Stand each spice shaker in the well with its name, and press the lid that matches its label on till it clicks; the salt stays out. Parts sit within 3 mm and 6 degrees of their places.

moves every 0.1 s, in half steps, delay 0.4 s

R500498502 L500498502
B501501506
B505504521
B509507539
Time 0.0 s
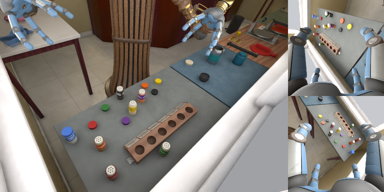C547 R411570403574563477455521413196t500390679i609500679m500609679r391500679e333584501 L578589436449569448465538585195t500610679i610500679m500390679r390500679e622621538

B512509551
B513510554
B511509549
B508506536
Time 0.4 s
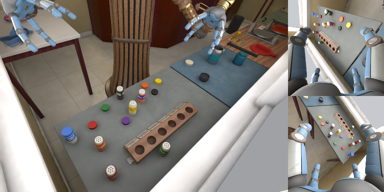C547 R418570399575563480459521411196t500390679i609500679m500609679r391500679e335584496 L584588439452569446461538584195t500610679i610500679m500390679r390500679e624621541

B504503518
hold
hold
hold
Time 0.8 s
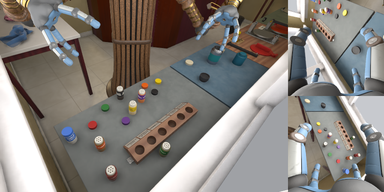C547 R451571385577563492473521406196t500390679i609500679m500609679r391500679e352584468 L608589450460569439448538577195t500610679i610500679m500390679r390500679e630621557

hold
R504500501
hold
hold
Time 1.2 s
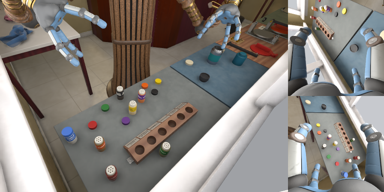C547 R453570385577563493475521405196t500390679i609500679m500609679r391500679e356584463 L609589452461569438447538576195t500610679i610500679m500390679r390500679e631621561

hold
hold
R507510506495502503500t500502500i499500500m500499500r501500500
R515520507492504508500t500507500i493500500m500493500r507500500
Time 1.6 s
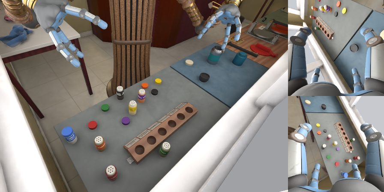C547 R454570384577563494475521405196t500390679i609500679m500609679r391500679e356584463 L610589452461569438447538576195t500610679i610500679m500390679r390500679e631621561

R518526510489506512500t500512500i488500500m500488500r512500500
R520530511487508511500t500511500i489500500m500489500r511500500
R522532513487508513500t500508500i489500500m500489500r511500500
R522534513486508515500t500505500i489500500m500489500r511500500
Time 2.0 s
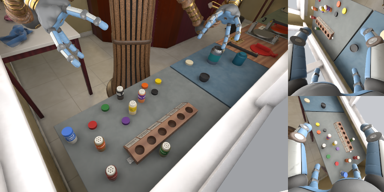C547 R455572385576564491474518405196t500392679i608500679m500608679r392500679e356585464 L609589452461569438447538576195t500610679i610500679m500390679r390500679e631621561

R524538512486508515500t500504500i489500500m500489500r511500500
R526540512486508515500t500506500i489500500m500489500r511500500e499506506
R526540512484508517500t500507500i489500500m500489500r511500500
R526540514484508517500t500508500i489500500m500489500r511500500
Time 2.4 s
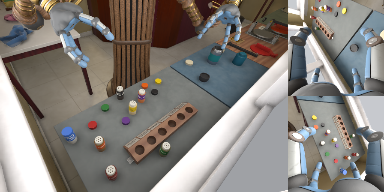C547 R459579386568570481467506406168t500405679i593500679m500593679r407500679e356588466 L609589452461569438447538576195t500610679i610500679m500390679r390500679e631621561

R526540514486508517500t500509500i489500500m500489500r511500500
R526540514485508519500t500509500i489500500m500489500r511500500
R526540514485508519500t500509500i488500500m500488500r512500500
R528540513486508517500t500509500i488500500m500488500r512500500e514502483
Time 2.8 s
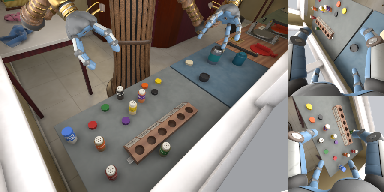C547 R464589388558575468461491408147t500413679i579500679m500579679r421500679e356590467 L610589452461569438447538576195t500610679i610500679m500390679r390500679e631621561

R526538512488508516500t500509500i488500500m500488500r512500500
R524534512488508516500t500511500i487500500m500487500r513500500
R522532511488506516500t500512500i487500500m500487500r513500500
R520530511490506516500t500512500i487500500m500487500r513500500
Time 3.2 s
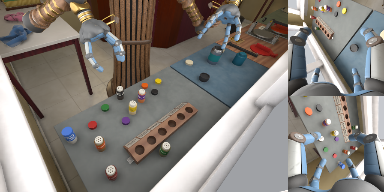C547 R470598390545578457458475413121t500425679i566500679m500566679r434500679e358592466 L610589452461569438447538576195t500610679i610500679m500390679r390500679e631621561

R516528510491506514500t500513500i487500500m500487500r513500500
R514524509493504511500t500513499i494500499m500494499r506500499
R509514506497502505500t500513499i494500499m500494499r506500499
Rt500509500i498500500m500498500r502500500
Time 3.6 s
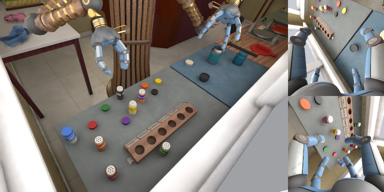C547 R475606392532579447457462418092t500439679i550500679m500550679r450500679e362593462 L610589452461569438447538576195t500610679i610500679m500390679r390500679e631621561

Rt500505498i489500497m500489497r511500497
Rt500501500i499500500m500499500r501500500
Rt500501500i499500500m500499500r501500500
Rt500510498i489500496m500489496r511500496
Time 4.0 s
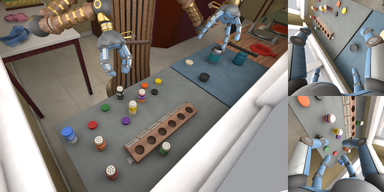C547 R478611393526578443458456421068t500453679i541500679m500541679r459500679e366593458 L610589452461569438447538576195t500610679i610500679m500390679r390500679e631621561

Rt500500501i502500501m500502501r498500501
R497498503t500501500i500500501m500500501r500500501
Rt500498502i508500503m500508503r492500503
Ri504500501m500504501r496500501
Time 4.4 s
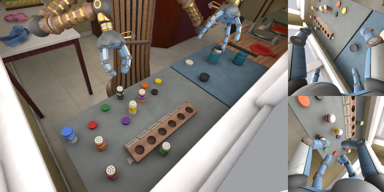C547 R478611393526578443458456421058t500459678i536500678m500536678r464500678e366593458 L610589452461569438447538576195t500610679i610500679m500390679r390500679e631621561

hold
hold
R496512509e496500507
R493526515
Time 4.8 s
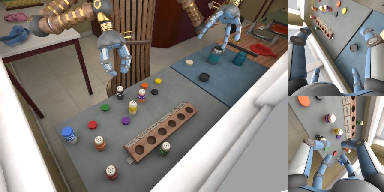C547 R477611393526578443458456421056t500461679i536500679m500536679r464500679e366593458 L610589452461569438447538576195t500610679i610500679m500390679r390500679e631621561

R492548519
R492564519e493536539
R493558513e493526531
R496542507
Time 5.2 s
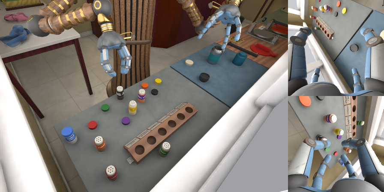C547 R477613394526578443458456421057t500461679i538500679m500538679r462500679e365593459 L610589452461569438447538576195t500610679i610500679m500390679r390500679e631621561

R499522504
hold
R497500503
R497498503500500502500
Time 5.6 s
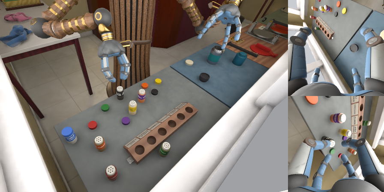C547 R476625397526578443458456421057t500461679i538500679m500538679r462500679e363600467 L610589452461569438447538576195t500610679i610500679m500390679r390500679e631621561

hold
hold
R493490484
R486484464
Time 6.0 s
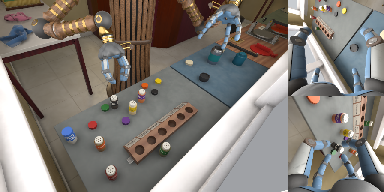C547 R476627397526578443458456421057t500461679i538500679m500538679r462500679e363602469 L610589452461569438447538576195t500610679i610500679m500390679r390500679e631621561

R478490442e494480488
R473500430e494480490
R475508441e495488495
R482512461e496496499
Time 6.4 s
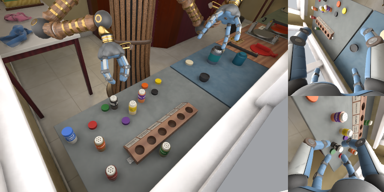C547 R475625394525578443458456421057t500461679i538500679m500538679r462500679e363601468 L610589452461569438447538576195t500610679i610500679m500390679r390500679e631621561

R490506481
hold
R500498502
hold
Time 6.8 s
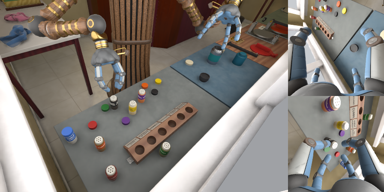C547 R470626382525579444458456420057t500461679i538500679m500538679r462500679e362597466 L610589452461569438447538576195t500610679i610500679m500390679r390500679e631621561

hold
hold
R504522491
R511544480
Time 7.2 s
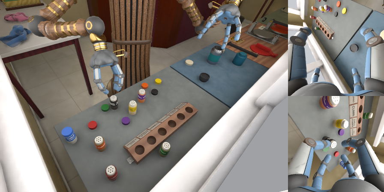C547 R469627379525578443458456421057t500461679i538500679m500538679r462500679e362597466 L610589452461569438447538576195t500610679i610500679m500390679r390500679e631621561

R510550484
R504546493t500504500i497500500m500497500r503500500e508518508
R498536500t500506500i495500500m500495500r505500500e502514511
R497524503t500506500i495500500m500495500r505500500e502510509
R500510502t500506500i495500500m500495500r505500500
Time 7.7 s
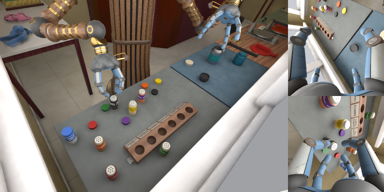C547 R471632377525578443458456421057t500461679i538500679m500538679r462500679e364599466 L610589452461569438447538576195t500610679i610500679m500390679r390500679e631621561

R500502502t500506500i495500500m500495500r505500500
Rt500506500i495500500m500495500r505500500
Rt500506500i494500500m500494500r506500500
Rt500501499i499500499m500499499r506500499
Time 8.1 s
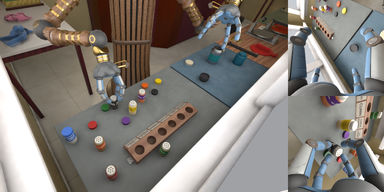C547 R471640376525578443458456421048t500467679i534500679m500534679r466500679e365603468 L610589452461569438447538576195t500610679i610500679m500390679r390500679e631621561

Rt500506497i493500497m500492496r506500497
Rt500512493i484500492m500482491r515500492
Rt500514493i481500491m500480491r517500491
hold
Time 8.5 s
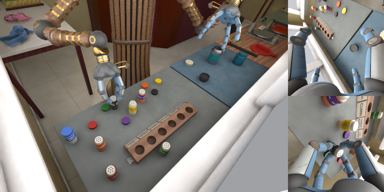C547 R471641376525578443458456421039t500472680i530500680m500531680r470500680e365603468 L610589452461569438447538576195t500610679i610500679m500390679r390500679e631621561

hold
R500474502i482500491m500481491r517500491
R502446500500498498500t500513494r518500491
R512420501t500514493i480500490m500479490r519500490e501460461
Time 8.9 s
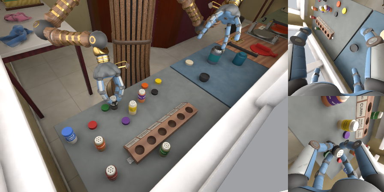C547 R471641376525578443458456421037t500474679i528500679m500530679r472500679e365603468 L610589452461569438447538576195t500610679i610500679m500390679r390500679e631621561

R525406500500496500500t500515492i479500489m500477488r521500489e506448446
R546410498500494500500t500517491i477500487m500475487r523500487e527450434
R566424497500494500500t500518491i476500487r524500487e545458428
R587448495498494500500m500474486e562468428
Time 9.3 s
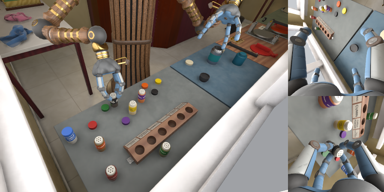C547 R472633376526578444459456420036t500474679i528500679m500530679r472500679e365601466 L610589452461569438447538576195t500610679i610500679m500390679r390500679e631621561

R598472494498494500500e575480433
R602494493500494500500e577490442
R602508495498494500500e579496450
R602514495498494500500e580500457
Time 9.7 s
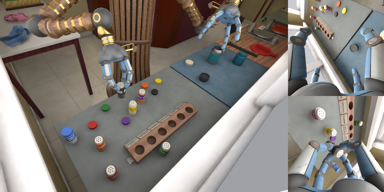C547 R484615375528578445462456419036t500474679i528500678m500529679r472500679e370590453 L610589452461569438447538576195t500610679i610500679m500390679r390500679e631621561

R601518497498492498500e583500461
R601518497498492498500e581500467
R599516496498494500500e585500470
R600516494498494500500e586498473
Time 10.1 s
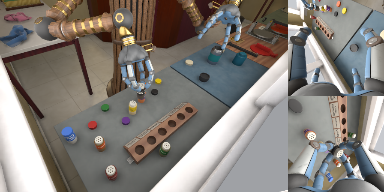C547 R507615373530579446466456417036t500474679i528500678m500529679r472500679e387587439 L610589452461569439447538576195t500610679i610500679m500390679r390500679e631621561

R600518494498494498500e587496477
R600518494498494498500e588496481
R600516494498494498500e589494486
R597518496498494498500e591494490
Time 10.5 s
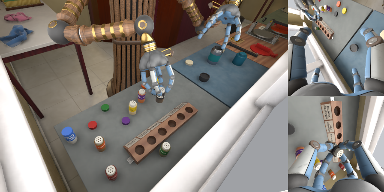C547 R531619372533579448470456415036t500474679i528500678m500529679r472500679e406586431 L610589452461569438447538576195t500610679i610500679m500390679r390500679e631621561

R594518495498494500500e583494494
R573518496e570496498
R548514499
R521508499
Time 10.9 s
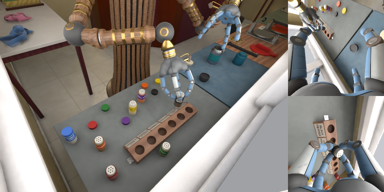C547 R554623370535579449473456414036t500474679i528500678m500529679r472500679e426585426 L610589452461569438447538576195t500610679i610500679m500390679r390500679e631621561

hold
Rt500517491i477499488r525501486
R496498501500498498500
hold
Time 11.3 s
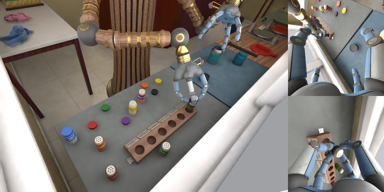C547 R569627369536579450475456414036t500474679i528500678m500529679r472500679e441583426 L610589452461569438447538576195t500610679i610500679m500390679r390500679e631621561

hold
R499508504500500502500
R499518506501500504500
R497516505
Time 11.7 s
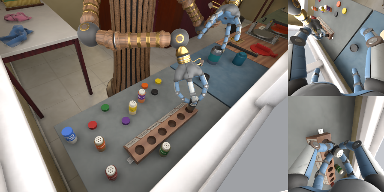C547 R569628369537578450476456413036t500474679i528500678m500529679r472500679e441584426 L610589452461569438447538576195t500610679i610500679m500390679r390500679e631621561

R497510503
R498508502
R498512502
R498518502e506504501
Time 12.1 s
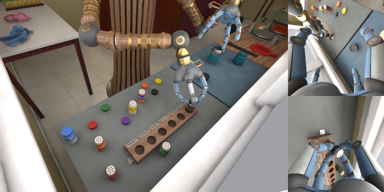C547 R569630369535579451477456413036t500474679i528500678m500529679r472500679e442584426 L610589452461569438447538576195t500610679i610500679m500390679r390500679e631621561

R498524502t500513494i482499491m500480490r519501490e505506503
R498524502500500500500t500504498i494500497m500493497r507500497e505510505
R497520503t500499500i501500500m500501500r499500500e505508503
Rt500499500i501500500m500501500r499500500
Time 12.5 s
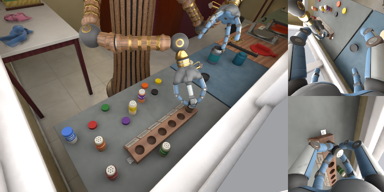C547 R569633369535579450477456413036t500474679i528500678m500529679r472500679e443586427 L610589452461569438447538576195t500610679i610500679m500390679r390500679e631621561

R498500502t500499500i501500500m500502500r498500500
Rt500498500i502500500m500502500r498500500
Rt500493499i505500499m500505499r495500499
Rt500490500i510500500m500510500r492500500
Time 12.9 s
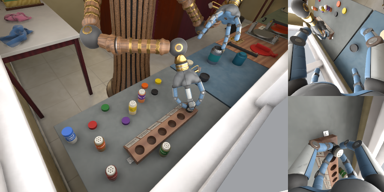C547 R569638369535580451477456413038t500473679i529500679m500531679r471500679e443588428 L610589452461569438447538576195t500610679i610500679m500390679r390500679e631621561

Rt500492500i507500500m500507500
R498496502m500502500
R498492502
R498474502
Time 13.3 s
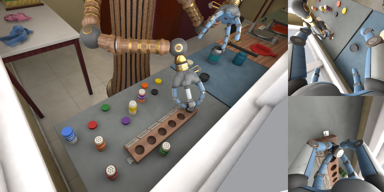C547 R569639369535579450477456413048t500467679i533500678m500535679r467500678e443588428 L610589452461569438447538576195t500610679i610500679m500390679r390500679e631621561

R493452505
R468442513498504500500
R441446523498506498500e452492495
R421460531497508497500e430504502
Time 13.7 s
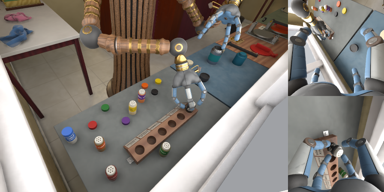C547 R569638369535579450477456413058t500461679i539500678m500539679r462500679e443588427 L610589452461569438447538576195t500610679i610500679m500390679r390500679e631621561

R408478534495508497500e420516510
R403490537495510497500e420526519
R401494537497510497500e418530526
R403498539497510497500e419530531
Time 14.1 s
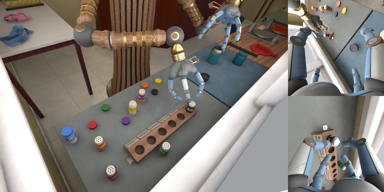C547 R560626372535578448473455415058t500461679i539500679m500539679r462500679e436585426 L610589452461569438447538576195t500610679i610500679m500390679r390500679e631621561

R403500539495512497500e420528535
R401500539495512497500e419526539
R401502539497510497500e420526543
R403506537496508499500e421524548
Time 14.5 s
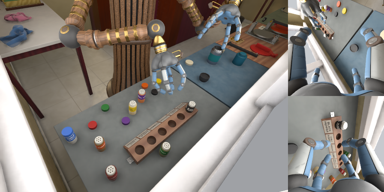C547 R539623380533575443466453419058t500461679i539500679m500539679r462500679e417590430 L610589452461569438447538576195t500610679i610500679m500390679r390500679e631621561

R410510535498508500500e427522551
R430516527500506500500e445520545
R455520518500504500500e464514533
R479516510e482508514
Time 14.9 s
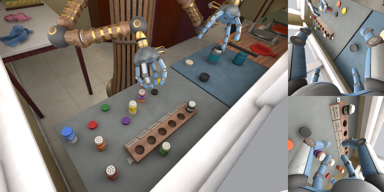C547 R518624388531572437459451423058t500461679i539500679m500539679r462500679e398597440 L610589452461569438447538576195t500610679i610500679m500390679r390500679e631621561

hold
hold
R498498502
hold
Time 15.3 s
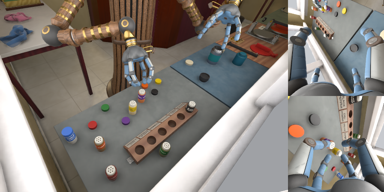C547 R505627393529571435456450425058t500461679i539500678m500539679r462500679e385601450 L610589452461569438447538576195t500610679i610500679m500390679r390500679e631621561

hold
hold
hold
hold
R502522490
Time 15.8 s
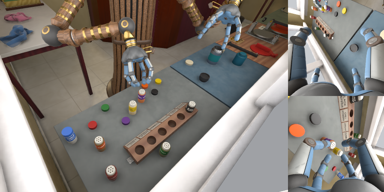C547 R505627393529571436456450425058t500461679i539500678m500539679r462500679e384601450 L610589452461569438447538576195t500610679i610500679m500390679r390500679e631621561

R507544479
R506550481e504514509
R502546490t500503500i498500500m500497500r503500500e500512510
R498538498t500505500i496500500m500495500r506500500e499514512
R498524502t500505500e500510510
R498510502t500505500i496500500m500495500r506500500e499504504
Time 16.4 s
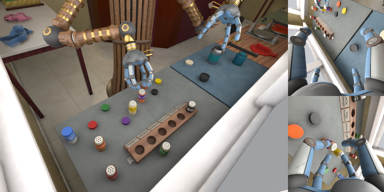C547 R506632391528571436456450425058t500461679i539500679m500539679r462500679e385604451 L610589452461569438447538576195t500610679i610500679m500390679r390500679e631621561

R498502502t500505500i496500500m500495500r506500500
Rt500505500i496500500m500495500r506500500
Rt500505500i496500500m500495500r506500499
Rt500500499i496500500m500500499r501500499
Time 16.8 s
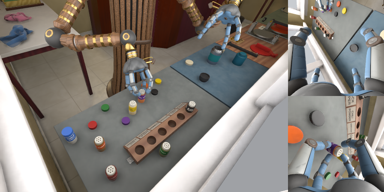C547 R507641389529571436456450425049t500466679i536500679m500535679r466500679e385606453 L610589452461569438447538576195t500610679i610500679m500390679r390500679e631621561

Rt500504498i495500498m499494497r507499497
Rt500511494i487500493m500484492r517499492
Rt500517492i479500489m500476488r525500487
Rt500518491i477500488m500475487r527500485
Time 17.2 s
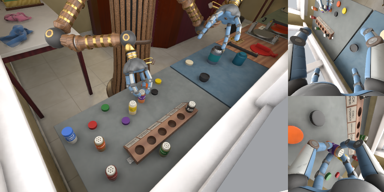C547 R507641389529571436456450425041t500470680i532500679m500531680r471501680e385606453 L610589452461569438447538576195t500610679i610500679m500390679r390500679e631621561

Rm500476488
R498496502
R498476500i478499489
R499450496r526500486
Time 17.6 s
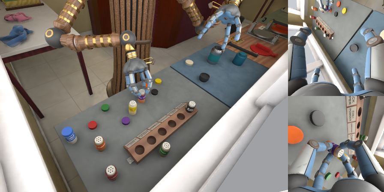C547 R507641389529571436456450425038t500472678i530500678m500529678r472500679e385606453 L610589452461569438447538576195t500610679i610500679m500390679r390500679e631621561

R498428483e503464468
R497416467e505450458
R496424444e507450461
R495442423e510456465
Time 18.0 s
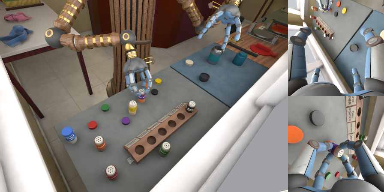C547 R507639389529571436456450425037t500472678i529500678m500529678r472500679e385606453 L610589452461569438447538576195t500610679i610500679m500390679r390500679e631621561

R496464409e511464470
R496482403e512470474
R494496402e513476478
R494504402e517480481
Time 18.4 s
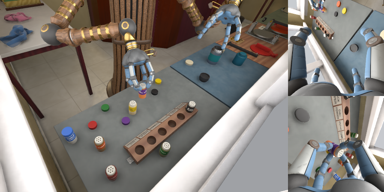C547 R507623381529571436456450425037t500472678i529500678m500529678r472500679e387596445 L610589452461569438447538576195t500610679i610500679m500390679r390500679e631621561

R494510400e523482481
R494512400e527484480
R494512402e532484479
R494514402e536482477
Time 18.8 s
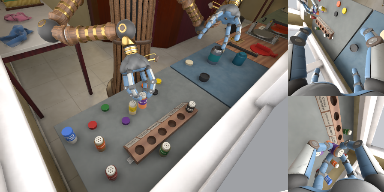C547 R506619362528572436456451425037t500472678i529500678m500529678r472500679e390589439 L610589452461569438447538576195t500610679i610500679m500390679r390500679e631621561

R493516404e540484478
R493522412e541488481
R494526435e534492485
R495524460
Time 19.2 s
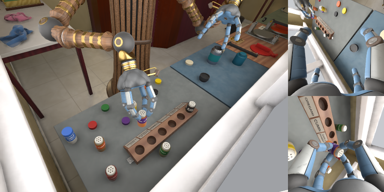C547 R506621340528572436456451425037t500472678i529500678m500529678r472500679e396584434 L610589452461569438447538576195t500610679i610500679m500390679r390500679e631621561

R496514483
R497506497
R495500503498500500500
hold
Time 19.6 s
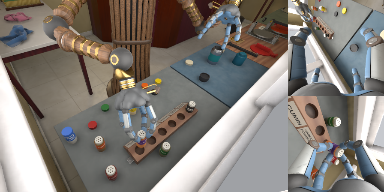C547 R505625319529572436456451425037t500472678i529500678m500529678r472500679e404581429 L610589452461569438447538576195t500610679i610500679m500390679r390500679e631621561

R498500502
R498510502503500505500
R499518504506500510500
R499514504i479498489m502477488r526500485
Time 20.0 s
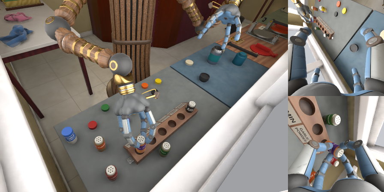C547 R505628315529571436456450425037t500472678i529500678m500529678r472500679e405581429 L610589452461569438447538576195t500610679i610500679m500390679r390500679e631621561

R498510502
R498510502
R497512503
R497518503
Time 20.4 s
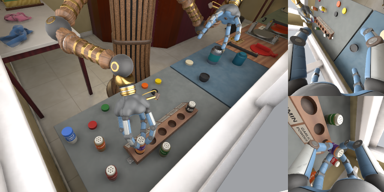C547 R505630316526573437458450424037t500472678i529500678m500529678r472500679e407581428 L610589452461569438447538576195t500610679i610500679m500390679r390500679e631621561

R498524502t500513494i483499492m500482492r520500490
R500524502t500504498i494500498m500494498r507500497
R498520502t500499500i501500500m500501500r499500500e506502499
R498510502t500499500i501500500r499500500e507498497
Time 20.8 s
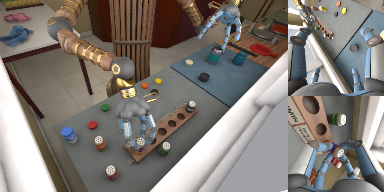C547 R505633316526574438458450424037t500472678i529500678m501529678r473501679e408582428 L610589452461569438447538576195t500610679i610500679m500390679r390500679e631621561

Rt500499500i501500500m500501500r498500500
Rt500498499i502500499m500502499r498500499
Rt500494500i506500500m500505500r493500500
Rt500492500i510500501m500509500r491500500
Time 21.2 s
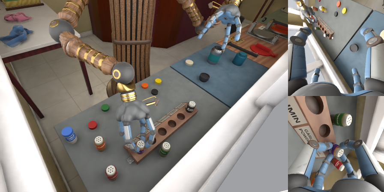C547 R505639316526574438458450424040t500471679i531500678m500530679r472501679e409584429 L610589452461569438447538576195t500610679i610500679m500390679r390500679e631621561

Ri507500501m500506500r493499500
Ri502500501m500503500
R500496502
hold
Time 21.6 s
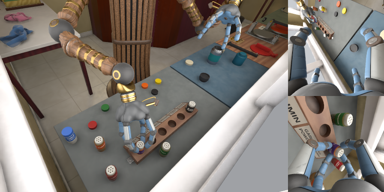C547 R505639315526574437458450424046t500467678i533500678m500533678r469501679e409584429 L610589452461569438447538576195t500610679i610500679m500390679r390500679e631621561

hold
hold
R497476503
R493452505
R472440508500502500500
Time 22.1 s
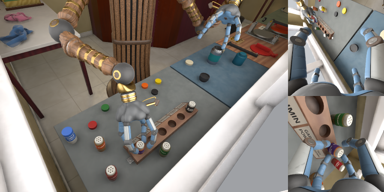C547 R505639315526574437458450424058t500461679i539500679m500539679r462500679e409584429 L610589452461569438447538576195t500610679i610500679m500390679r390500679e631621561

R448444513498506498500e458482505
R425462516498508498500e441492517
R409482520498508498500e434508528
R402496523498510498500e432520538
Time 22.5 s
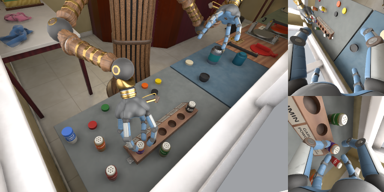C547 R504632316526574437458450424058t500461679i539500679m500539679r462500679e408582429 L610589452461569438447538576195t500610679i610500679m500390679r390500679e631621561

R403500521498510498500e433520540
R407502522498510498500e439518541
R413504521498508498500e445518543
R430506517498506498500e459514534
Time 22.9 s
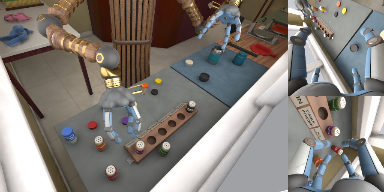C547 R487625320523572435452450428058t500461679i539500679m500539679r462500679e394581433 L610589452461569438447538576195t500610679i610500679m500390679r390500679e631621561

R452508512
R476506507
R493502503
hold
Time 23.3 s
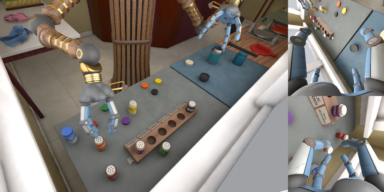C547 R467626324520571432446450432058t500461679i539500679m500539679r462500679e380586443 L610589452461569438447538576195t500610679i610500679m500390679r390500679e631621561

hold
R503520488
R505544477
R505552479e525516491
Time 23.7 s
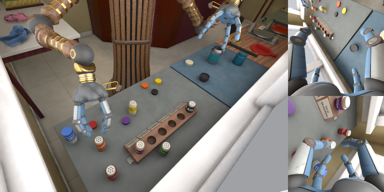C547 R463627325520571432446450432058t500461679i539500679m500539679r462500679e376587446 L610589452461569438447538576195t500610679i610500679m500390679r390500679e631621561

R503546488t500502500i497500500m500498500r502500500e517514498
R498536498t500505500i495500500m500496500r504500500e512516503
R499524504i494500500m500496500r504500500e508512502
R499510504t500505500i494500500m500496500r504500500
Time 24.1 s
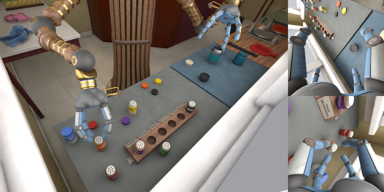C547 R464634321520571432446450432058t500461679i539500679m500539679r462500679e379589446 L610589452461569438447538576195t500610679i610500679m500390679r390500679e631621561

Rt500504500i494500499m500496500r504500500
Rt500504500i494500499m500496500r504500500
Rt500505500i495500500m500496500r505500500
Rt500505500i500499500m500495500r500501500
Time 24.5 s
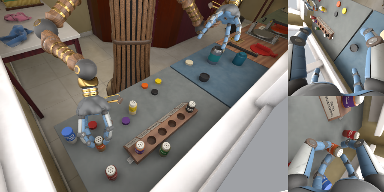C547 R464641320520571432446450432050t500466679i534500679m500535679r465500679e381592446 L610589452461569438447538576195t500610679i610500679m500390679r390500679e631621561

Rt500502499i496500498m500496498r504500498
Rt500508496i486500493m500487494r514499494
Rt500514492i477500488m500478488r523499489
Rt500517491i475500487m500476488r525500488
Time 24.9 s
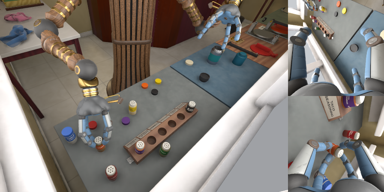C547 R464641320520571432446450432042t500470679i530500679m500532679r468500679e381592446 L610589452461569438447538576195t500610679i610500679m500390679r390500679e631621561

Rm500478488
Rt500515492i477500488r524499487
hold
R505490503
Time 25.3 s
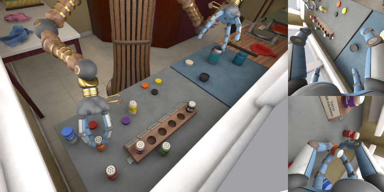C547 R464641320520571432446450432038t500472678i528500678m500529678r470500678e381592446 L610589452461569438447538576195t500610679i610500679m500390679r390500679e631621561

R519470506500498500500
R546458513
R575460521500496500500e533484471
R597468526500494500500e543484467
R602474528500494500500e553490467
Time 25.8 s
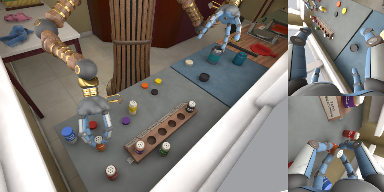C547 R465641321520571432446450432037t500472678i527500678m500529678r470500679e381592446 L610589452461569438447538576195t500610679i610500679m500390679r390500679e631621561

R604480528500494500500e556496470
R604484528498492500500e558494470
R604486528498492500500e562494471
R602486528500492500500e566492472
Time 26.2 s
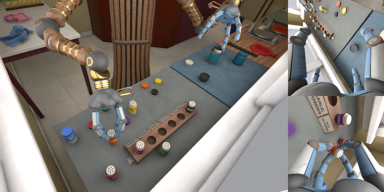C547 R480633324522571433448450431037t500472678i527500678m500529678r470500679e387589440 L610589452461569438447538576195t500610679i610500679m500390679r390500679e631621561

R602488530500492498500e567494474
R602492530498494498500e569494477
R587502524500496500500
R561512518500496500500
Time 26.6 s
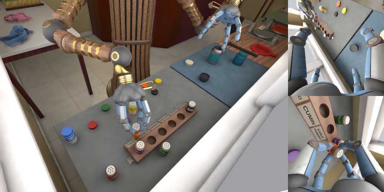C547 R504629330525571434452450428037t500472678i527500678m500529678r470500679e399588434 L610589452461569438447538576195t500610679i610500679m500390679r390500679e631621561

R532512511t500516492i478499489m502479490r525499487
R509506506
hold
R498496502
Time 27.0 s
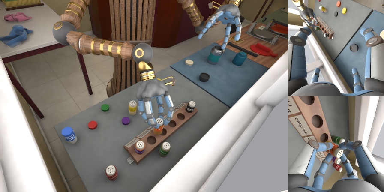C547 R524628335528571435455450426037t500472678i527500678m500529678r470500679e414586429 L610589452461569438447538576195t500610679i610500679m500390679r390500679e631621561

hold
hold
R498500502507500504500
R500500502513500507500
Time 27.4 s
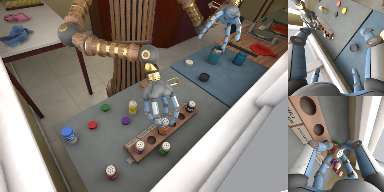C547 R530630337529571435456450426037t500472678i527500678m500529678r470500679e417588429 L610589452461569438447538576195t500610679i610500679m500390679r390500679e631621561

R500500502
R500504502
R496508501e504500499
R498510502e504498499
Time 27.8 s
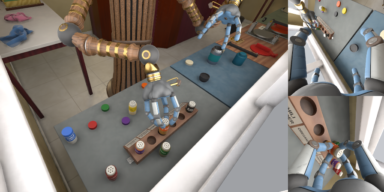C547 R531631337528572437456451424037t500472678i527500678m500529678r470500679e418587428 L610589452461569438447538576195t500610679i610500679m500390679r390500679e631621561

R498510502
R497508503
hold
hold
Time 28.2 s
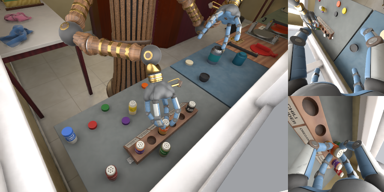C547 R531632337527575440457453423037t500472678i527500678m500529678r470500679e420585427 L610589452461569438447538576195t500610679i610500679m500390679r390500679e631621561

R498498502
Rt500516491i478500489m501479489r525498486
R498500502
R498506502
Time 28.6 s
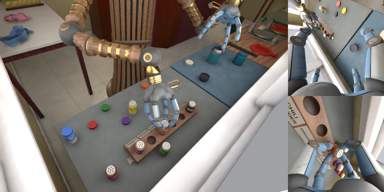C547 R531634337527575440457453423037t500472678i527500678m500529678r470500679e420586428 L610589452461569438447538576195t500610679i610500679m500390679r390500679e631621561

R497514503t500512494i483500492m501484492r519498490
R497518503t500504498i494500498m500494498r507499497
R498518502t500499500i501500500m500501500r499500500
R500510502t500499500i501500500r499500500
Rt500499500i502500500m500502500r498500500
Rt500498500i502500500m500502500r498500500
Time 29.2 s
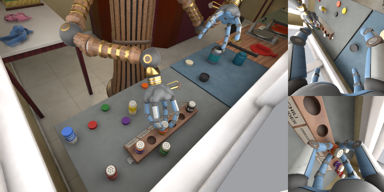C547 R531636337527575440457453423037t500472678i528500678m500529678r470500678e420587428 L610589452461569438447538576195t500610679i610500679m500390679r390500679e631621561

Rt500494500i506500500m500506500r494500500
R498498502t500493500i508500500m500508500r494500500
Rm500506500
Rt500497500
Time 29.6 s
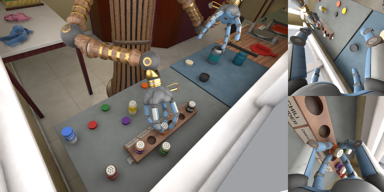C547 R531639337527575439457453423042t500470679i530500678m500531678r468500679e420588429 L610589452461569438447538576195t500610679i610500679m500390679r390500679e631621561

R498486502
R498468502e502480490
R497448495506504501500e512464482
R497436487514514503500e532450475
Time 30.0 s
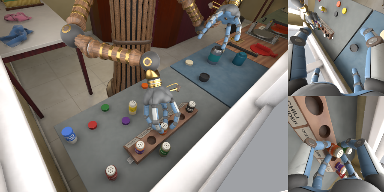C547 R531639337527575440457453423055t500463679i537500678m500538678r462500679e420589429 L610589452461569438447538576195t500610679i610500679m500390679r390500679e631621561

R502440474518520504500
R503456460519522506500
R501472449521522507500
R501484443519522504500
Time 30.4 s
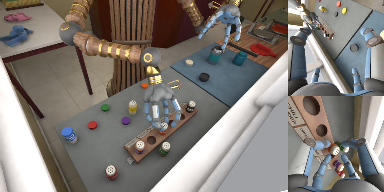C547 R531633336526576440456454423057t500462679i538500678m500539678r462500679e420585427 L610589452461569438447538576195t500610679i610500679m500390679r390500679e631621561

R499494449516518504500
R498510465509512504500
R496516481503508503500
R495508493
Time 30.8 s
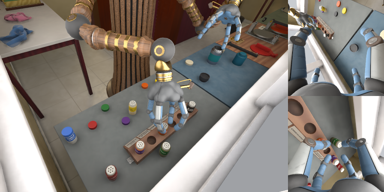C547 R531624328513585450446464424058t500462679i538500678m500539678r462500679e435573422 L610589452461569438447538576195t500610679i610500679m500390679r390500679e631621561

hold
R497498503500500500500
hold
hold
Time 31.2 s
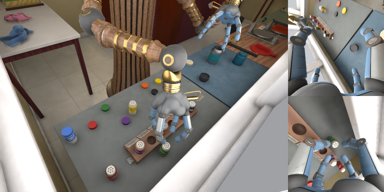C547 R531625319506590457439469427058t500462679i538500678m500539678r462500679e450566421 L610589452461569438447538576195t500610679i610500679m500390679r390500679e631621561

R498522489e522498503
R501544480e539502507
R500550482e539510511
R498546491t500502500i498500500m500498500r503500500e526512510
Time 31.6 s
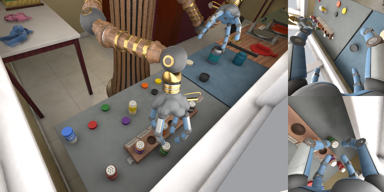C547 R531626319506590457439469427058t500462679i538500678m500539678r462500679e450566421 L610589452461569438447538576195t500610679i610500679m500390679r390500679e631621561

R496536499t500504500i496500500m500496500r505500500
R497524503t500504500r505500500
R497512503t500504500i496500500m500496500r505500500
R497502503t500504500i496500500m500496500r505500500
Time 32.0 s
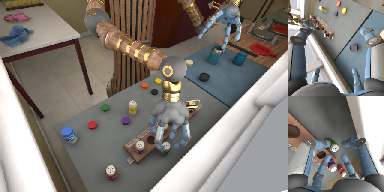C547 R532633316506590457439469427058t500462679i538500678m500539678r462500679e455567422 L610589452461569438447538576195t500610679i610500679m500390679r390500679e631621561

Rt500504500i496500500m500496500r505500500
Rt500504500i496500500m500496500r505500500
Rt500504500i496500500m500496500r505500500
Rt500504500i496500500m500496500r505500499
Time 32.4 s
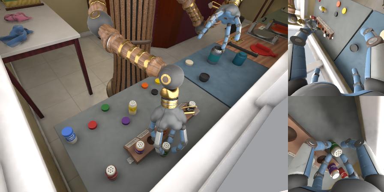C547 R531640315506590457439469427050t500466679i535500678m500535678r466500679e456570423 L610589452461569438447538576195t500610679i610500679m500390679r390500679e631621561

Rt500504500i499500500m500496500r503500499
Rt500499500i501500500m500499500r500500499
Rt500506497i490500496m500492496r510500495
Rt500512494i481500491m500483491r519500491
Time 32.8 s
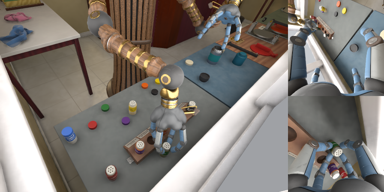C547 R531640315506590457439469427039t500471679i530500679m500530679r472500679e456570423 L610589452461569438447538576195t500610679i610500679m500390679r390500679e631621561

R497494503t500517491i475500487m500476487r525500487
R497476503500496500500
R497452503498492500500r524499487
R500428510498488498500m499478488
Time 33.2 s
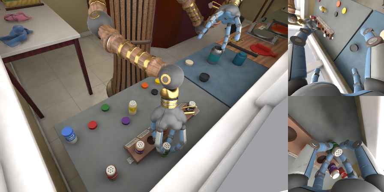C547 R531640315506590457439469427036t500473679i529500679m500528679r474500678e456570423 L610589452461569438447538576195t500610679i610500679m500390679r390500679e631621561

R501414521500482500500
R508412535502478500500e469470491
R516420549502476500500e467474492
R521442568500474500500e464492494
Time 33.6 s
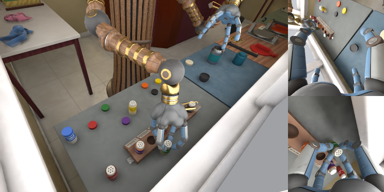C547 R532633315508590456442468425033t500474678i527500678m500527678r475500678e454568422 L610589452461569438447538576195t500610679i610500679m500390679r390500679e631621561

R528466582500474500500e465508500
R529496587502474500500e474522504
R528522584502474500500e480532508
R521550568502478498500e486540509
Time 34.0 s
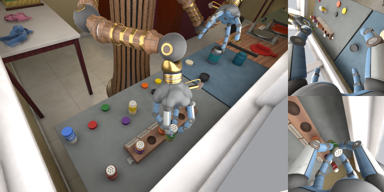C547 R535615324515590458455468416033t500474678i527500678m500527678r475500678e445563420 L610589452461569438447538576195t500610679i610500679m500390679r390500679e631621561

R516566547502482498500e491542512
R508564527502486500500
R501546513502492500500
R497522505
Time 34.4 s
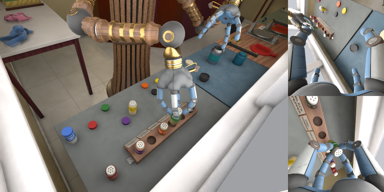C547 R541616342522589461472468409033t500474678i527500678m500527678r475500678e436568420 L610589452461569438447538576195t500610679i610500679m500390679r390500679e631621561

R497506503
hold
R498498502
hold
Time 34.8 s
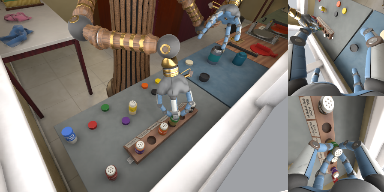C547 R543628347525590465480469407033t500474678i527500678m500527678r475500678e435575422 L610589452461569438447538576195t500610679i610500679m500390679r390500679e631621561

hold
R495500503488500499500
R495504503480500499500
R497506503485500501500
R498506502i476499487r523499488
R498510502
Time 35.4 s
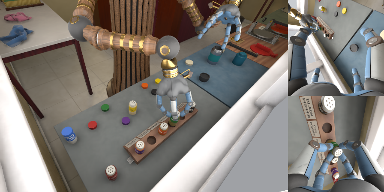C547 R543629347526590464480468407033t500474678i527500678m500527678r475500678e435576423 L610589452461569438447538576195t500610679i610500679m500390679r390500679e631621561

R497512503
R497518503e502504500
R498526502t500512494i482499491m500483492r518499491
R498536502t500504498i494499497m500494497r506499497
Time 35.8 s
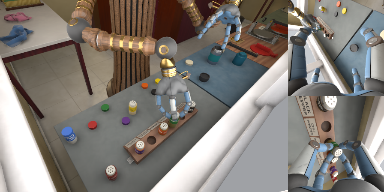C547 R543630347525586456480460411033t500474678i527500678m500527678r475500678e432579424 L610589452461569438447538576195t500610679i610500679m500390679r390500679e631621561

R498542500t500499500i500499500m499500500r499499500
R498542498t500498500i500499500m499500500r498499500
Rt500496501i501498501m499500500r497498501
Rt500496501m498499500r497498501
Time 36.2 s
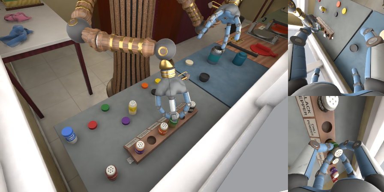C547 R543632347526585455480459411033t500475678i528501678m501527678r475501678e431579424 L610589453461568438447538576195t500610679i610500679m500390679r390500679e631621561

Rt500494500i502498499m498501499r492499500
Rt500491500i508499499m499507500r487499500
Rt500492501i508500500r489500501
R495492505t500495501i504500501m500504501r495500501
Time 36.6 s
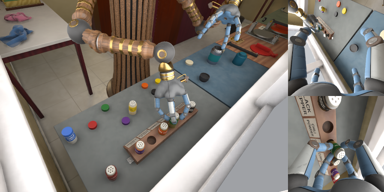C547 R543637347525586455480459411040t500472678i532501679m501532678r473501678e431581425 L610589452461569438447538576195t500610679i610500679m500390679r390500679e631621561

R495494505m500502501
R497494505
R497496503
hold
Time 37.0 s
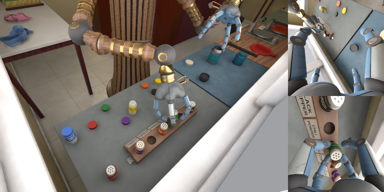C547 R543637347525586456480460411055t500463679i538500678m500537678r461500679e432582425 L610589452461569438447538576195t500610679i610500679m500390679r390500679e631621561

hold
R499496506496500501500t500502500i498500500m500498500r502500500
R498496508491500504500t500505500i494500500m500495500r505500500
R499498512488500506500t500505500m500495500r505500500
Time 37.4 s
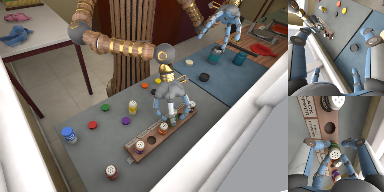C547 R543637347525586456480460410057t500462679i538500679m500538679r462500679e431582425 L610589452461569438447538576195t500610679i610500679m500390679r390500679e631621561

R499498512488500506500t500506500i494500500m500495500r505500500
R498498510488500506500t500506500i494500500m500495500r505500500
R498498510488500506500t500506500i494500500m500495500r505500500
R500498510491500504500t500506500i494500500m500495500r505500500
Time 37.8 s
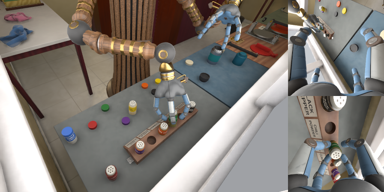C547 R543636348523585452481456412051t500465679i535500679m500536679r464500679e431582425 L610589452461569438447538576195t500610679i610500679m500390679r390500679e631621561

R500498508493500503500t500506500i494500500m500500499r505500500
R499498506495500503500t500506500i499500499m500500499r505500500
Rt500506500r506500500
Rt500500499r506500500
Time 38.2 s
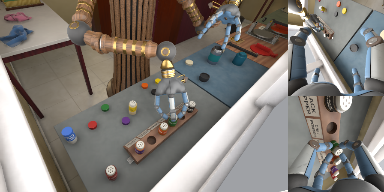C547 R543636350520581445483448416039t500472679i529500680m500531679r470500679e431583425 L610589452461569438447538576195t500610679i610500679m500390679r390500679e631621561

R498498502t500503498i496500498m501496498r503500498
Rt500507496i490500496m500490496r507500495
Rt500509496i487500495m500488495r510500494
hold
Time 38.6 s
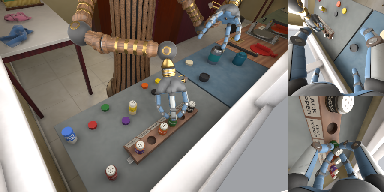C547 R543636350519580443484445418035t500478680i527500679m499532679r475500680e431583425 L610589452461569438447538576195t500610679i610500679m500390679r390500679e631621561

hold
R498500502
R498502500e504494499
R498504498
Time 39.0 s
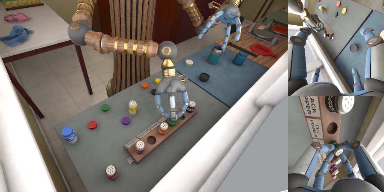C547 R543636350519580443484445418032t500479678i526500679m499531679r477500678e431583425 L610589452461569438447538576195t500610679i610500679m500390679r390500679e631621561

Rt500507497i487500494m501487495r511500495
Rt500508496i486499493m501485493r512500494
Rt500509496i484499492m501483492r514500493
hold
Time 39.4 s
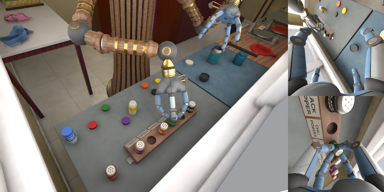C547 R543636350519580443484445418032t500480678i525500679m499531679r477500678e431582425 L610589452461569438447538576195t500610679i610500679m500390679r390500679e631621561

Rt500505498i491499496m501490496r507500497
Rt500500499i499500500m500499500r501500500
Rt500499500i501500500m500501500r499500500
Rt500498500i501500500m500501500r498500500
Rt500497500i502499499m500501499r498499499
Rt500496500i502499499m500502499r497499499
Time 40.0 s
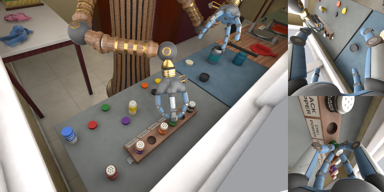C547 R543636350519580443484445418032t500481678i526501679m499532679r477501678e431582425 L610589452461569438447538576195t500610679i610500679m500390679r390500679e631621561

Rt500489500i508499499m500507499r492499500
Rt500485501i512499500m500513499r487499501
Ri509499501m501510500
Rm501503501
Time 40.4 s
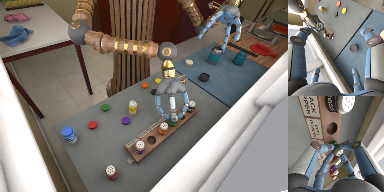C547 R543637350519580443484445418037t500478678i528501679m499535679r475501678e431582425 L610589452461569438447538576195t500610679i610500679m500390679r390500679e631621561

Rt500498500m500497500
Rm500495500
Rm500495500
R498496500m500496500
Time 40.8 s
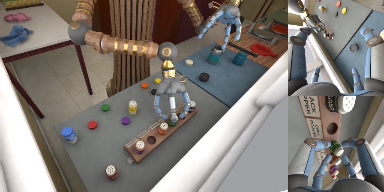C547 R543637350519580443484445418063t500463679i538500679m500546678r463500679e431582425 L610589452461569438447538576195t500610679i610500679m500390679r390500679e631621561

R498492500
R498490498
R498490498
hold
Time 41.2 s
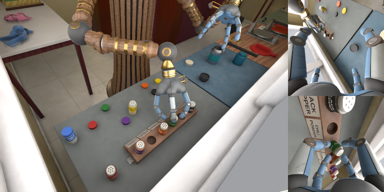C547 R543637350519580443484445418060t500462679i538500679m500541679r462500679e431582425 L610589452461569438447538576195t500610679i610500679m500390679r390500679e631621561

hold
hold
R498476502
R493452505500500498500
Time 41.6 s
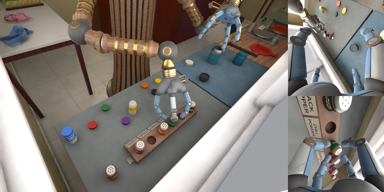C547 R543635349519580443484445418057t500462679i538500679m500539679r462500679e432582425 L610589452461569438447538576195t500610679i610500679m500390679r390500679e631621561

R472442514499502496500e468484495
R447448527498506491500e440496503
R424464536499508487500e418516516
R413482542499508485500e407534530
R406496544497510485500e403542539
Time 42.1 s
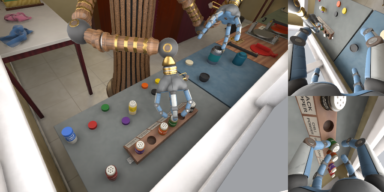C547 R543630349519580443484445418057t500462679i538500679m500539679r462500679e431580424 L610589452461569438447538576195t500610679i610500679m500390679r390500679e631621561

R405500546497510485500e405546548
R407506546499510485500e409550557
R408508545499510485500e413550564
R410512545499510485500e416546569
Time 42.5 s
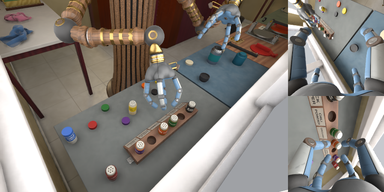C547 R528622356523577441475446420057t500462679i538500679m500539679r462500679e413583428 L610589452461569438447538576195t500610679i610500679m500390679r390500679e631621561

R416516542499508487500e426544571
R435520532500506492500e448534558
R459522519
R481516510
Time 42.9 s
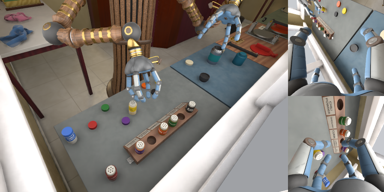C547 R511622365527574438464447423057t500462679i538500679m500539679r462500679e392593440 L610589452461569438447538576195t500610679i610500679m500390679r390500679e631621561

R495506505500502500500
hold
R498498502500500500500
hold
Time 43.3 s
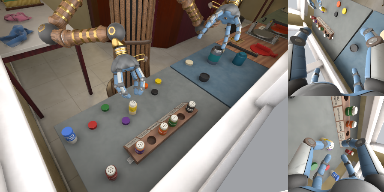C547 R495626372529571435456450425057t500462679i538500679m500539679r462500679e379601453 L610589452461569438447538576195t500610679i610500679m500390679r390500679e631621561

R498502500
R503522488
R509542477
R508550481e514514503
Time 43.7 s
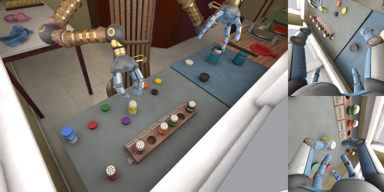C547 R494628373529571435456450426057t500462679i538500679m500539679r462500679e379602454 L610589452461569438447538576195t500610679i610500679m500390679r390500679e631621561

R502548490t500502500i497500500m500498500r502500500e506514508
R498536498t500505500i494500500m500495500r505500500e504514509
R500524502
Rt500505500i494500500m500495500r505500500
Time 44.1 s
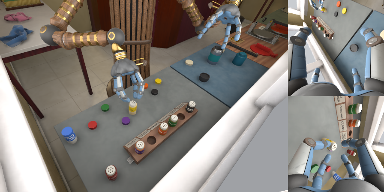C547 R495632370529571435456450426057t500462679i538500679m500539679r462500679e380604455 L610589452461569438447538576195t500610679i610500679m500390679r390500679e631621561

R498502502t500505500i494500500m500495500r505500500
Rt500505500i494500500m500495500r505500500
Rt500505500i499500499m500495500r502500500
Rt500503499i494500497m500495498r505500498
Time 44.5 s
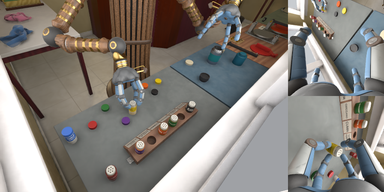C547 R496641368529571435456450426050t500466679i534500679m500535679r465500679e381607456 L610589452461569438447538576195t500610679i610500679m500390679r390500679e631621561

R498500502t500509495i484500492m500486493r515500493
Rt500515492i475500488m500477488r523500488
Rt500516491i474500486m500476487r525500487
Ri475500487
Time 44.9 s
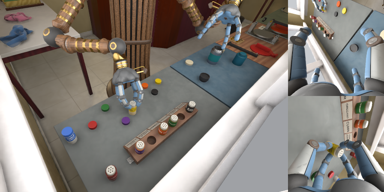C547 R496641368529571435456450426042t500470679i531500680m500531680r469500680e381607457 L610589452461569438447538576195t500610679i610500679m500390679r390500679e631621561

hold
R500498500
R505486489500498500500r525499486
R512472474500496500500
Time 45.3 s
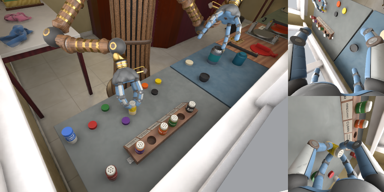C547 R495641368529571435456450426038t500472678i528500678m500530678r470501679e381607457 L610589452461569438447538576195t500610679i610500679m500390679r390500679e631621561

R523466452500490500500e518462457
R532466433500486500500e525450446
R536468422500484498500e531448444
R539470419498482498500e535448446
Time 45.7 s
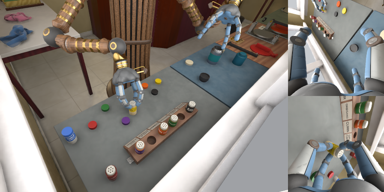C547 R496640367529571436456450425038t500472678i528500678m499530678r470500679e382606455 L610589452461569438447538576195t500610679i610500679m500390679r390500679e631621561

R539472419498482500500e539448447
R537474418498482500500e544450451
R537480418498484498500i477499488m502477488e550454454
R536486424498486498500
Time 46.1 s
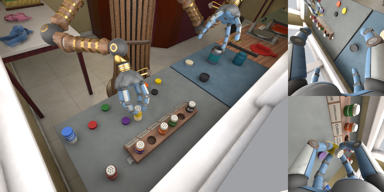C547 R503634354535571439463451421038t500472678i528501678m499529678r470500679e387596445 L610589452461569438447538576195t500610679i610500679m500390679r390500679e631621561

R527498443498490500500
R516508465498494500500
R506506485
hold
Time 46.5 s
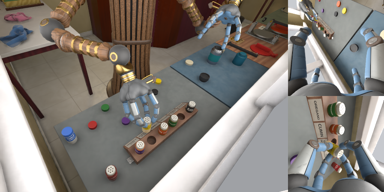C547 R512629335543571444474450417038t500472678i528500678m499529678r470500679e397585434 L610589452461569438447538576195t500610679i610500679m500390679r390500679e631621561

R496498501
hold
hold
hold
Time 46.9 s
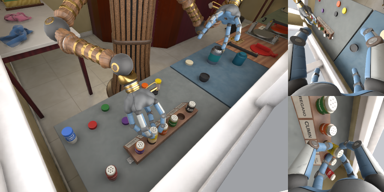C547 R517631326546571446478450416038t500472678i528500678m499529678r470500679e404582430 L610589452461569438447538576195t500610679i610500679m500390679r390500679e631621561

R500504502501500504500
R502508502500500508500
R502510502i477498488m503477488r526500486
R499514504
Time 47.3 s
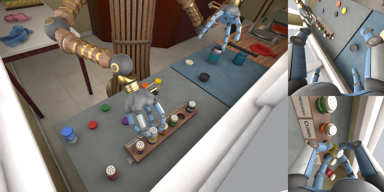C547 R517631326546571446478450416038t500472678i528500678m499529678r470500679e404582430 L610589452461569438447538576195t500610679i610500679m500390679r390500679e631621561

R497520503e506504499
R498524502t500512494i482499492m502483491r520500490
R498522502t500504498i494500497m501494497r507500497
R497518503t500499500i501500500m500501500r499500500
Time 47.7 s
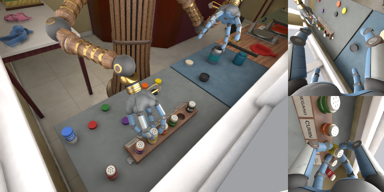C547 R518633326543572446480449416038t500472678i528500678m499529678r470500679e406582429 L610589452461569438447538576195t500610679i610500679m500390679r390500679e631621561

R497510503t500499500i501500500m500501500r498500500
Rt500499500i501500500m500502500r498500500
R498500502t500498500i502500500r498500500
Rt500494500i507500500m500505500r495500500
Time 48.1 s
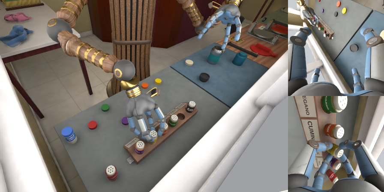C547 R518638326543572446480449416040t500471678i529500679m500530678r470500679e406584430 L610589452461569438447538576195t500610679i610500679m500390679r390500679e631621561

Rt500493500i509500500m500507500r494500500
Ri506500500
Rm500503500
R498484502t500499500
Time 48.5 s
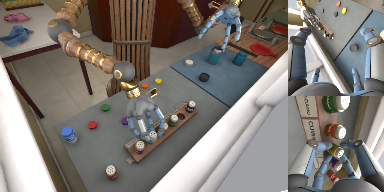C547 R518639326543572446480449416045t500469678i532500679m500533679r467501679e406585430 L610589452461569438447538576195t500610679i610500679m500390679r390500679e631621561

R498464502
R492440498500504500500e496468489
R483420492500510500500e495460487
R468422480500516498500e492464488
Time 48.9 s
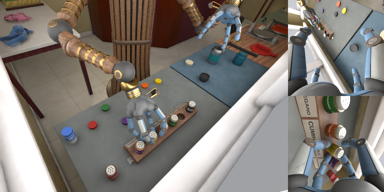C547 R518639326543572446480449416057t500462678i538500679m500539679r462501679e406585430 L610589452461569438447538576195t500610679i610500679m500390679r390500679e631621561

R445446463500520498500r500499500e492474492
R427468451500522498500e490484498
R420488445498524498500e491496502
R418502444498524498500e496502501
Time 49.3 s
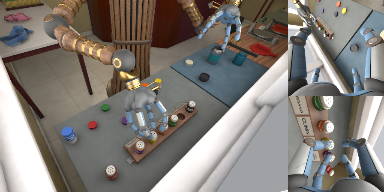C547 R515625324540572444476449417057t500462678i539500679m500539679r462501679e405579428 L610589452461569438447538576195t500610679i610500679m500390679r390500679e631621561

R420510445498524498500e498502502
R424514448498524498500e502504502
R425520450498520498500e506506499
R438524459498516500500e508506500
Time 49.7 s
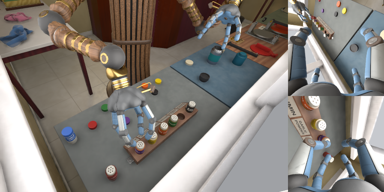C547 R499620313531572438461450423057t500462678i539500679m500539679r462500679e401575428 L610589452461569438447538576195t500610679i610500679m500390679r390500679e631621561

R457526472498510500500
R476520486
R490508498500502500500
hold
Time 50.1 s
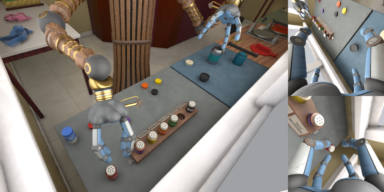C547 R482624300522571433448451430057t500462678i539500679m500539679r462500679e401576428 L610589452461569438447538576195t500610679i610500679m500390679r390500679e631621561

hold
hold
R503522488
R506544475
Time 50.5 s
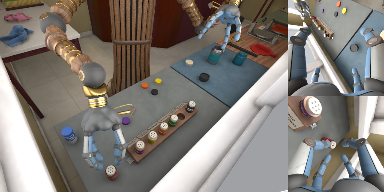C547 R478628297520571432446451432057t500462678i539500679m500539679r462500679e401577429 L610589452461569438447538576195t500610679i610500679m500390679r390500679e631621561

R505552479
R500548490t500502500i497500500m500498500r503500500e527514498
R498538500498500502500t500504500i495500500m500496500r505500500e516512500
R500522502i495500500m500496500r505500500
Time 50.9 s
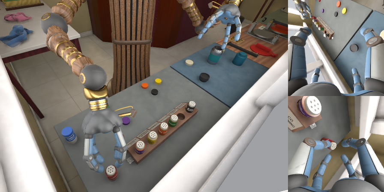C547 R479631296520571433446451432057t500462678i539500679m500539679r462500679e403578428 L610589452461569438447538576195t500610679i610500679m500390679r390500679e631621561

R497510503t500504500i495500500m500495500r505500500
Rt500504500i495500500m500495500r505500500
R498498502t500504500i495500500m500495500r505500500
Rt500504500i495500500m500495500r505500500
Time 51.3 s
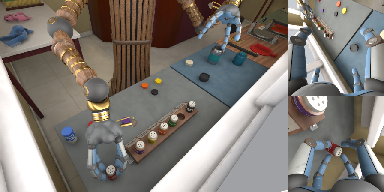C547 R479641293519571432446450432052t500465678i535500679m500536679r465500679e408581428 L610589452461569438447538576195t500610679i610500679m500390679r390500679e631621561

Rt500504500i500500499m500495500r501500499
Rt500502499i494500497m500495498r506500497
Rt500508496i484500493m500486493r516500493
Rt500515492i475500488m500478488r524500488
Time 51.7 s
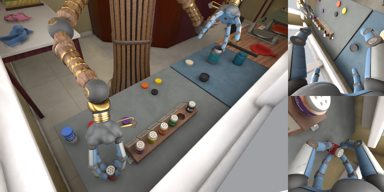C547 R479641293519571432446450432043t500469679i531500679m500531679r469500679e409582428 L610589452461569438447538576195t500610679i610500679m500390679r390500679e631621561

Rt500516492i474500487m500476487r525500487
Rm500477488
R498496502t500515492i476500487
R499476504m501478488
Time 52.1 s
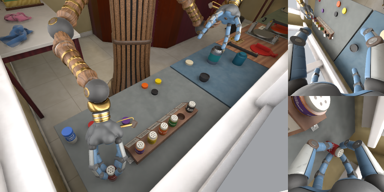C547 R479641293519571432446450432039t500471678i529500679m500529679r471500679e409582428 L610589452461569438447538576195t500610679i610500679m500390679r390500679e631621561

R503448505500498498500
R511420513500494498500e485466493
R525408526500492500500i477499488r525500486e484460490
R540414540500492500500e487468493
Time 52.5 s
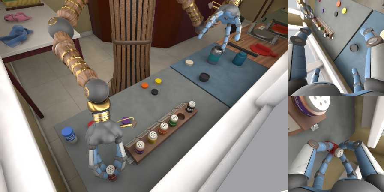C547 R479641293519571432446450432038t500471678i528500678m499528678r471500679e409581428 L610589452461569438447538576195t500610679i610500679m500390679r390500679e631621561

R554430549500490500500e495478495
R567448558500490500500e503486495
R573464566500488500500e507494495
R577478569500488500500e511502496
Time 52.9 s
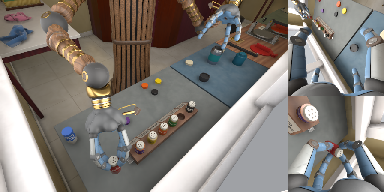C547 R484624297522571433449450430037t500471678i528500678m499528678r471500679e404575427 L610589452461569438447538576195t500610679i610500679m500390679r390500679e631621561

R579486569500488500500e517504496
R580490572502488500500e524506495
R578490571502488498500e524506495
R577492569500488498500e524506495
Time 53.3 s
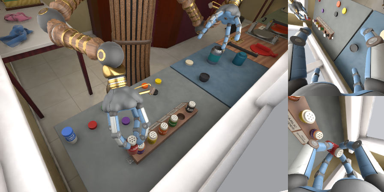C547 R497614308527571434454450427037t500471678i528500678m499528678r471500679e403572427 L610589452461569438447538576195t500610679i610500679m500390679r390500679e631621561

R577492569500488500500e528504494
R576492571500486500500e533500491
R577490569500488500500e532500493
R577494569500488500500i478498489m503478488e539504492
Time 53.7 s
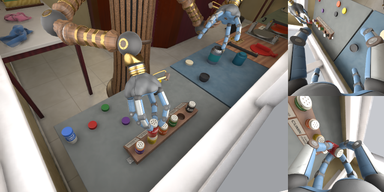C547 R517612325533571438461450423037t500471678i528500678m499528678r471500679e406573426 L610589452461569438447538576195t500610679i610500679m500390679r390500679e631621561

R577504569500488498500e540508495
R575520566500490498500e544516498
R568536563500490500500e543524502
R554560551500490500500e533534508
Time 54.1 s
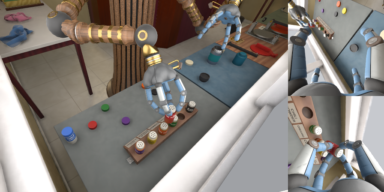C547 R535610340539571441469450420037t500471678i528500678m499528678r471500679e412574425 L610589452461569438447538576195t500610679i610500679m500390679r390500679e631621561

R537574537500492498500e526540512
R518566521500494498500
R506550510
R499526504500498500500
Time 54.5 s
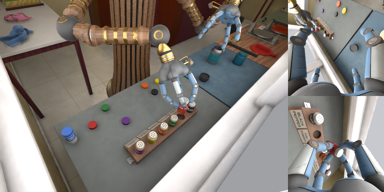C547 R550615353543571444474450417037t500471678i528500678m500528678r471500679e421577424 L610589452461569438447538576195t500610679i610500679m500390679r390500679e631621561

hold
hold
R496502501501500504500
R496506499505500507500
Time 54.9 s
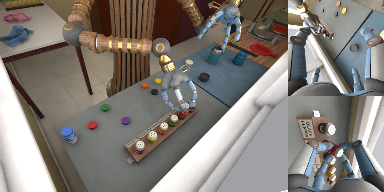C547 R556630358546571446478450416037t500471678i528500678m500528678r471500679e424585427 L610589452461569438447538576195t500610679i610500679m500390679r390500679e631621561

R498510500
R500512502
R498520502e506504501
R496524501t500512494i483499492m501484492r519499490
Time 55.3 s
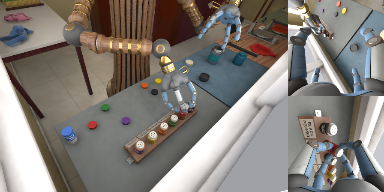C547 R555631358544572447479450416037t500471678i528500678m500528678r471500679e424585427 L610589452461569438447538576195t500610679i610500679m500390679r390500679e631621561

R496522501t500504498i494500498m500494498r507500497
R497518503t500499500i501500500m500501500r499500500
R500510502t500499500i501500500m500501500
Rt500499500i501500500m500502500r498500500
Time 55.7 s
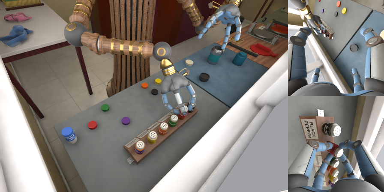C547 R556636358543573448480451415037t500471678i528500678m500528678r471500679e426585427 L610589452461569438447538576195t500610679i610500679m500390679r390500679e631621561

R498500502t500498500i502500500r498500500
Rt500494500i506500500m500506500r493500500
Rt500493500i509500500m500508500r493500500
Rt500495500i507500500
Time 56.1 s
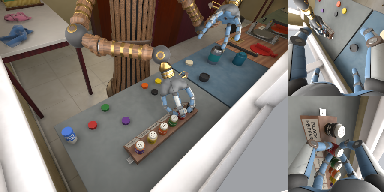C547 R556639358543573447480451415042t500469678i530500679m500530679r470500679e426587428 L610589452461569438447538576195t500610679i610500679m500390679r390500679e631621561

Ri503500500
R497492503
R498472502
R494450507t500497500i503500500m500503500r496500500e499474487
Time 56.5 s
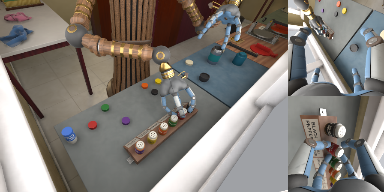C547 R556639358543573448480451415054t500463678i537500679m500536679r463500679e426588428 L610589452461569438447538576195t500610679i610500679m500390679r390500679e631621561

R476446532t500491500i508500500m500508500r491500500e475480492
R456456558e452496503
R441478577e439514517
R435498586e435526526
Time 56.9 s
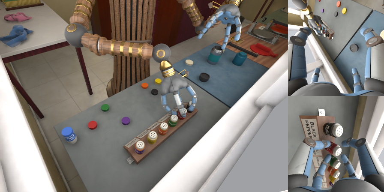C547 R556635358543573447480451415058t500462678i539500679m500539679r462500679e426587427 L610589452461569438447538576195t500610679i610500679m500390679r390500679e631621561

R435512588e435532532
R435516586e437534535
R435516588e438532537
R437518588e437532541
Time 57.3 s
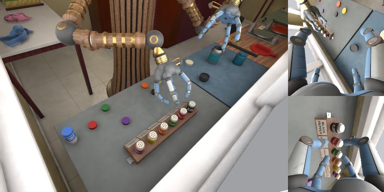C547 R546628371544573447480451415074t500453679i546500679m500546679r453500679e415586428 L610589452461569438447538576195t500610679i610500679m500390679r390500679e631621561

R437518588e438530545
R435520588502502500500e438528547
R435524586e439526550
R441528579500500500500e443526553
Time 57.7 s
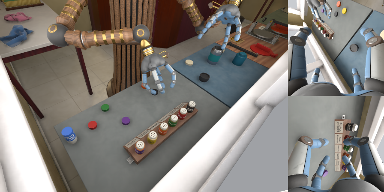C547 R532631390544573447480451415074t500453679i547500679m500547679r453500679e400593436 L610589452461569438447538576195t500610679i610500679m500390679r390500679e631621561

R455530562e457520545
R470530540502500500500e472514531
R485518519
R496506507
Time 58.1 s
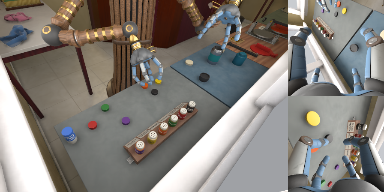C547 R518636409544572447479451416074t500453679i547500679m500547679r453500679e386599447 L610589452461569438447538576195t500610679i610500679m500390679r390500679e631621561

hold
hold
R506516491
R514532483t500502500i497500500m500498500r503500500
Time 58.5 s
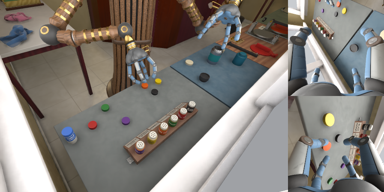C547 R513640416544572447479451415074t500453679i547500679m500547679r453500679e379603455 L610589452461569438447538576195t500610679i610500679m500390679r390500679e631621561

R512532484t500508500i492500500m500492500r509500500
R506524493t500511500i489500500m500489500r511500500
R500512500t500501500i497500499m500497499r504500499
R498502502t500500499i497500499m500497499r503499499
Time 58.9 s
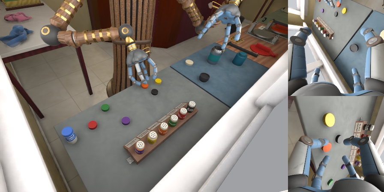C547 R514643415544573447479451415074t500453679i547500679m500547679r453500679e380604455 L610589452461569438447538576195t500610679i610500679m500390679r390500679e631621561

hold
Rt500504499i496500499m500496499r504498499
hold
Rt500503500
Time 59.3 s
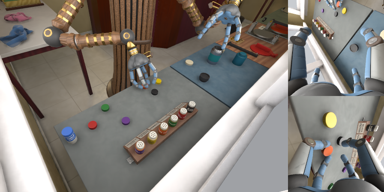C547 R516648413544573447479451415059t500460678i538500678m500539678r461501679e381606456 L610589452461569438447538576195t500610679i610500679m500390679r390500679e631621561

Ri499500500
hold
R498496500
R501484486e504486484
R505470470e508476473
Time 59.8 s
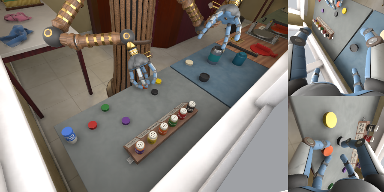C547 R516648413544573447479451415055t500461678i535500677m500535677r462501678e381606456 L610589452461569438447538576195t500610679i610500679m500390679r390500679e631621561

R511464445e516470465
R516462422e522464460
R518464412e524462458
R519466410e526462459
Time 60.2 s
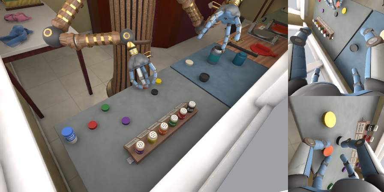C547 R516646411544573447479451415055t500461678i535500677m500535677r462501679e382605455 L610589452461569438447538576195t500610679i610500679m500390679r390500679e631621561

R519468410e528462459
R517468409e529462462
R517468409e531462464
R517470407e535462465
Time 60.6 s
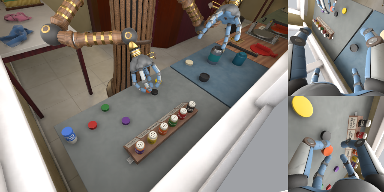C547 R520639395544573448479452415055t500461678i535500677m500535677r462501679e386597446 L610589452461569438447538576195t500610679i610500679m500390679r390500679e631621561

R517470407e534462467
R517470409e540464468
R519470410e542464469
R517472407e548466470
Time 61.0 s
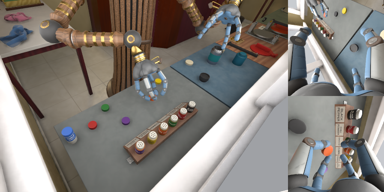C547 R524633377544573448479452415055t500461678i535500677m500535677r462501679e393588437 L610589452461569438447538576195t500610679i610500679m500390679r390500679e631621561

R517478409e549468474
R515482415e550472477
R511496435e545486484
R505506458e531494491
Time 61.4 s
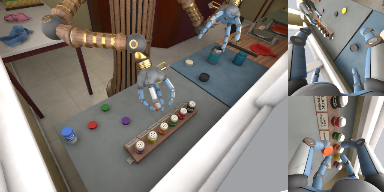C547 R529626354544573448479452415055t500461678i535500677m500535677r462501679e401580430 L610589452461569438447538576195t500610679i610500679m500390679r390500679e631621561

R500508482e517502498
hold
hold
hold
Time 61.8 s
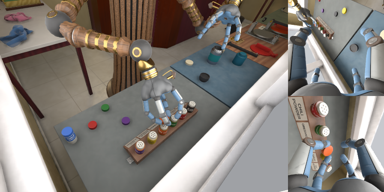C547 R533623337544573448479452415055t500461678i535500677m500535677r462501679e412573424 L610589452461569438447538576195t500610679i610500679m500390679r390500679e631621561

hold
hold
hold
hold
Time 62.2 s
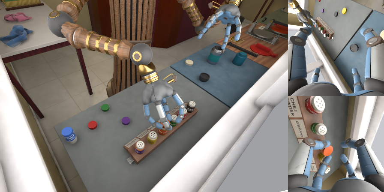C547 R533624333544573447479451415055t500461678i535500677m500535677r462501679e413573424 L610589452461569438447538576195t500610679i610500679m500390679r390500679e631621561

R498500502
hold
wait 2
R500504502
R500510502
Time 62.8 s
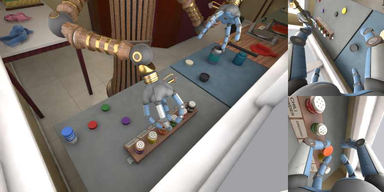C547 R533624333544573447479451415055t500461678i535500677m500535677r462501679e413574424 L610589452461569438447538576195t500610679i610500679m500390679r390500679e631621561

R498516502
R498518502r502498499
R498510500t500501500r501499500
R501498496t500499500i501500500m500501500r499500500
Rt500498500i502500500m500502500r499500500
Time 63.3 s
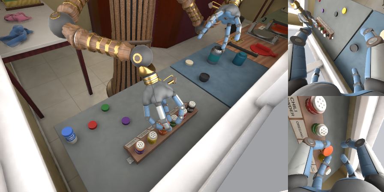C547 R534626333544573447479451415055t500461678i535500677m500535677r462501679e414575424 L610589452461569438447538576195t500610679i610500679m500390679r390500679e631621561

Rt500498500i503500500m500503500r498500500
Rt500497500i503500500m500503500r497500500
Rt500496500i506500500m500506500r495499500
Ri507500501m500506501
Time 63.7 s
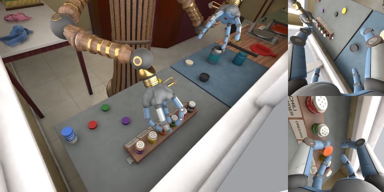C547 R534628332544573447479451415056t500460679i535500677m500536677r461502679e415576425 L610589452461569438447538576195t500610679i610500679m500390679r390500679e631621561

Ri506500501m500505501r497499500
Rm500504501
R498496502i502500501
hold
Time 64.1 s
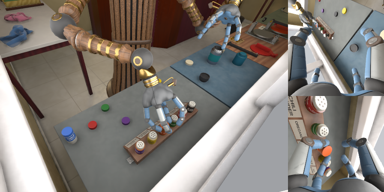C547 R534628332544573447479451415065t500456679i540500677m500540677r457501679e415576425 L610589452461569438447538576195t500610679i610500679m500390679r390500679e631621561

hold
hold
R498472502
R490448506500502500500e494474492
R460452522500506500500e463480502
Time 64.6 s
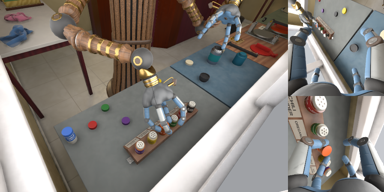C547 R534628332544573447479451415071t500455679i545500679m500545678r455501679e415576425 L610589452461569438447538576195t500610679i610500679m500390679r390500679e631621561

R429472541500510500500t500498500i502500500m500502501r498499500e432500517
R411494549500512498500e420518529
R406512552500514498500e420528537
R404524552502516500500e425534542
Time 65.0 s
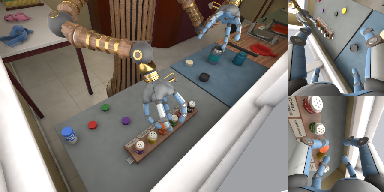C547 R533621333543573447478451416071t500455679i545500679m500545678r455501679e414573424 L610589452461569438447538576195t500610679i610500679m500390679r390500679e631621561

R406526550502516500500e430536546
R408528553500516500500e431536550
R406528552500516500500e434536555
R406528552502518500500e438536558
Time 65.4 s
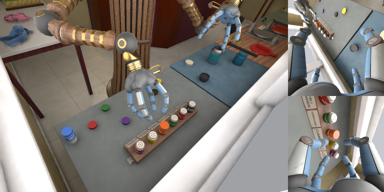C547 R513621343538572442469451418074t500453679i547500679m500547679r453500679e396576430 L609589452461569438447538576195t500610679i610500679m500390679r390500679e631621561

R406528552502518500500e441534560
R406530552502516502500e442532565
R408530551500516502500e443530569
R410534551500514500500e449528572
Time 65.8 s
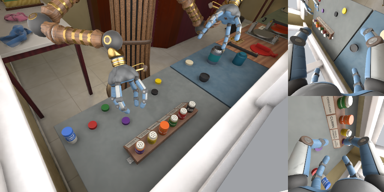C547 R493626354531572438459451423074t500453679i547500679m500547679r453500679e380584442 L610589452461569438447538576195t500610679i610500679m500390679r390500679e631621561

R415538548502512500500e452526573
R437536535502510500500e467522556
R460532522
R481520512
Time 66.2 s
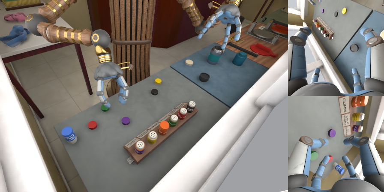C547 R473633365523572434450451429074t500453679i547500679m500547679r453500679e366591457 L610589452461569438447538576195t500610679i610500679m500390679r390500679e631621561

hold
R500500502
hold
R500498502500502500500
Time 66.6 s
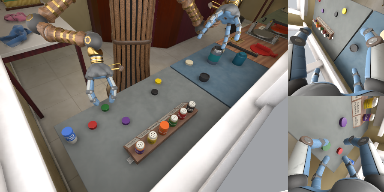C547 R460640372519572434446451431074t500453679i547500679m500547679r453500679e358596471 L609589452461569438447538576195t500610679i610500679m500390679r390500679e631621561

hold
R501508494
R504524481
R507532479t500505500i494500500m500494500r506500500
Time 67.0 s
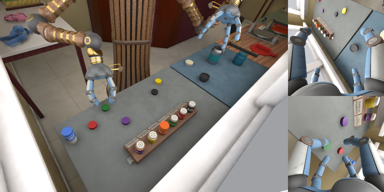C547 R460641372519573434446451431074t500453679i547500679m500547679r453500679e357597471 L610589452461569438447538576195t500610679i610500679m500390679r390500679e631621561

R503528486t500511500i488500500m500489500r511500500e512508492
R501518494t500501500i498500499m500497499r502500499
Rt500502499i495500498m500495498r505500498
Rt500502500i496500499m500495499r504499499
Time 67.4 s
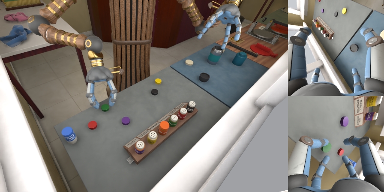C547 R461644369519573434446451431074t500453679i547500679m500547679r453500679e359598470 L610589452461569438447538576195t500610679i610500679m500390679r390500679e631621561

Rt500504499
hold
Rt500502499r503499499
hold
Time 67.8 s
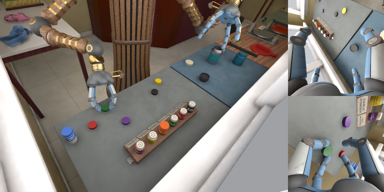C547 R462648367519573434446451431061t500459678i539500678m500539678r460500678e361599470 L610589452461569438447538576195t500610679i610500679m500390679r390500679e631621561

hold
R515482497500498500500
R535468492500496500500
R561462483500494500500e535480444
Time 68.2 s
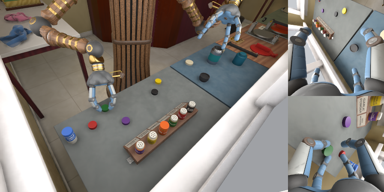C547 R462648367519573434446451431055t500461678i536500678m500535678r461501678e361599470 L610589452461569438447538576195t500610679i610500679m500390679r390500679e631621561

R583464476500492500500e551478430
R594466474500488500500e560478428
R596468475498488500500e561480432
R594466474498488500500e564478435
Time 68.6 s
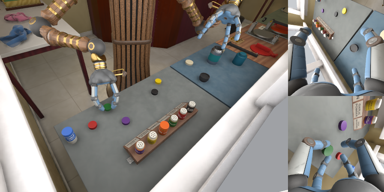C547 R467643366520573434447451430055t500461678i536500678m500535678r461501678e362598466 L609589452461569438447538576195t500610679i610500679m500390679r390500679e631621561

R594468474500486500500e565476439
R594468474498486500500e566472443
R596470475498486498500e570472446
R594470474498486498500e571472451
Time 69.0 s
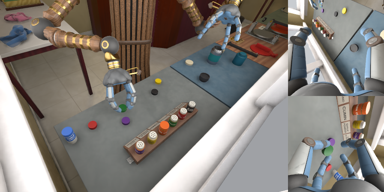C547 R488636359525573436453451426055t500461678i536500678m500535678r461501678e375593451 L610589452461569439447538576195t500610679i610500679m500390679r390500679e631621561

R594470474500486500500e574472453
R594468474498486500500e578470456
R594472474498488498500e578470463
R592476474498490498500r503497499e581472467
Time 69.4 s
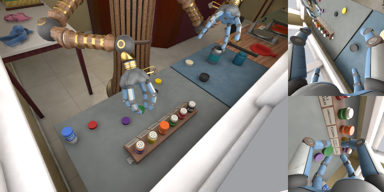C547 R510630353532573439461451422055t500461678i536500678m500535678r461501678e390587438 L610589452461569438447538576195t500610679i610500679m500390679r390500679e631621561

R588482475498490500500e582478474
R568496481498492500500e568488483
R544506487
R517506496500498498500
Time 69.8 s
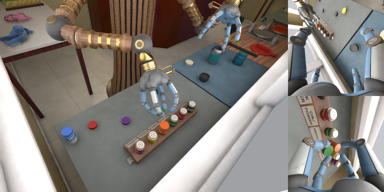C547 R532624347537573443469451418055t500461678i536500678m500535678r461501678e407580428 L610589452461569438447538576195t500610679i610500679m500390679r390500679e631621561

hold
R494498501
hold
R498500502
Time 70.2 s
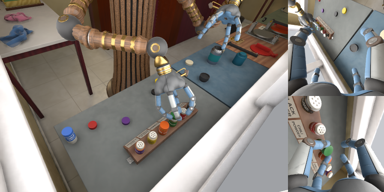C547 R546624343540573444473451417055t500460678i536500678m500535678r461501678e421576424 L610589452461569438447538576195t500610679i610500679m500390679r390500679e631621561

R500506502
R497514503
R497518503
R498518502t500501500r502498500
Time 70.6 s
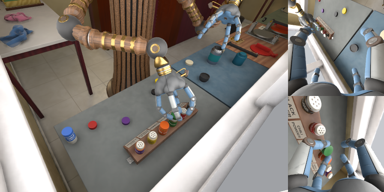C547 R546624343540573445473452417055t500460678i536500678m500535678r461501678e422577424 L610589452461569438447538576195t500610679i610500679m500390679r390500679e631621561

R500508498r501499500
R501498496t500499500i501500500m500501500r499500500
Ri502500500m500502500
Rt500498500i503500500m500503500r498500500
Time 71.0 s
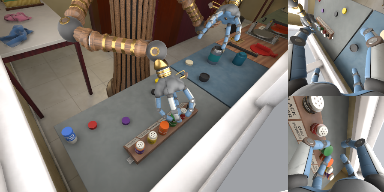C547 R546627343540573445473452417055t500460678i536500678m500535678r461501678e422579424 L610589452461569438447538576195t500610679i610500679m500390679r390500679e631621561

Rt500497500i503500500m500503500r497500500
Rt500496500i504500500m500504500r496500500
Ri506500500m500507500
Rt500499500m500507501r497499500
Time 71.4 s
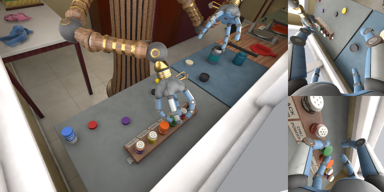C547 R547628342540573445473452417057t500459679i536500678m500535678r460501679e423579425 L610589452461569438447538576195t500610679i610500679m500390679r390500679e631621561

R498494502i504500501
R498472502e502482492
R498450510e498472489
R492452545i501500500e482486498
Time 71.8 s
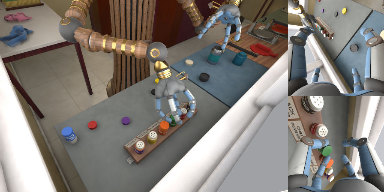C547 R546628342540573445473452417067t500455679i542500678m500542678r456501679e423579425 L610589452461569438447538576195t500610679i610500679m500390679r390500679e631621561

R485472583500498500500t500498500i502500500m500502500r498500500e468504507
R483496601e462520514
R482512607500498500500e465530517
R483524609e469536520
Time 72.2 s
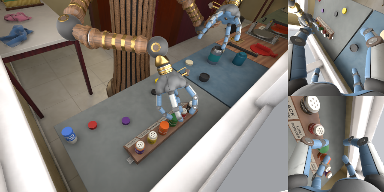C547 R546621344540573444473452417070t500455679i545500679m500545679r455500679e422576423 L610589452461569438447538576195t500610679i610500679m500390679r390500679e631621561

R485526609500496500500e472536522
R485528609e476538523
R483528609502498500500e481538522
R483528609502496500500e482536523
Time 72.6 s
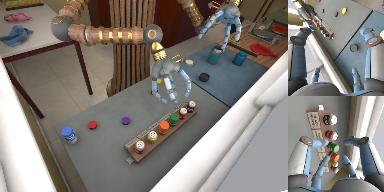C547 R543621366541572445474451417074t500453679i547500679m500547679r453500679e413579426 L610589452461569438447538576195t500610679i610500679m500390679r390500679e631621561

R481528609e484536523
R483530609502498502500e488540524
R484532607502498502500e495538523
R484534605e493536523
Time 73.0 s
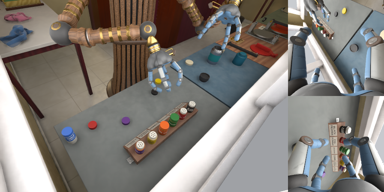C547 R540627390543572445476451416074t500453679i547500679m500547679r453500679e407588431 L610589452461569438447538576195t500610679i610500679m500390679r390500679e631621561

R485536599500498500500e496538526
R489536575500498500500e497532522
R491534549
R495520523
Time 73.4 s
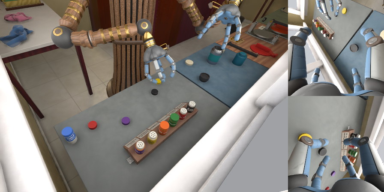C547 R536633413544572446478451416074t500453679i547500679m500547679r453500679e404596437 L610589452461569438447538576195t500610679i610500679m500390679r390500679e631621561

R498506508
hold
hold
R506514491
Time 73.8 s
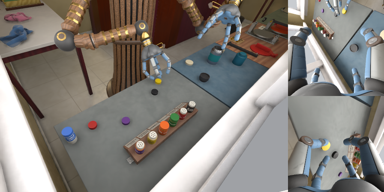C547 R534640427544572446478451416074t500453679i547500679m500547679r453500679e403603442 L610589452461569438447538576195t500610679i610500679m500390679r390500679e631621561

R512530482t500502500i497500500m500497500r502500500
R512532484t500508500i492500500m500491500r508500500
R506524493500498500500t500508500m500492500e502502500
R500512500t500502500i496500499m500496499r504500499e500498498
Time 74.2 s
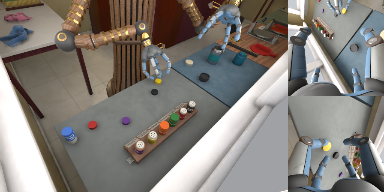C547 R535641427544572447478451416074t500453679i547500679m500547679r453500679e403604442 L610589452461569438447538576195t500610679i610500679m500390679r390500679e631621561

Rt500502500i496500499m500496499r504500499e500498500
R498500502t500502499i496500499m500496499r504499499
Rt500503499
hold
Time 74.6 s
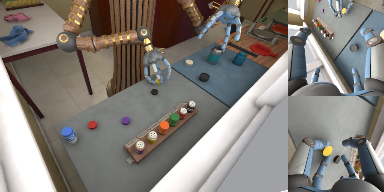C547 R537648424544573447479451415060t500460679i540500679m500539679r459501679e404605443 L610589452461569438447538576195t500610679i610500679m500390679r390500679e631621561

Rr502497500
hold
hold
R496482483
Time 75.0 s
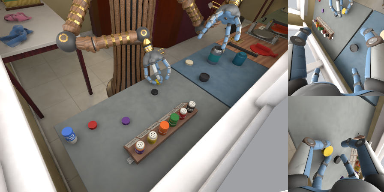C547 R537648424544573447479451415055t500461678i536500678m500536678r461501678e404605443 L610589452461569438447538576195t500610679i610500679m500390679r390500679e631621561

R493466459
R487460431e483460478
R482462410500498500500e475450476
R480464399e472448477
R481466397500498498500e476450480
R481466397e480452481
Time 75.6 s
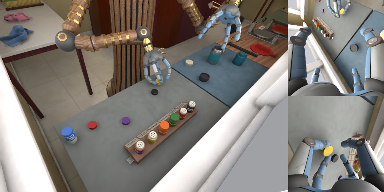C547 R537644420544573447479451415055t500461678i536500678m500535678r460501679e403603442 L610589452461569438447538576195t500610679i610500679m500390679r390500679e631621561

R481468397500498500500e486456482
R481468397498496500500e492456482
R481468397e492454482
R479468397500498500500e498456481
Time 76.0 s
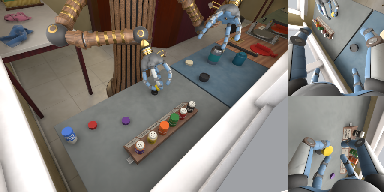C547 R533637398545573448480452415055t500461678i536500678m500535678r460501679e398592437 L610589452461569438447538576195t500610679i610500679m500390679r390500679e631621561

R479468397500498500500e506458481
R481470397e508458481
R481468397498498500500e515460481
R481470397e519462482
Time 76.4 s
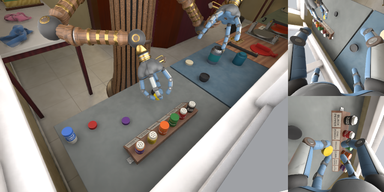C547 R530631377546573449482451415055t500461678i536500678m500535678r460501679e395582433 L610589452461569438447538576195t500610679i610500679m500390679r390500679e631621561

R481474397498498498500e527464480
R480484397
R479492403500498500500
R484510429
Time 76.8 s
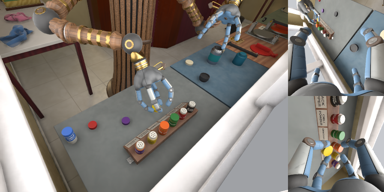C547 R526624351546573450483451414055t500461678i536500678m500535678r460501679e397572428 L610589452461569438447538576195t500610679i610500679m500390679r390500679e631621561

R491524459
R493520484
R496506499
hold
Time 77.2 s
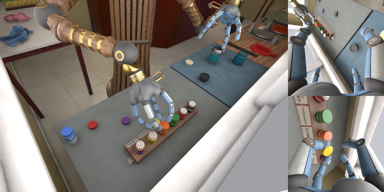C547 R522620328548573451485452414055t500461678i536500678m500535678r460501679e404566424 L610589452461569438447538576195t500610679i610500679m500390679r390500679e631621561

hold
hold
hold
R500500502
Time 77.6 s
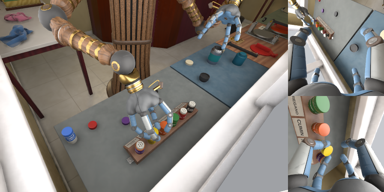C547 R521624322548573451485452414055t500461678i536500678m500535678r460501679e407567424 L610589452461569438447538576195t500610679i610500679m500390679r390500679e631621561

hold
hold
hold
R498504502
R499510504e506502499
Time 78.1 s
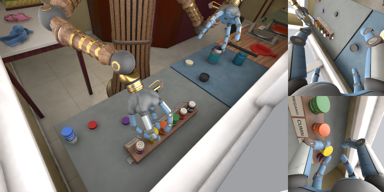C547 R521624322548573451485452414055t500461678i536500678m500535678r460501679e407568424 L610589452461569438447538576195t500610679i610500679m500390679r390500679e631621561

R499516504e506504499
R498518502t500501500r502498499
R500510500r501499500
R502498498t500499500i501500500m500501500r499500500
Ri502500500m500502500r498500500
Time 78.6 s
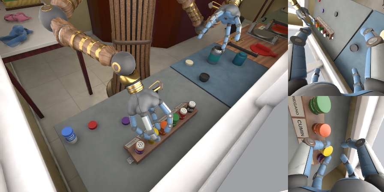C547 R521626322548573451485452414055t500461678i536500678m500535678r460501679e407568424 L610589452461569438447538576195t500610679i610500679m500390679r390500679e631621561

Rt500498500i503500500m500503500r498500500
R498498502t500497500i503500500m500503500r497500500
Rt500495500i506500500m500506500r496500500
Rt500497500i506500501m500507501r497499500
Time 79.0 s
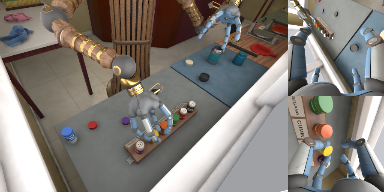C547 R522628322548573451485452414056t500460679i536500678m500535678r460501679e408569424 L610589452461569438447538576195t500610679i610500679m500390679r390500679e631621561

Ri505500501
R498494502i503500501
R498472502m500502500
R492452506500502500500
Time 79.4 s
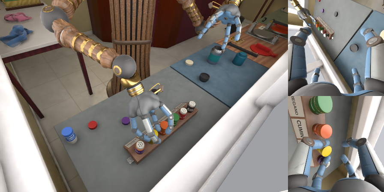C547 R522628321548573451485452414063t500456679i540500678m500539678r456501679e409569424 L610589452461569438447538576195t500610679i610500679m500390679r390500679e631621561

R468462532500508500500i501500500e461484508
R442486555498516500500t500498500i502500500m500502500r498500500e432500521
R427512567498520500500e425524532
R426532571500522500500e431542540
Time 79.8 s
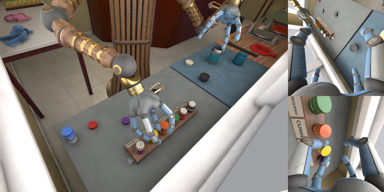C547 R522626321548573451485451414070t500455679i545500679m500545679r455500679e408568424 L610589452461569438447538576195t500610679i610500679m500390679r390500679e631621561

R429544570502522498500i501500500e439550543
R431550568502522498500e446556547
R433552567500522500500e452556548
R437554561500520500500e458552548
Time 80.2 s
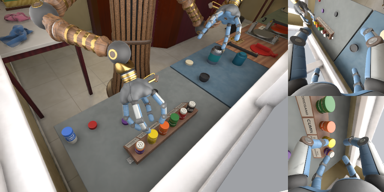C547 R511622331542572445476451417073t500454679i546500679m500546679r454500679e395568428 L610589452461569438447538576195t500610679i610500679m500390679r390500679e631621561

R452550547502514500500
R471542530502508500500
R486524515
hold
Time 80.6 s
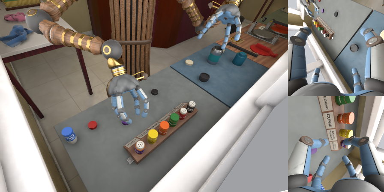C547 R496632346533572439462451422074t500453679i547500679m500547679r453500679e381580439 L610589452461569438447538576195t500610679i610500679m500390679r390500679e631621561

hold
hold
hold
hold
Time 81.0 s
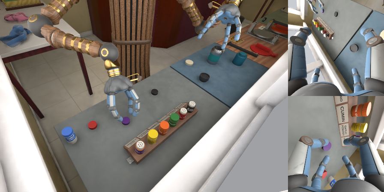C547 R488641353529572437456451424074t500453679i547500679m500547679r453500679e376587446 L610589452461569438447538576195t500610679i610500679m500390679r390500679e631621561

R503516488
R509532477t500502500i497500500m500498500r504500500
R508532481t500508500i492500500m500492500r509500500e523508491
R504522491t500506500i496500500m500496500r504500500
R498512500t500503499i496500499m500496499r505500498
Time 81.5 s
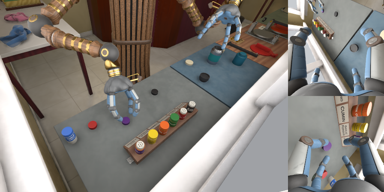C547 R488641352528572437456451424074t500453679i547500679m500547679r453500679e376587446 L610589452461569438447538576195t500610679i610500679m500390679r390500679e631621561

R499504504t500502499i495500499m500496499r505500498
hold
Rr503499500
Rt500502500
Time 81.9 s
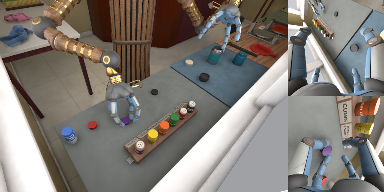C547 R490647348528573437456452424063t500459679i542500679m500542679r459500679e380589445 L610589452461569439447538576195t500610679i610500679m500390679r390500679e631621561

Rr501498500
Rm500499500r502498500
hold
R498494500
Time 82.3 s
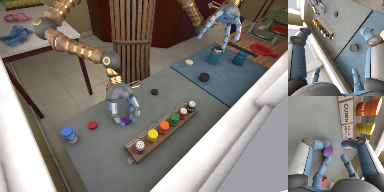C547 R490648348528572437456452424059t500460678i537500678m500538678r462501678e380590445 L610589452461569438447538576195t500610679i610500679m500390679r390500679e631621561

R502480492500498500500t500502500i499500500r504497499
R509462479500492500500
R518448459500486500500e514450464
R526442442500480500500e523434454
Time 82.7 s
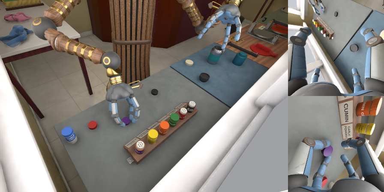C547 R490648348528572437456452424058t500460678i537500678m500538678r461501679e380590445 L610589452461569438447538576195t500610679i610500679m500390679r390500679e631621561

R529442435500476500500e530428451
R530440431500474500500e535430455
R531442429500472500500e545436457
R531444427498474500500e555444459
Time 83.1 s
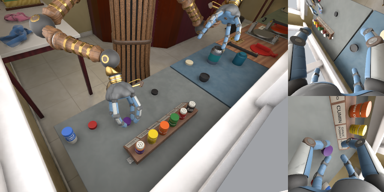C547 R493641343532573439461451422058t500460679i536500678m500537678r462501679e382584441 L610589452461569438447538576195t500610679i610500679m500390679r390500679e631621561

R532452425498476498500
R532464431498480498500
R524490450498486500500
R511514472500492500500
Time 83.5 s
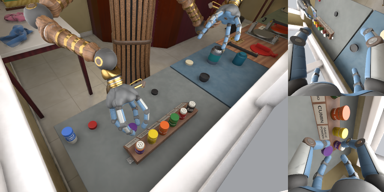C547 R500629328542573447477452416058t500460679i536500678m500537678r462501679e389568431 L610589452461569438447538576195t500610679i610500679m500390679r390500679e631621561

R501516488
hold
Rt500503499m500499500r502498499
hold
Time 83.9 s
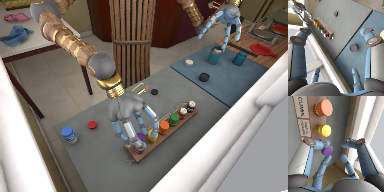C547 R508622313551573453490451413058t500460679i536500678m500537678r462501679e403563424 L610589452461569438447538576195t500610679i610500679m500390679r390500679e631621561

R499500504
R500506502
R500512502
R498518502
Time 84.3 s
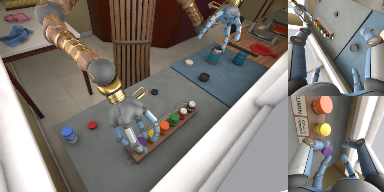C547 R508624311551573454491452413057t500460679i536500678m500537678r462501679e405564424 L610589452461569438447538576195t500610679i610500679m500390679r390500679e631621561

R498518502t500502499
R500508500t500501500r501499500
R502498498t500499500i501500500m500501500r499500500e513494495
Rt500498500i502500500m500502500
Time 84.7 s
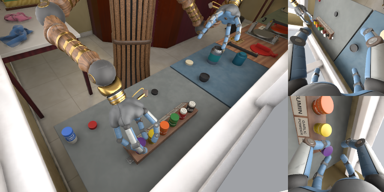C547 R508626311551573454491452413056t500461679i536500678m500536678r461501679e405565424 L610589452461569438447538576195t500610679i610500679m500390679r390500679e631621561

R500496502t500498500i503500500m500503500r498500500
Rt500497500i503500500m500503500r497500500
Rt500496500i506500500m500505500r495500500
R498498502i506500501m500505501r496499500
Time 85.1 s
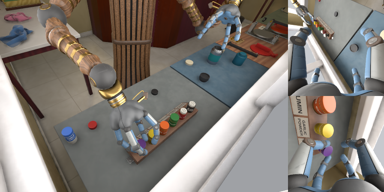C547 R509628311551573454491452413057t500460679i536500678m500536678r460501679e407566424 L610589452461569438447538576195t500610679i610500679m500390679r390500679e631621561

Ri505500501m500505501
R498484502
R497462503
R478454514498504500500i501500500
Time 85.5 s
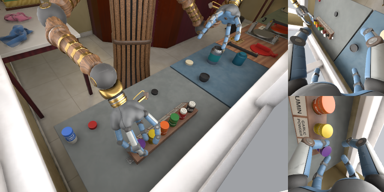C547 R509628311551573454491452413064t500456679i540500678m500540678r457501679e407566424 L610589452461569438447538576195t500610679i610500679m500390679r390500679e631621561

R448464531498510500500
R422484546500514500500t500498500i502500500m500502500r498500500e418490526
R412506554500516500500e414502536
R412522554500516500500t500499500e419512541
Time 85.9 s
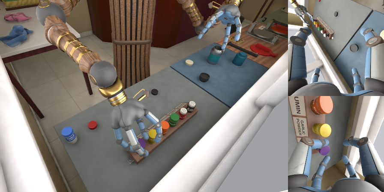C547 R509624311551573454491452413071t500455679i545500679m500545678r455500679e406564423 L610589452461569438447538576195t500610679i610500679m500390679r390500679e631621561

R414530554502518498500e424522546
R414530554502520498500e429528549
R414530552502520500500e435530553
R414532552500518500500e440532554
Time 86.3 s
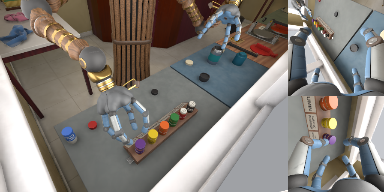C547 R494620319546572448482450415073t500453679i546500679m500546678r453500679e388562429 L610589452461569438447538576195t500610679i610500679m500390679r390500679e631621561

R414534552500518500500e444534557
R417536551502518500500e447536560
R419538549502516500500e453536561
R433540542500512500500e463532553
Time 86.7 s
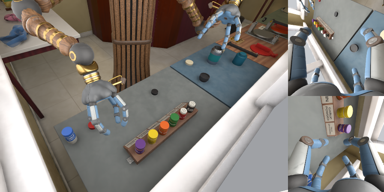C547 R475627330538572442469451418074t500453679i547500679m500547678r453500679e371568441 L610589452461569438447538576195t500610679i610500679m500390679r390500679e631621561

R454536529e479526536
R476526517502504502500e494518517
R490510506e502506502
Re503500497
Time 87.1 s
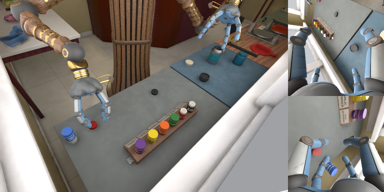C547 R456635341531572438459451423074t500453679i547500679m500547678r453500679e358576455 L610589452461569438447538576195t500610679i610500679m500390679r390500679e631621561

R500498502500500500500
hold
R503506495
R508524483
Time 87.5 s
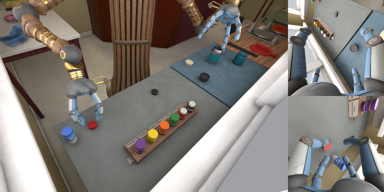C547 R450641345528572437456451425074t500453679i547500679m500547678r453500679e355580461 L609589452461569438447538576195t500610679i610500679m500390679r390500679e631621561

R511532480t500506500i495500500m500495500r507500500
R507528485t500512500i489500500m500490500r512500500
R501516494t500502500i498500500m500499500r503500499
R500506502t500503499i495500499m500496499r505500498
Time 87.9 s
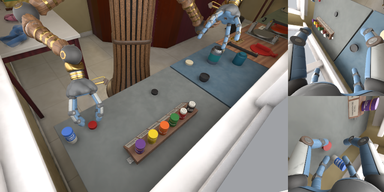C547 R450642345528572437456451425074t500453679i547500679m500547678r453500679e356580461 L609589452461569438447538576195t500610679i610500679m500390679r390500679e631621561

Rt500503499i495500499m500495499r505498498e501494494
hold
hold
hold
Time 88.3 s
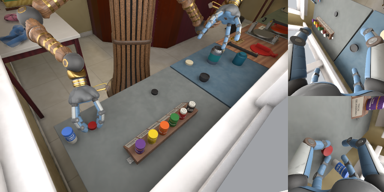C547 R452648341528572437456451425060t500461679i540500679m500541679r460501679e359584459 L610589452461569439447538576195t500610679i610500679m500390679r390500679e631621561

hold
Rr504497500
hold
R508490502
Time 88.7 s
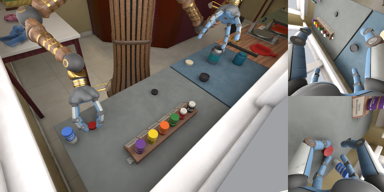C547 R451648341528572437456451425055t500462679i536500678m500536678r461502678e359583459 L610589452461569438447538576195t500610679i610500679m500390679r390500679e631621561

R524474503500498500500
R550464507
R575464511500496500500e533494464
R591466513500496500500e543492456
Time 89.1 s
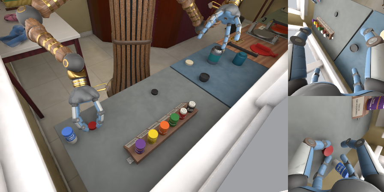C547 R452648341528572437456451425055t500461679i535500678m500536678r461502679e359583459 L610589452461569438447538576195t500610679i610500679m500390679r390500679e631621561

R597468514500496500500e550494454
R599470515500494500500e554496453
R600470513498494500500e556494453
R598472512498494500500e560492454
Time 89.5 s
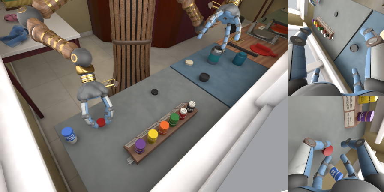C547 R465641343529572438458451423055t500461679i535500678m500536678r461502679e363582454 L609589452461569438447538576195t500610679i610500679m500390679r390500679e631621561

R597472514500492500500e564492455
R597472514500492500500e566490456
R599472515498494498500e569490458
R599472515498494498500e571488461
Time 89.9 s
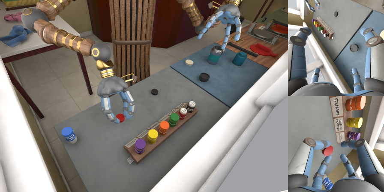C547 R487635345532572439461451422055t500461679i535500678m500536678r461502679e374580444 L610589452461569438447538576195t500610679i610500679m500390679r390500679e631621561

R597472514500492500500e574486462
R595472514500492500500e578486464
R597470514498494500500e579486469
R597474514498494500500e580484471
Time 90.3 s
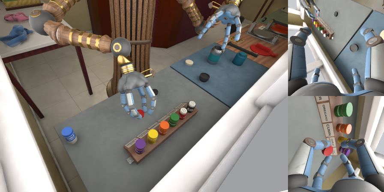C547 R507630348535572440465451420055t500461679i535500678m500536678r461502679e388578434 L610589452461569438447538576195t500610679i610500679m500390679r390500679e631621561

R597476514500494498500e584484474
R595480514500496498500e587488479
R595490514498496500500e590492484
R579504512498496500500e576500491
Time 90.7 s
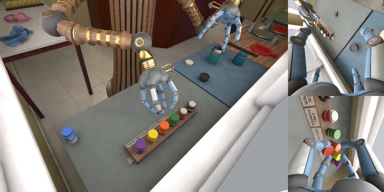C547 R532623351538572442470451418055t500461679i535500678m500536678r461502679e405574427 L610589452461569438447538576195t500610679i610500679m500390679r390500679e631621561

R552520508e549510499
R523522505r503496498
hold
hold
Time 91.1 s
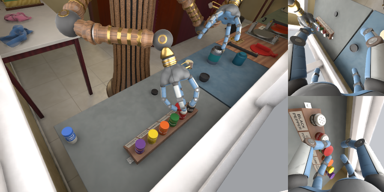C547 R554621353540573444472451417055t500461679i535500678m500536678r461502679e423571422 L610589452461569438447538576195t500610679i610500679m500390679r390500679e631621561

hold
R498498502500498500500
hold
hold
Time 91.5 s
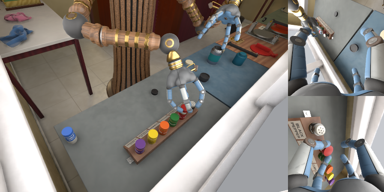C547 R559624354540572444472451417055t500461679i535500678m500536678r461501679e430573422 L610589452461569438447538576195t500610679i610500679m500390679r390500679e631621561

R498506502
R498512502
R500518502
R500518502t500502499r503498499
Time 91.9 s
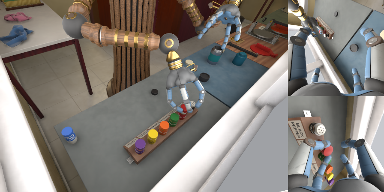C547 R559624354540572444473451417055t500461679i535500678m500536678r461501679e430572422 L610589452461569438447538576195t500610679i610500679m500390679r390500679e631621561

R500510500t500501500r501499500
R500498498t500499500i501500500m500501500r499500500
R500496498t500499500i502500500m500502500
Rt500498500i503500500m500503500r498500500
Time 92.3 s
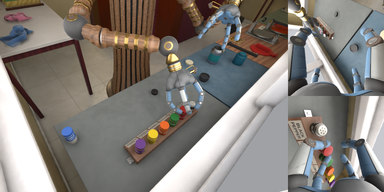C547 R559627354540573444473451417055t500461679i535500678m500536678r461501679e430574422 L610589452461569438447538576195t500610679i610500679m500390679r390500679e631621561

Rt500497500i503500500m500503500r497500500
Rt500494500i507500501m500506501r494499500
Rt500496500i507500501m500506501r496499500
Rm500505501
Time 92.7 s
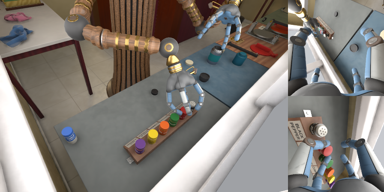C547 R560628353540572444473451417058t500460679i536500678m500537678r460502679e431575422 L610589452461569438447538576195t500610679i610500679m500390679r390500679e631621561

R496496501i503500500
Ri502500500m500502500
hold
hold
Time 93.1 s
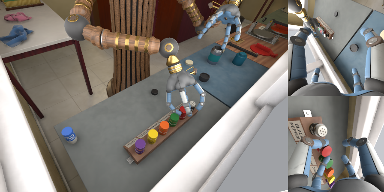C547 R560628353540572444473451417069t500455679i543500679m500543678r455501679e431575422 L610589452461569438447538576195t500610679i610500679m500390679r390500679e631621561

R497472503r500499500e503482495
R494448509e498472491
R475456537500502500500e474488498
R455480572t500498500i502500500m500502500r498500500e452506505
R443504587500504500500e442522513
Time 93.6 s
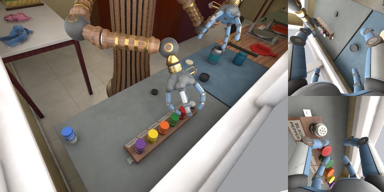C547 R559628353540572444473451417071t500455679i545500679m500545678r455501679e431575422 L610589452461569438447538576195t500610679i610500679m500390679r390500679e631621561

R441522589e442534520
R443534589500504500500e446540522
R443538589502504500500e449540525
R443540589502504500500e453542528
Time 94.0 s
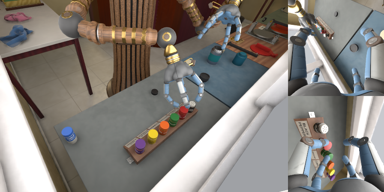C547 R555620361540572444472451417072t500454679i546500679m500546679r454500679e424572422 L610589452461569438447538576195t500610679i610500679m500390679r390500679e631621561

R443540587500504500500e454540531
R445544586502504500500e457542533
R449546581502504500500e462538532
R461544563
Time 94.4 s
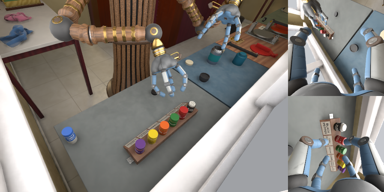C547 R542626380539572443470451418075t500453679i547500679m500547679r453500679e411580427 L610589452461569438447538576195t500610679i610500679m500390679r390500679e631621561

R475536539
R487522520
hold
hold
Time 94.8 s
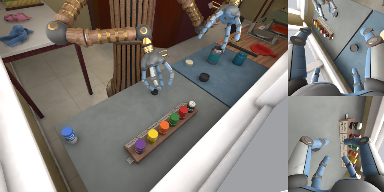C547 R530635398537572442467451419075t500453679i547500679m500547679r453500679e400589434 L610589452461569438447538576195t500610679i610500679m500390679r390500679e631621561

hold
R504516491
R511532480t500504500i497500500m500498500r503500500
R510532484t500509500i492500500m500492500r509500500e515508499
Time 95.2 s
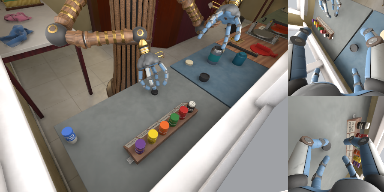C547 R527641404537572442467451419075t500453679i547500679m500547679r453500679e397593438 L610589452461569438447538576195t500610679i610500679m500390679r390500679e631621561

R504522491t500511500i489500500m500489500r512500500
R498512498t500506500i495500500m500494500r506500500
Rt500500499i495500500m500495500r500500499
Rt500503498i497500499m500498499r504497498
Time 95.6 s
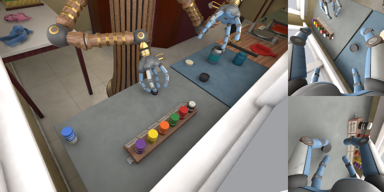C547 R529644401537572442467452419074t500454679i547500679m500547679r453500679e399595438 L610589452461569438447538576195t500610679i610500679m500390679r390500679e631621561

Rt500504499m500498499r506497498
hold
Rr505497499
hold
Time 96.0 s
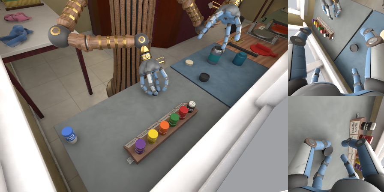C547 R530648400537572442467451419056t500462679i538500679m500538679r461502679e399596438 L610589452461569438447538576195t500610679i610500679m500390679r390500679e631621561

hold
R503476497
R510454490e517476481
R528444478e536466469
R548442462e554464463
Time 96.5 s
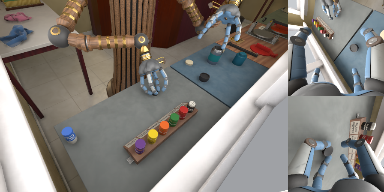C547 R530648400537572442467452419053t500463679i536500678m500536678r461503679e399596438 L610589452461569438447538576195t500610679i610500679m500390679r390500679e631621561

R559446450e566464464
R564452445e571464467
R566458443e572468471
R568464444498500500500e573472476
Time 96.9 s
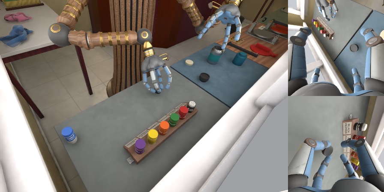C547 R534638396537573442467452419053t500463679i536500678m500536678r461502679e403591434 L610589452461569438447538576195t500610679i610500679m500390679r390500679e631621561

R569468442e572472480
R569470442e574470482
R568476444e575472486
R564480445e572476492
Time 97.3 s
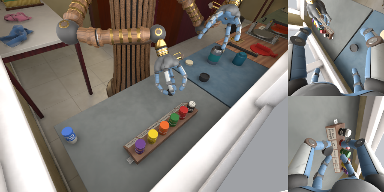C547 R547630385536573442467452419053t500463679i536500678m500536678r461502679e418583427 L610589452461569438447538576195t500610679i610500679m500390679r390500679e631621561

R549494458e556486496
R531504472
R511506488
R498502498
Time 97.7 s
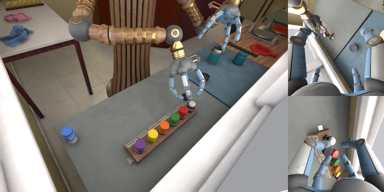C547 R565624370536573442468451419053t500463679i536500678m500536678r461502679e434576423 L610589452461569438447538576195t500610679i610500679m500390679r390500679e631621561

hold
hold
R499506504
R501512506
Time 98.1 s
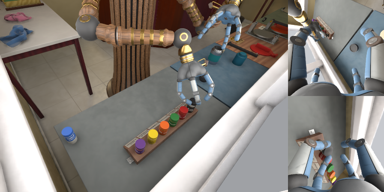C547 R572624364536573441467451419053t500463679i536500678m500536678r461502679e443574422 L610589452461569438447538576195t500610679i610500679m500390679r390500679e631621561

R499516504
R498516502t500502499r503497499
R498510498t500501500r501499500
R501500496t500499500i501500500r499500500
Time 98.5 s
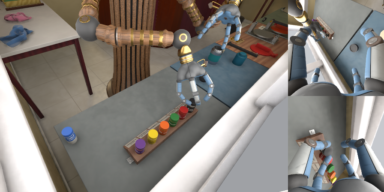C547 R572625365536572441467451419053t500463679i536500678m500536678r461502679e443575423 L610589452461569438447538576195t500610679i610500679m500390679r390500679e631621561

Rt500499500i502500500m500502500r499500500
R500496502t500498500i503500500m500503500r498500500
Rt500497500i503500500m500504500r498500500
Rt500493499i506500500m500506500r494499499
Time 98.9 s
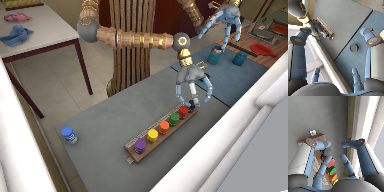C547 R572628364536572441467451419054t500462679i536500678m500536678r461503679e443577423 L610589452461569438447538576195t500610679i610500679m500390679r390500679e631621561

Ri507500501m500506501r495498500
Rt500496500m500505501r497498500
hold
R498492502r500499500
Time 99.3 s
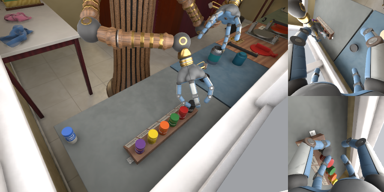C547 R572628364536572441467451419059t500460679i538500678m500538678r459503679e444577423 L610589452461569438447538576195t500610679i610500679m500390679r390500679e631621561

R498488502i501500500
R498484502
R498480502t500504500i497500500m500498500r503500500e505484495
R498476502t500509500i491500500m500492500r509500500
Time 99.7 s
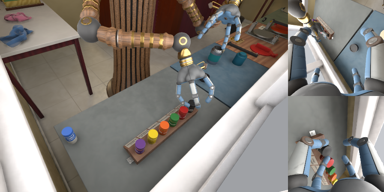C547 R572628364536572441467451419071t500454679i545500679m500544679r455501679e444577423 L610589452461569438447538576195t500610679i610500679m500390679r390500679e631621561

R498472502502500500500t500513500i488500500m500489500r512500500
R497472503504496501500t500513500i488500500m500488500r513500500
R495470503503494503500t500513500i487500500m500488500r513500500
R492478506505492503500t500513500i487500500m500488500r513500500
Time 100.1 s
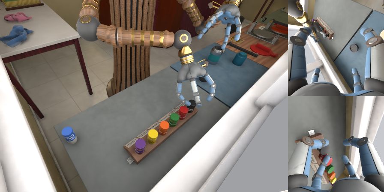C547 R572624364536572441467451419068t500456679i544500679m500544679r456500679e444575423 L610589452461569438447538576195t500610679i610500679m500390679r390500679e631621561

R490488508507492504500t500511500i487500500m500488500r513500500
R490504508505492503500i493500499m500494499r507500499
R490514506505492503500t500503499i495500499m500494499r505500499e496496499
R493520505505492505500t500503498i495500498m500496498r505500498
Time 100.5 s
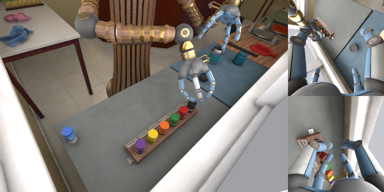C547 R572618365537574444471452417037t500473679i529500679m500530679r471500680e443572422 L610589452461569438447538576195t500610679i610500679m500390679r390500679e631621561

R496518501505492503500t500501500i498500500m500497501r502500500
R499518504503494503500
R498514502502496502500t500499501m500499501
R498522502502498500500
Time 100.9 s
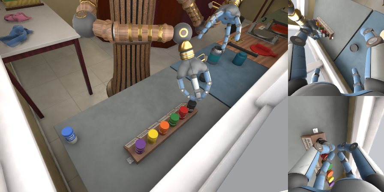C547 R570620366538578450477455413019t500482679i519500679m500520678r481500679e441570421 L610589452461569438447538576195t500610679i610500679m500390679r390500679e631621561

R496530501
R495538503e503518505
R495540505e503516505
R493550505t500495502r498498501
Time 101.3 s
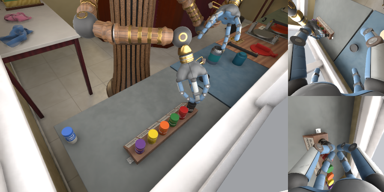C547 R571625366538580453482457412016t500483679i518500679m500518679r482500679e441571421 L610589452461569438447538576195t500610679i610500679m500390679r390500679e631621561

R493558503t500490505r494495503
R492554500t500485508r491495505
R494542499t500481511r487493508
R497502493t500477513r485490509e509490496
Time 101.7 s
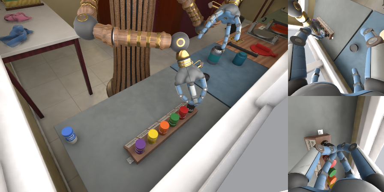C547 R571630367539579453482457412007t500491674i518500679m500518679r488505676e441574422 L610589453461569438447538576195t500610679i610500679m500390679r390500679e631621561

R496458489t500474514r483489510e507468489
R485438484t500474513m499498499r482489509e494464488
R470440479t500483507r493494503e481470492
R445466461500506500500t500504499r504501498e468486497
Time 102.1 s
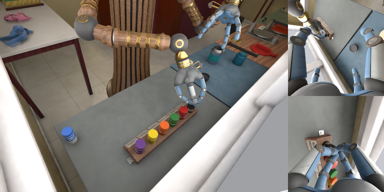C547 R570631368539579453482456412005t500495671i518500679m502520680r491508673e441576423 L610589453461569438447538576195t500610679i610500679m500390679r390500679e631621561

R428498447500510500500t500513495r507504497e463500500
R449508462t500513494r506504497
Rt500507496
R500500502
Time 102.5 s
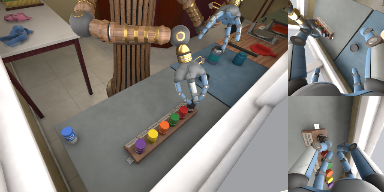C547 R566621362538580454481457411031t500467685i518500679m500518679r475496683e438569421 L610589452461569438447538576195t500610679i610500679m500390679r390500679e631621561

hold
hold
hold
R498522502
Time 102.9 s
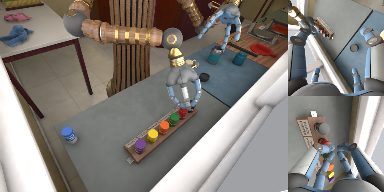C547 R557622355536580453478458412017t500482679i518500679m500518679r481500679e432569421 L610589452461569438447538576195t500610679i610500679m500390679r390500679e631621561

R497546503500502500500
R497552505e506526508
R495544505e503520507
R493550505500500500500e502526509
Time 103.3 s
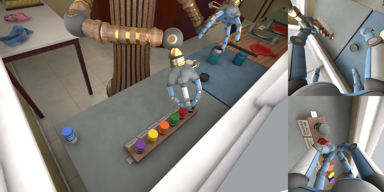C547 R558622355536580452478458412016t500482679i518500679m500518679r481500679e432570421 L610589452461569438447538576195t500610679i610500679m500390679r390500679e631621561

R492558500t500492505e504530509
R492556498t500487508r492495505e505524507
R493542494t500482511r489492507
R496500491t500477513r486489509
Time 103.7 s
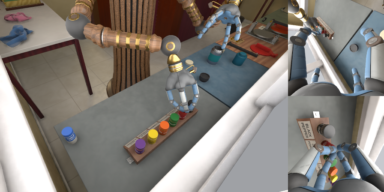C547 R558630357537579451477457413008t500490674i518500679m500518679r487506676e433574422 L610589453461568438447538576195t500610679i610500679m500390679r390500679e631621561

R495458487t500474514r484488510e504470491
R486438480t500475512r484489508e494462488
R470440477t500484506r494494502e483468492
R443468460498506500500t500505498r503501498e469488499
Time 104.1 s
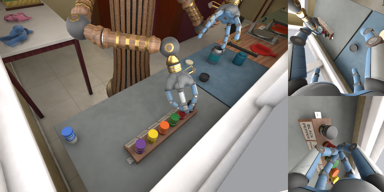C547 R558631357537579451478457413005t500495671i518500679m502520680r491509673e432576423 L610589453461568438447538576195t500610679i610500679m500390679r390500679e631621561

R430496449498510500500t500512495r506504497e467500503
R449508462t500512495r505504497e479504503
hold
hold
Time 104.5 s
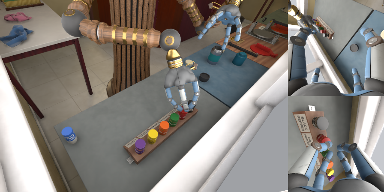C547 R553621351536580452477457412030t500468685i518500679m500518679r476495682e430569421 L610589452461569438447538576195t500610679i610500679m500390679r390500679e631621561

Rr501500500
hold
hold
R496522501
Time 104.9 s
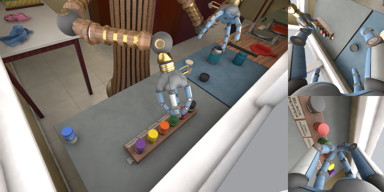C547 R545622345534580450474457414017t500482679i518500679m500518679r482500679e425569421 L610589452461569438447538576195t500610679i610500679m500390679r390500679e631621561

R496546501
R497552503
R497546505e503522507
R492550506e503520507
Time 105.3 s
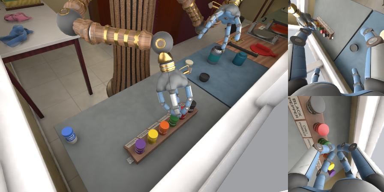C547 R545622345534580450474457414017t500482679i518500679m500518679r482500679e425569421 L610589452461569438447538576195t500610679i610500679m500390679r390500679e631621561

R491558502502502500500t500492505r495496503e506526508
R492554498t500486508r491495505
R493542496t500481510r487493507
R494502492t500477512r485491509
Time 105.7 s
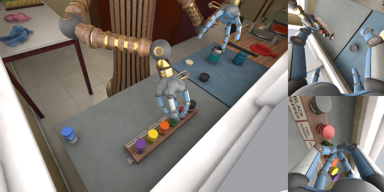C547 R545630346535579449474456414008t500491674i518500679m500518679r488505676e425574423 L610589453461568438447538576195t500610679i610500679m500390679r390500679e631621561

R494458488t500475513r483490509e505468489
R486438482t500475512r483490508
R470440479t500484506r495495502
R443468462500504500500t500505498r504500498
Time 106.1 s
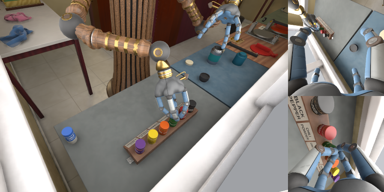C547 R545631346534579449473456414005t500495671i518500679m502520680r491508673e425575423 L610589453461568438447538576195t500610679i610500679m500390679r390500679e631621561

R430496447500508500500t500512495r507503497e475494502
R449508462t500512495
R482504488500502500500
Rt500503499
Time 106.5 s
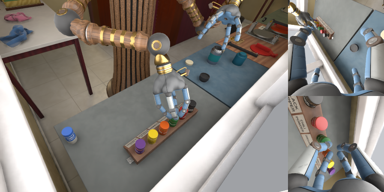C547 R540621340533580450473457414031t500468684i518500679m500518679r475497682e423569421 L610589452461569439447538576195t500610679i610500679m500390679r390500679e631621561

hold
hold
hold
R496522501
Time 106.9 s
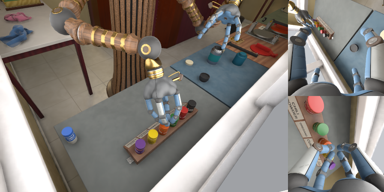C547 R532622334532580449470458415017t500481679i518500679m500518679r481500679e419569422 L610589452461569438447538576195t500610679i610500679m500390679r390500679e631621561

R496546501
R497552503
R497546505e505522507
R495550505t500496502e505520507
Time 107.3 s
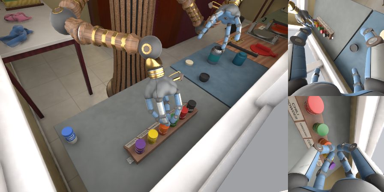C547 R532622334531580449470457415016t500482679i518500679m500518679r482500679e419569422 L610589452461569438447538576195t500610679i610500679m500390679r390500679e631621561

R493558503t500492505e506526508
R492556500t500487508r492495505e509526506
R493542496t500482510r488489507e507516504
R494502492504502501500t500477513r486487509e505490495
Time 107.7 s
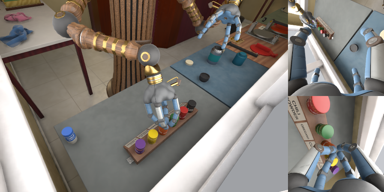C547 R532630335532579448470457415008t500490674i518500679m500518679r487505676e419573423 L610589453461568438447538576195t500610679i610500679m500390679r390500679e631621561

R494458488t500475513r484486509
R486438482t500476512r484489508
R470440477t500485506r493496503
R443468462500504500500t500505498r503503499e482480498
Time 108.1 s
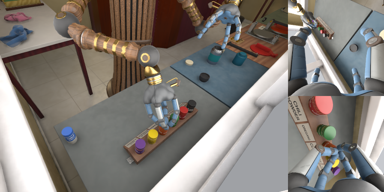C547 R532631335532579448470456415005t500495671i518500679m502520680r491508673e419575424 L610589453461568438447538576195t500610679i610500679m500390679r390500679e631621561

R430498449500508500500t500512495r507505497e481494504
R451508462t500512495e491500502
R480504487t500506497
R498498502498502500500
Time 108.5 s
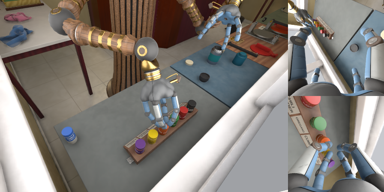C547 R527621329531580449469457415030t500469685i518500679m500518679r475495682e417569422 L610589452461569439447538576195t500610679i610500679m500390679r390500679e631621561

hold
R499498504500500500500
hold
hold
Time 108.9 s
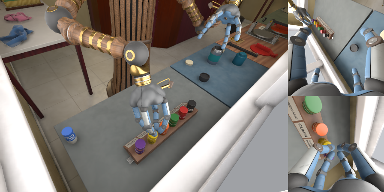C547 R519622323530580448466458416017t500482679i518500679m500518679r482499680e414568422 L610589452461569438447538576195t500610679i610500679m500390679r390500679e631621561

R498524502
R498548502
R497552503
R494546507e505522505
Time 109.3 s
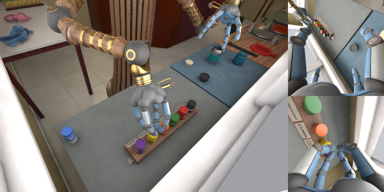C547 R519622323529580447466458416016t500482679i518500679m500518679r482499679e414568422 L610589452461569438447538576195t500610679i610500679m500390679r390500679e631621561

R492550506t500496502e505520505
R491558504t500491505e509526506
R492556500t500487508r491495505e509524506
R494544499t500482510r488490506e510514502
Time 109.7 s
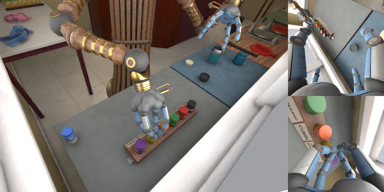C547 R519629324530580447466457416011t500487676i518500679m500518679r485503678e415572423 L610589452461569438447538576195t500610679i610500679m500390679r390500679e631621561

R495502493t500478512r486487508e507492495
R494460488t500475513r484486509e504472491
R486438482t500476512r484489508e498466491
R472438477t500484507r491495504e493468494
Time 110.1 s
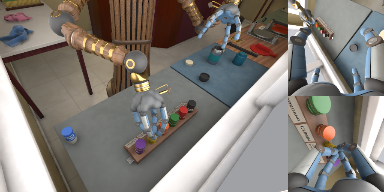C547 R519631325530579446466456417005t500496671i518500679m502520680r491509673e414574424 L610589453461568438447538576195t500610679i610500679m500390679r390500679e631621561

R443466462500506500500t500505498r503503499e490482498
R430498449500508500500t500512495r507505497e494494501
R451510462500506498500t500512495
hold
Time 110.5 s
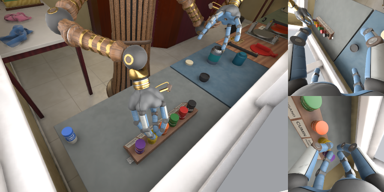C547 R517623321529580448466457416028t500470684i518500679m500518679r476495682e414569423 L610589451461569439447538576195t500610679i610500679m500390679r390500679e631621560

R498500502
hold
R497502503
R497522503
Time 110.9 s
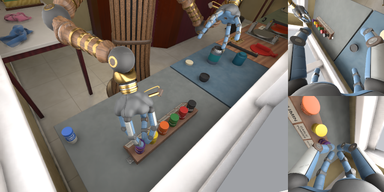C547 R506622313527580447462458417019t500480680i518500679m500518679r481499680e412567423 L610589452461569438447538576195t500610679i610500679m500390679r390500679e631621561

R498544502
R497550503
R497544505e505518505
R494550507500500502500
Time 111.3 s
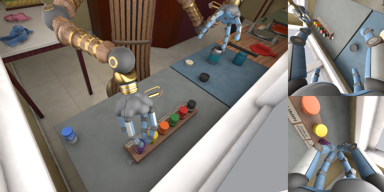C547 R506622312527580447462458418017t500482679i518500679m500518679r482499679e411567423 L610589452461569438447538576195t500610679i610500679m500390679r390500679e631621561

R491560504t500492504
R491556502t500487507r492495505
Rt500481510r488493507
R492548498t500478512r485491508
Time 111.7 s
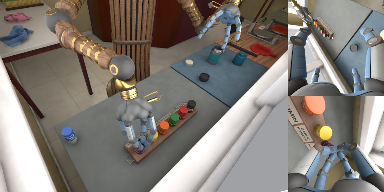C547 R507630313528579446462457418008t500490674i518500679m500518679r487505676e412571424 L610589453461568438447538576195t500610679i610500679m500390679r390500679e631621561

Rt500475514r483490510
R492540498t500471515r481489511
R493502494t500468515r478488511
R495458493t500465515r476487511e504472491
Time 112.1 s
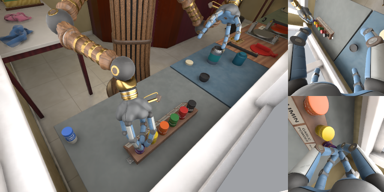C547 R506631314527579445462456419005t500496670i518500679m502520680r492509673e412573424 L610589453461568438447538576195t500610679i610500679m500390679r390500679e631621561

R502430509502500498500t500468513r478486509e492462492
R509420533500498498500t500476507i503500500m500502500r484491505e482468496
R512430562497496497500t500499498i509500500m500508500r497502498e466482505
R516454590495494497500t500507493i514500500m500513500r500508495e457496511
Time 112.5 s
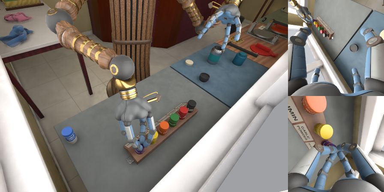C547 R505629313526580445462457418014t500485677i518500679m500519679r484501678e412572424 L610589452461569438447538576195t500610679i610500679m500390679r390500679e631621561

R516478600495492497500t500504493i517500500m500517500r496508495e453512518
R520492601495490495500t500494496i518500500m500518500r489504497e459522519
R521498603495488495500t500487498i518500500m500519500r484502499e462530522
R521500605495488497500t500489499i514500500m500514500r487501499e466528521
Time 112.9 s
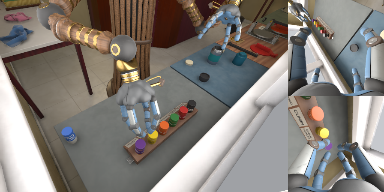C547 R508615322529579445463456418042t500460685i523500679m500522679r467494683e407566423 L610589452461569438447538576195t500610679i610500679m500390679r390500679e631621561

R521498605495488497500m500509500r492500500e471526520
R521498605495490495500r496500500e477528519
R519498603495490495500e479528520
R519498603495488497500e486526517
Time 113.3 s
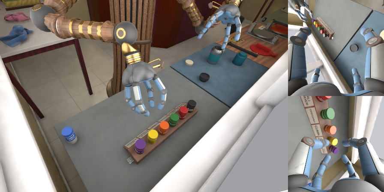C547 R513612344535575444468453418070t500454679i544500679m500544679r456500679e396570428 L610589452461569438447538576195t500610679i610500679m500390679r390500679e631621561

R520498601495490497500e486524515
R519498597497492495500e495522511
R515500577498494498500e500518508
R510498554498496500500e503510503
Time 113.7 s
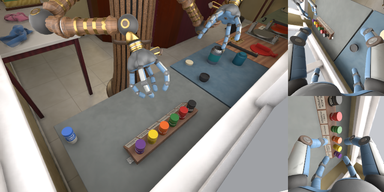C547 R518612366542571443473450418079t500451678i549500679m500550679r451500679e390576433 L610589452461569438447538576195t500610679i610500679m500390679r390500679e631621561

R503498530
hold
hold
hold
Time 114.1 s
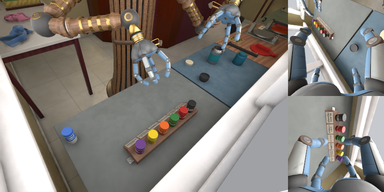C547 R522611385547568443476448418080t500451678i549500679m500550679r450500679e388581436 L610589452461569438447538576195t500610679i610500679m500390679r390500679e631621561

hold
hold
hold
hold
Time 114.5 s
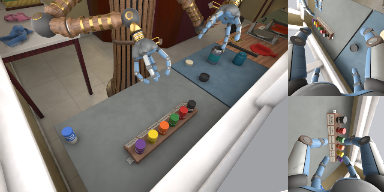C547 R523611387547568444477448418080t500451678i549500679m500550679r450500679e388581436 L610589452461569438447538576195t500610679i610500679m500390679r390500679e631621561

hold
hold
hold
hold
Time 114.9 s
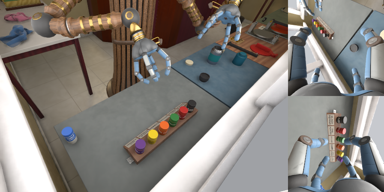C547 R523611387547568444477448418080t500451678i549500679m500550679r450500679e388581436 L610589452461569438447538576195t500610679i610500679m500390679r390500679e631621561

hold
hold
hold
hold
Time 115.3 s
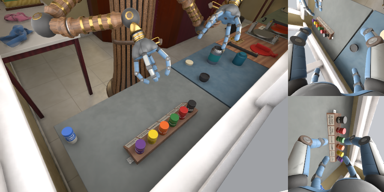C547 R523611387547568444477448418080t500451678i549500679m500550679r450500679e388581436 L610589452461569438447538576195t500610679i610500679m500390679r390500679e631621561

done
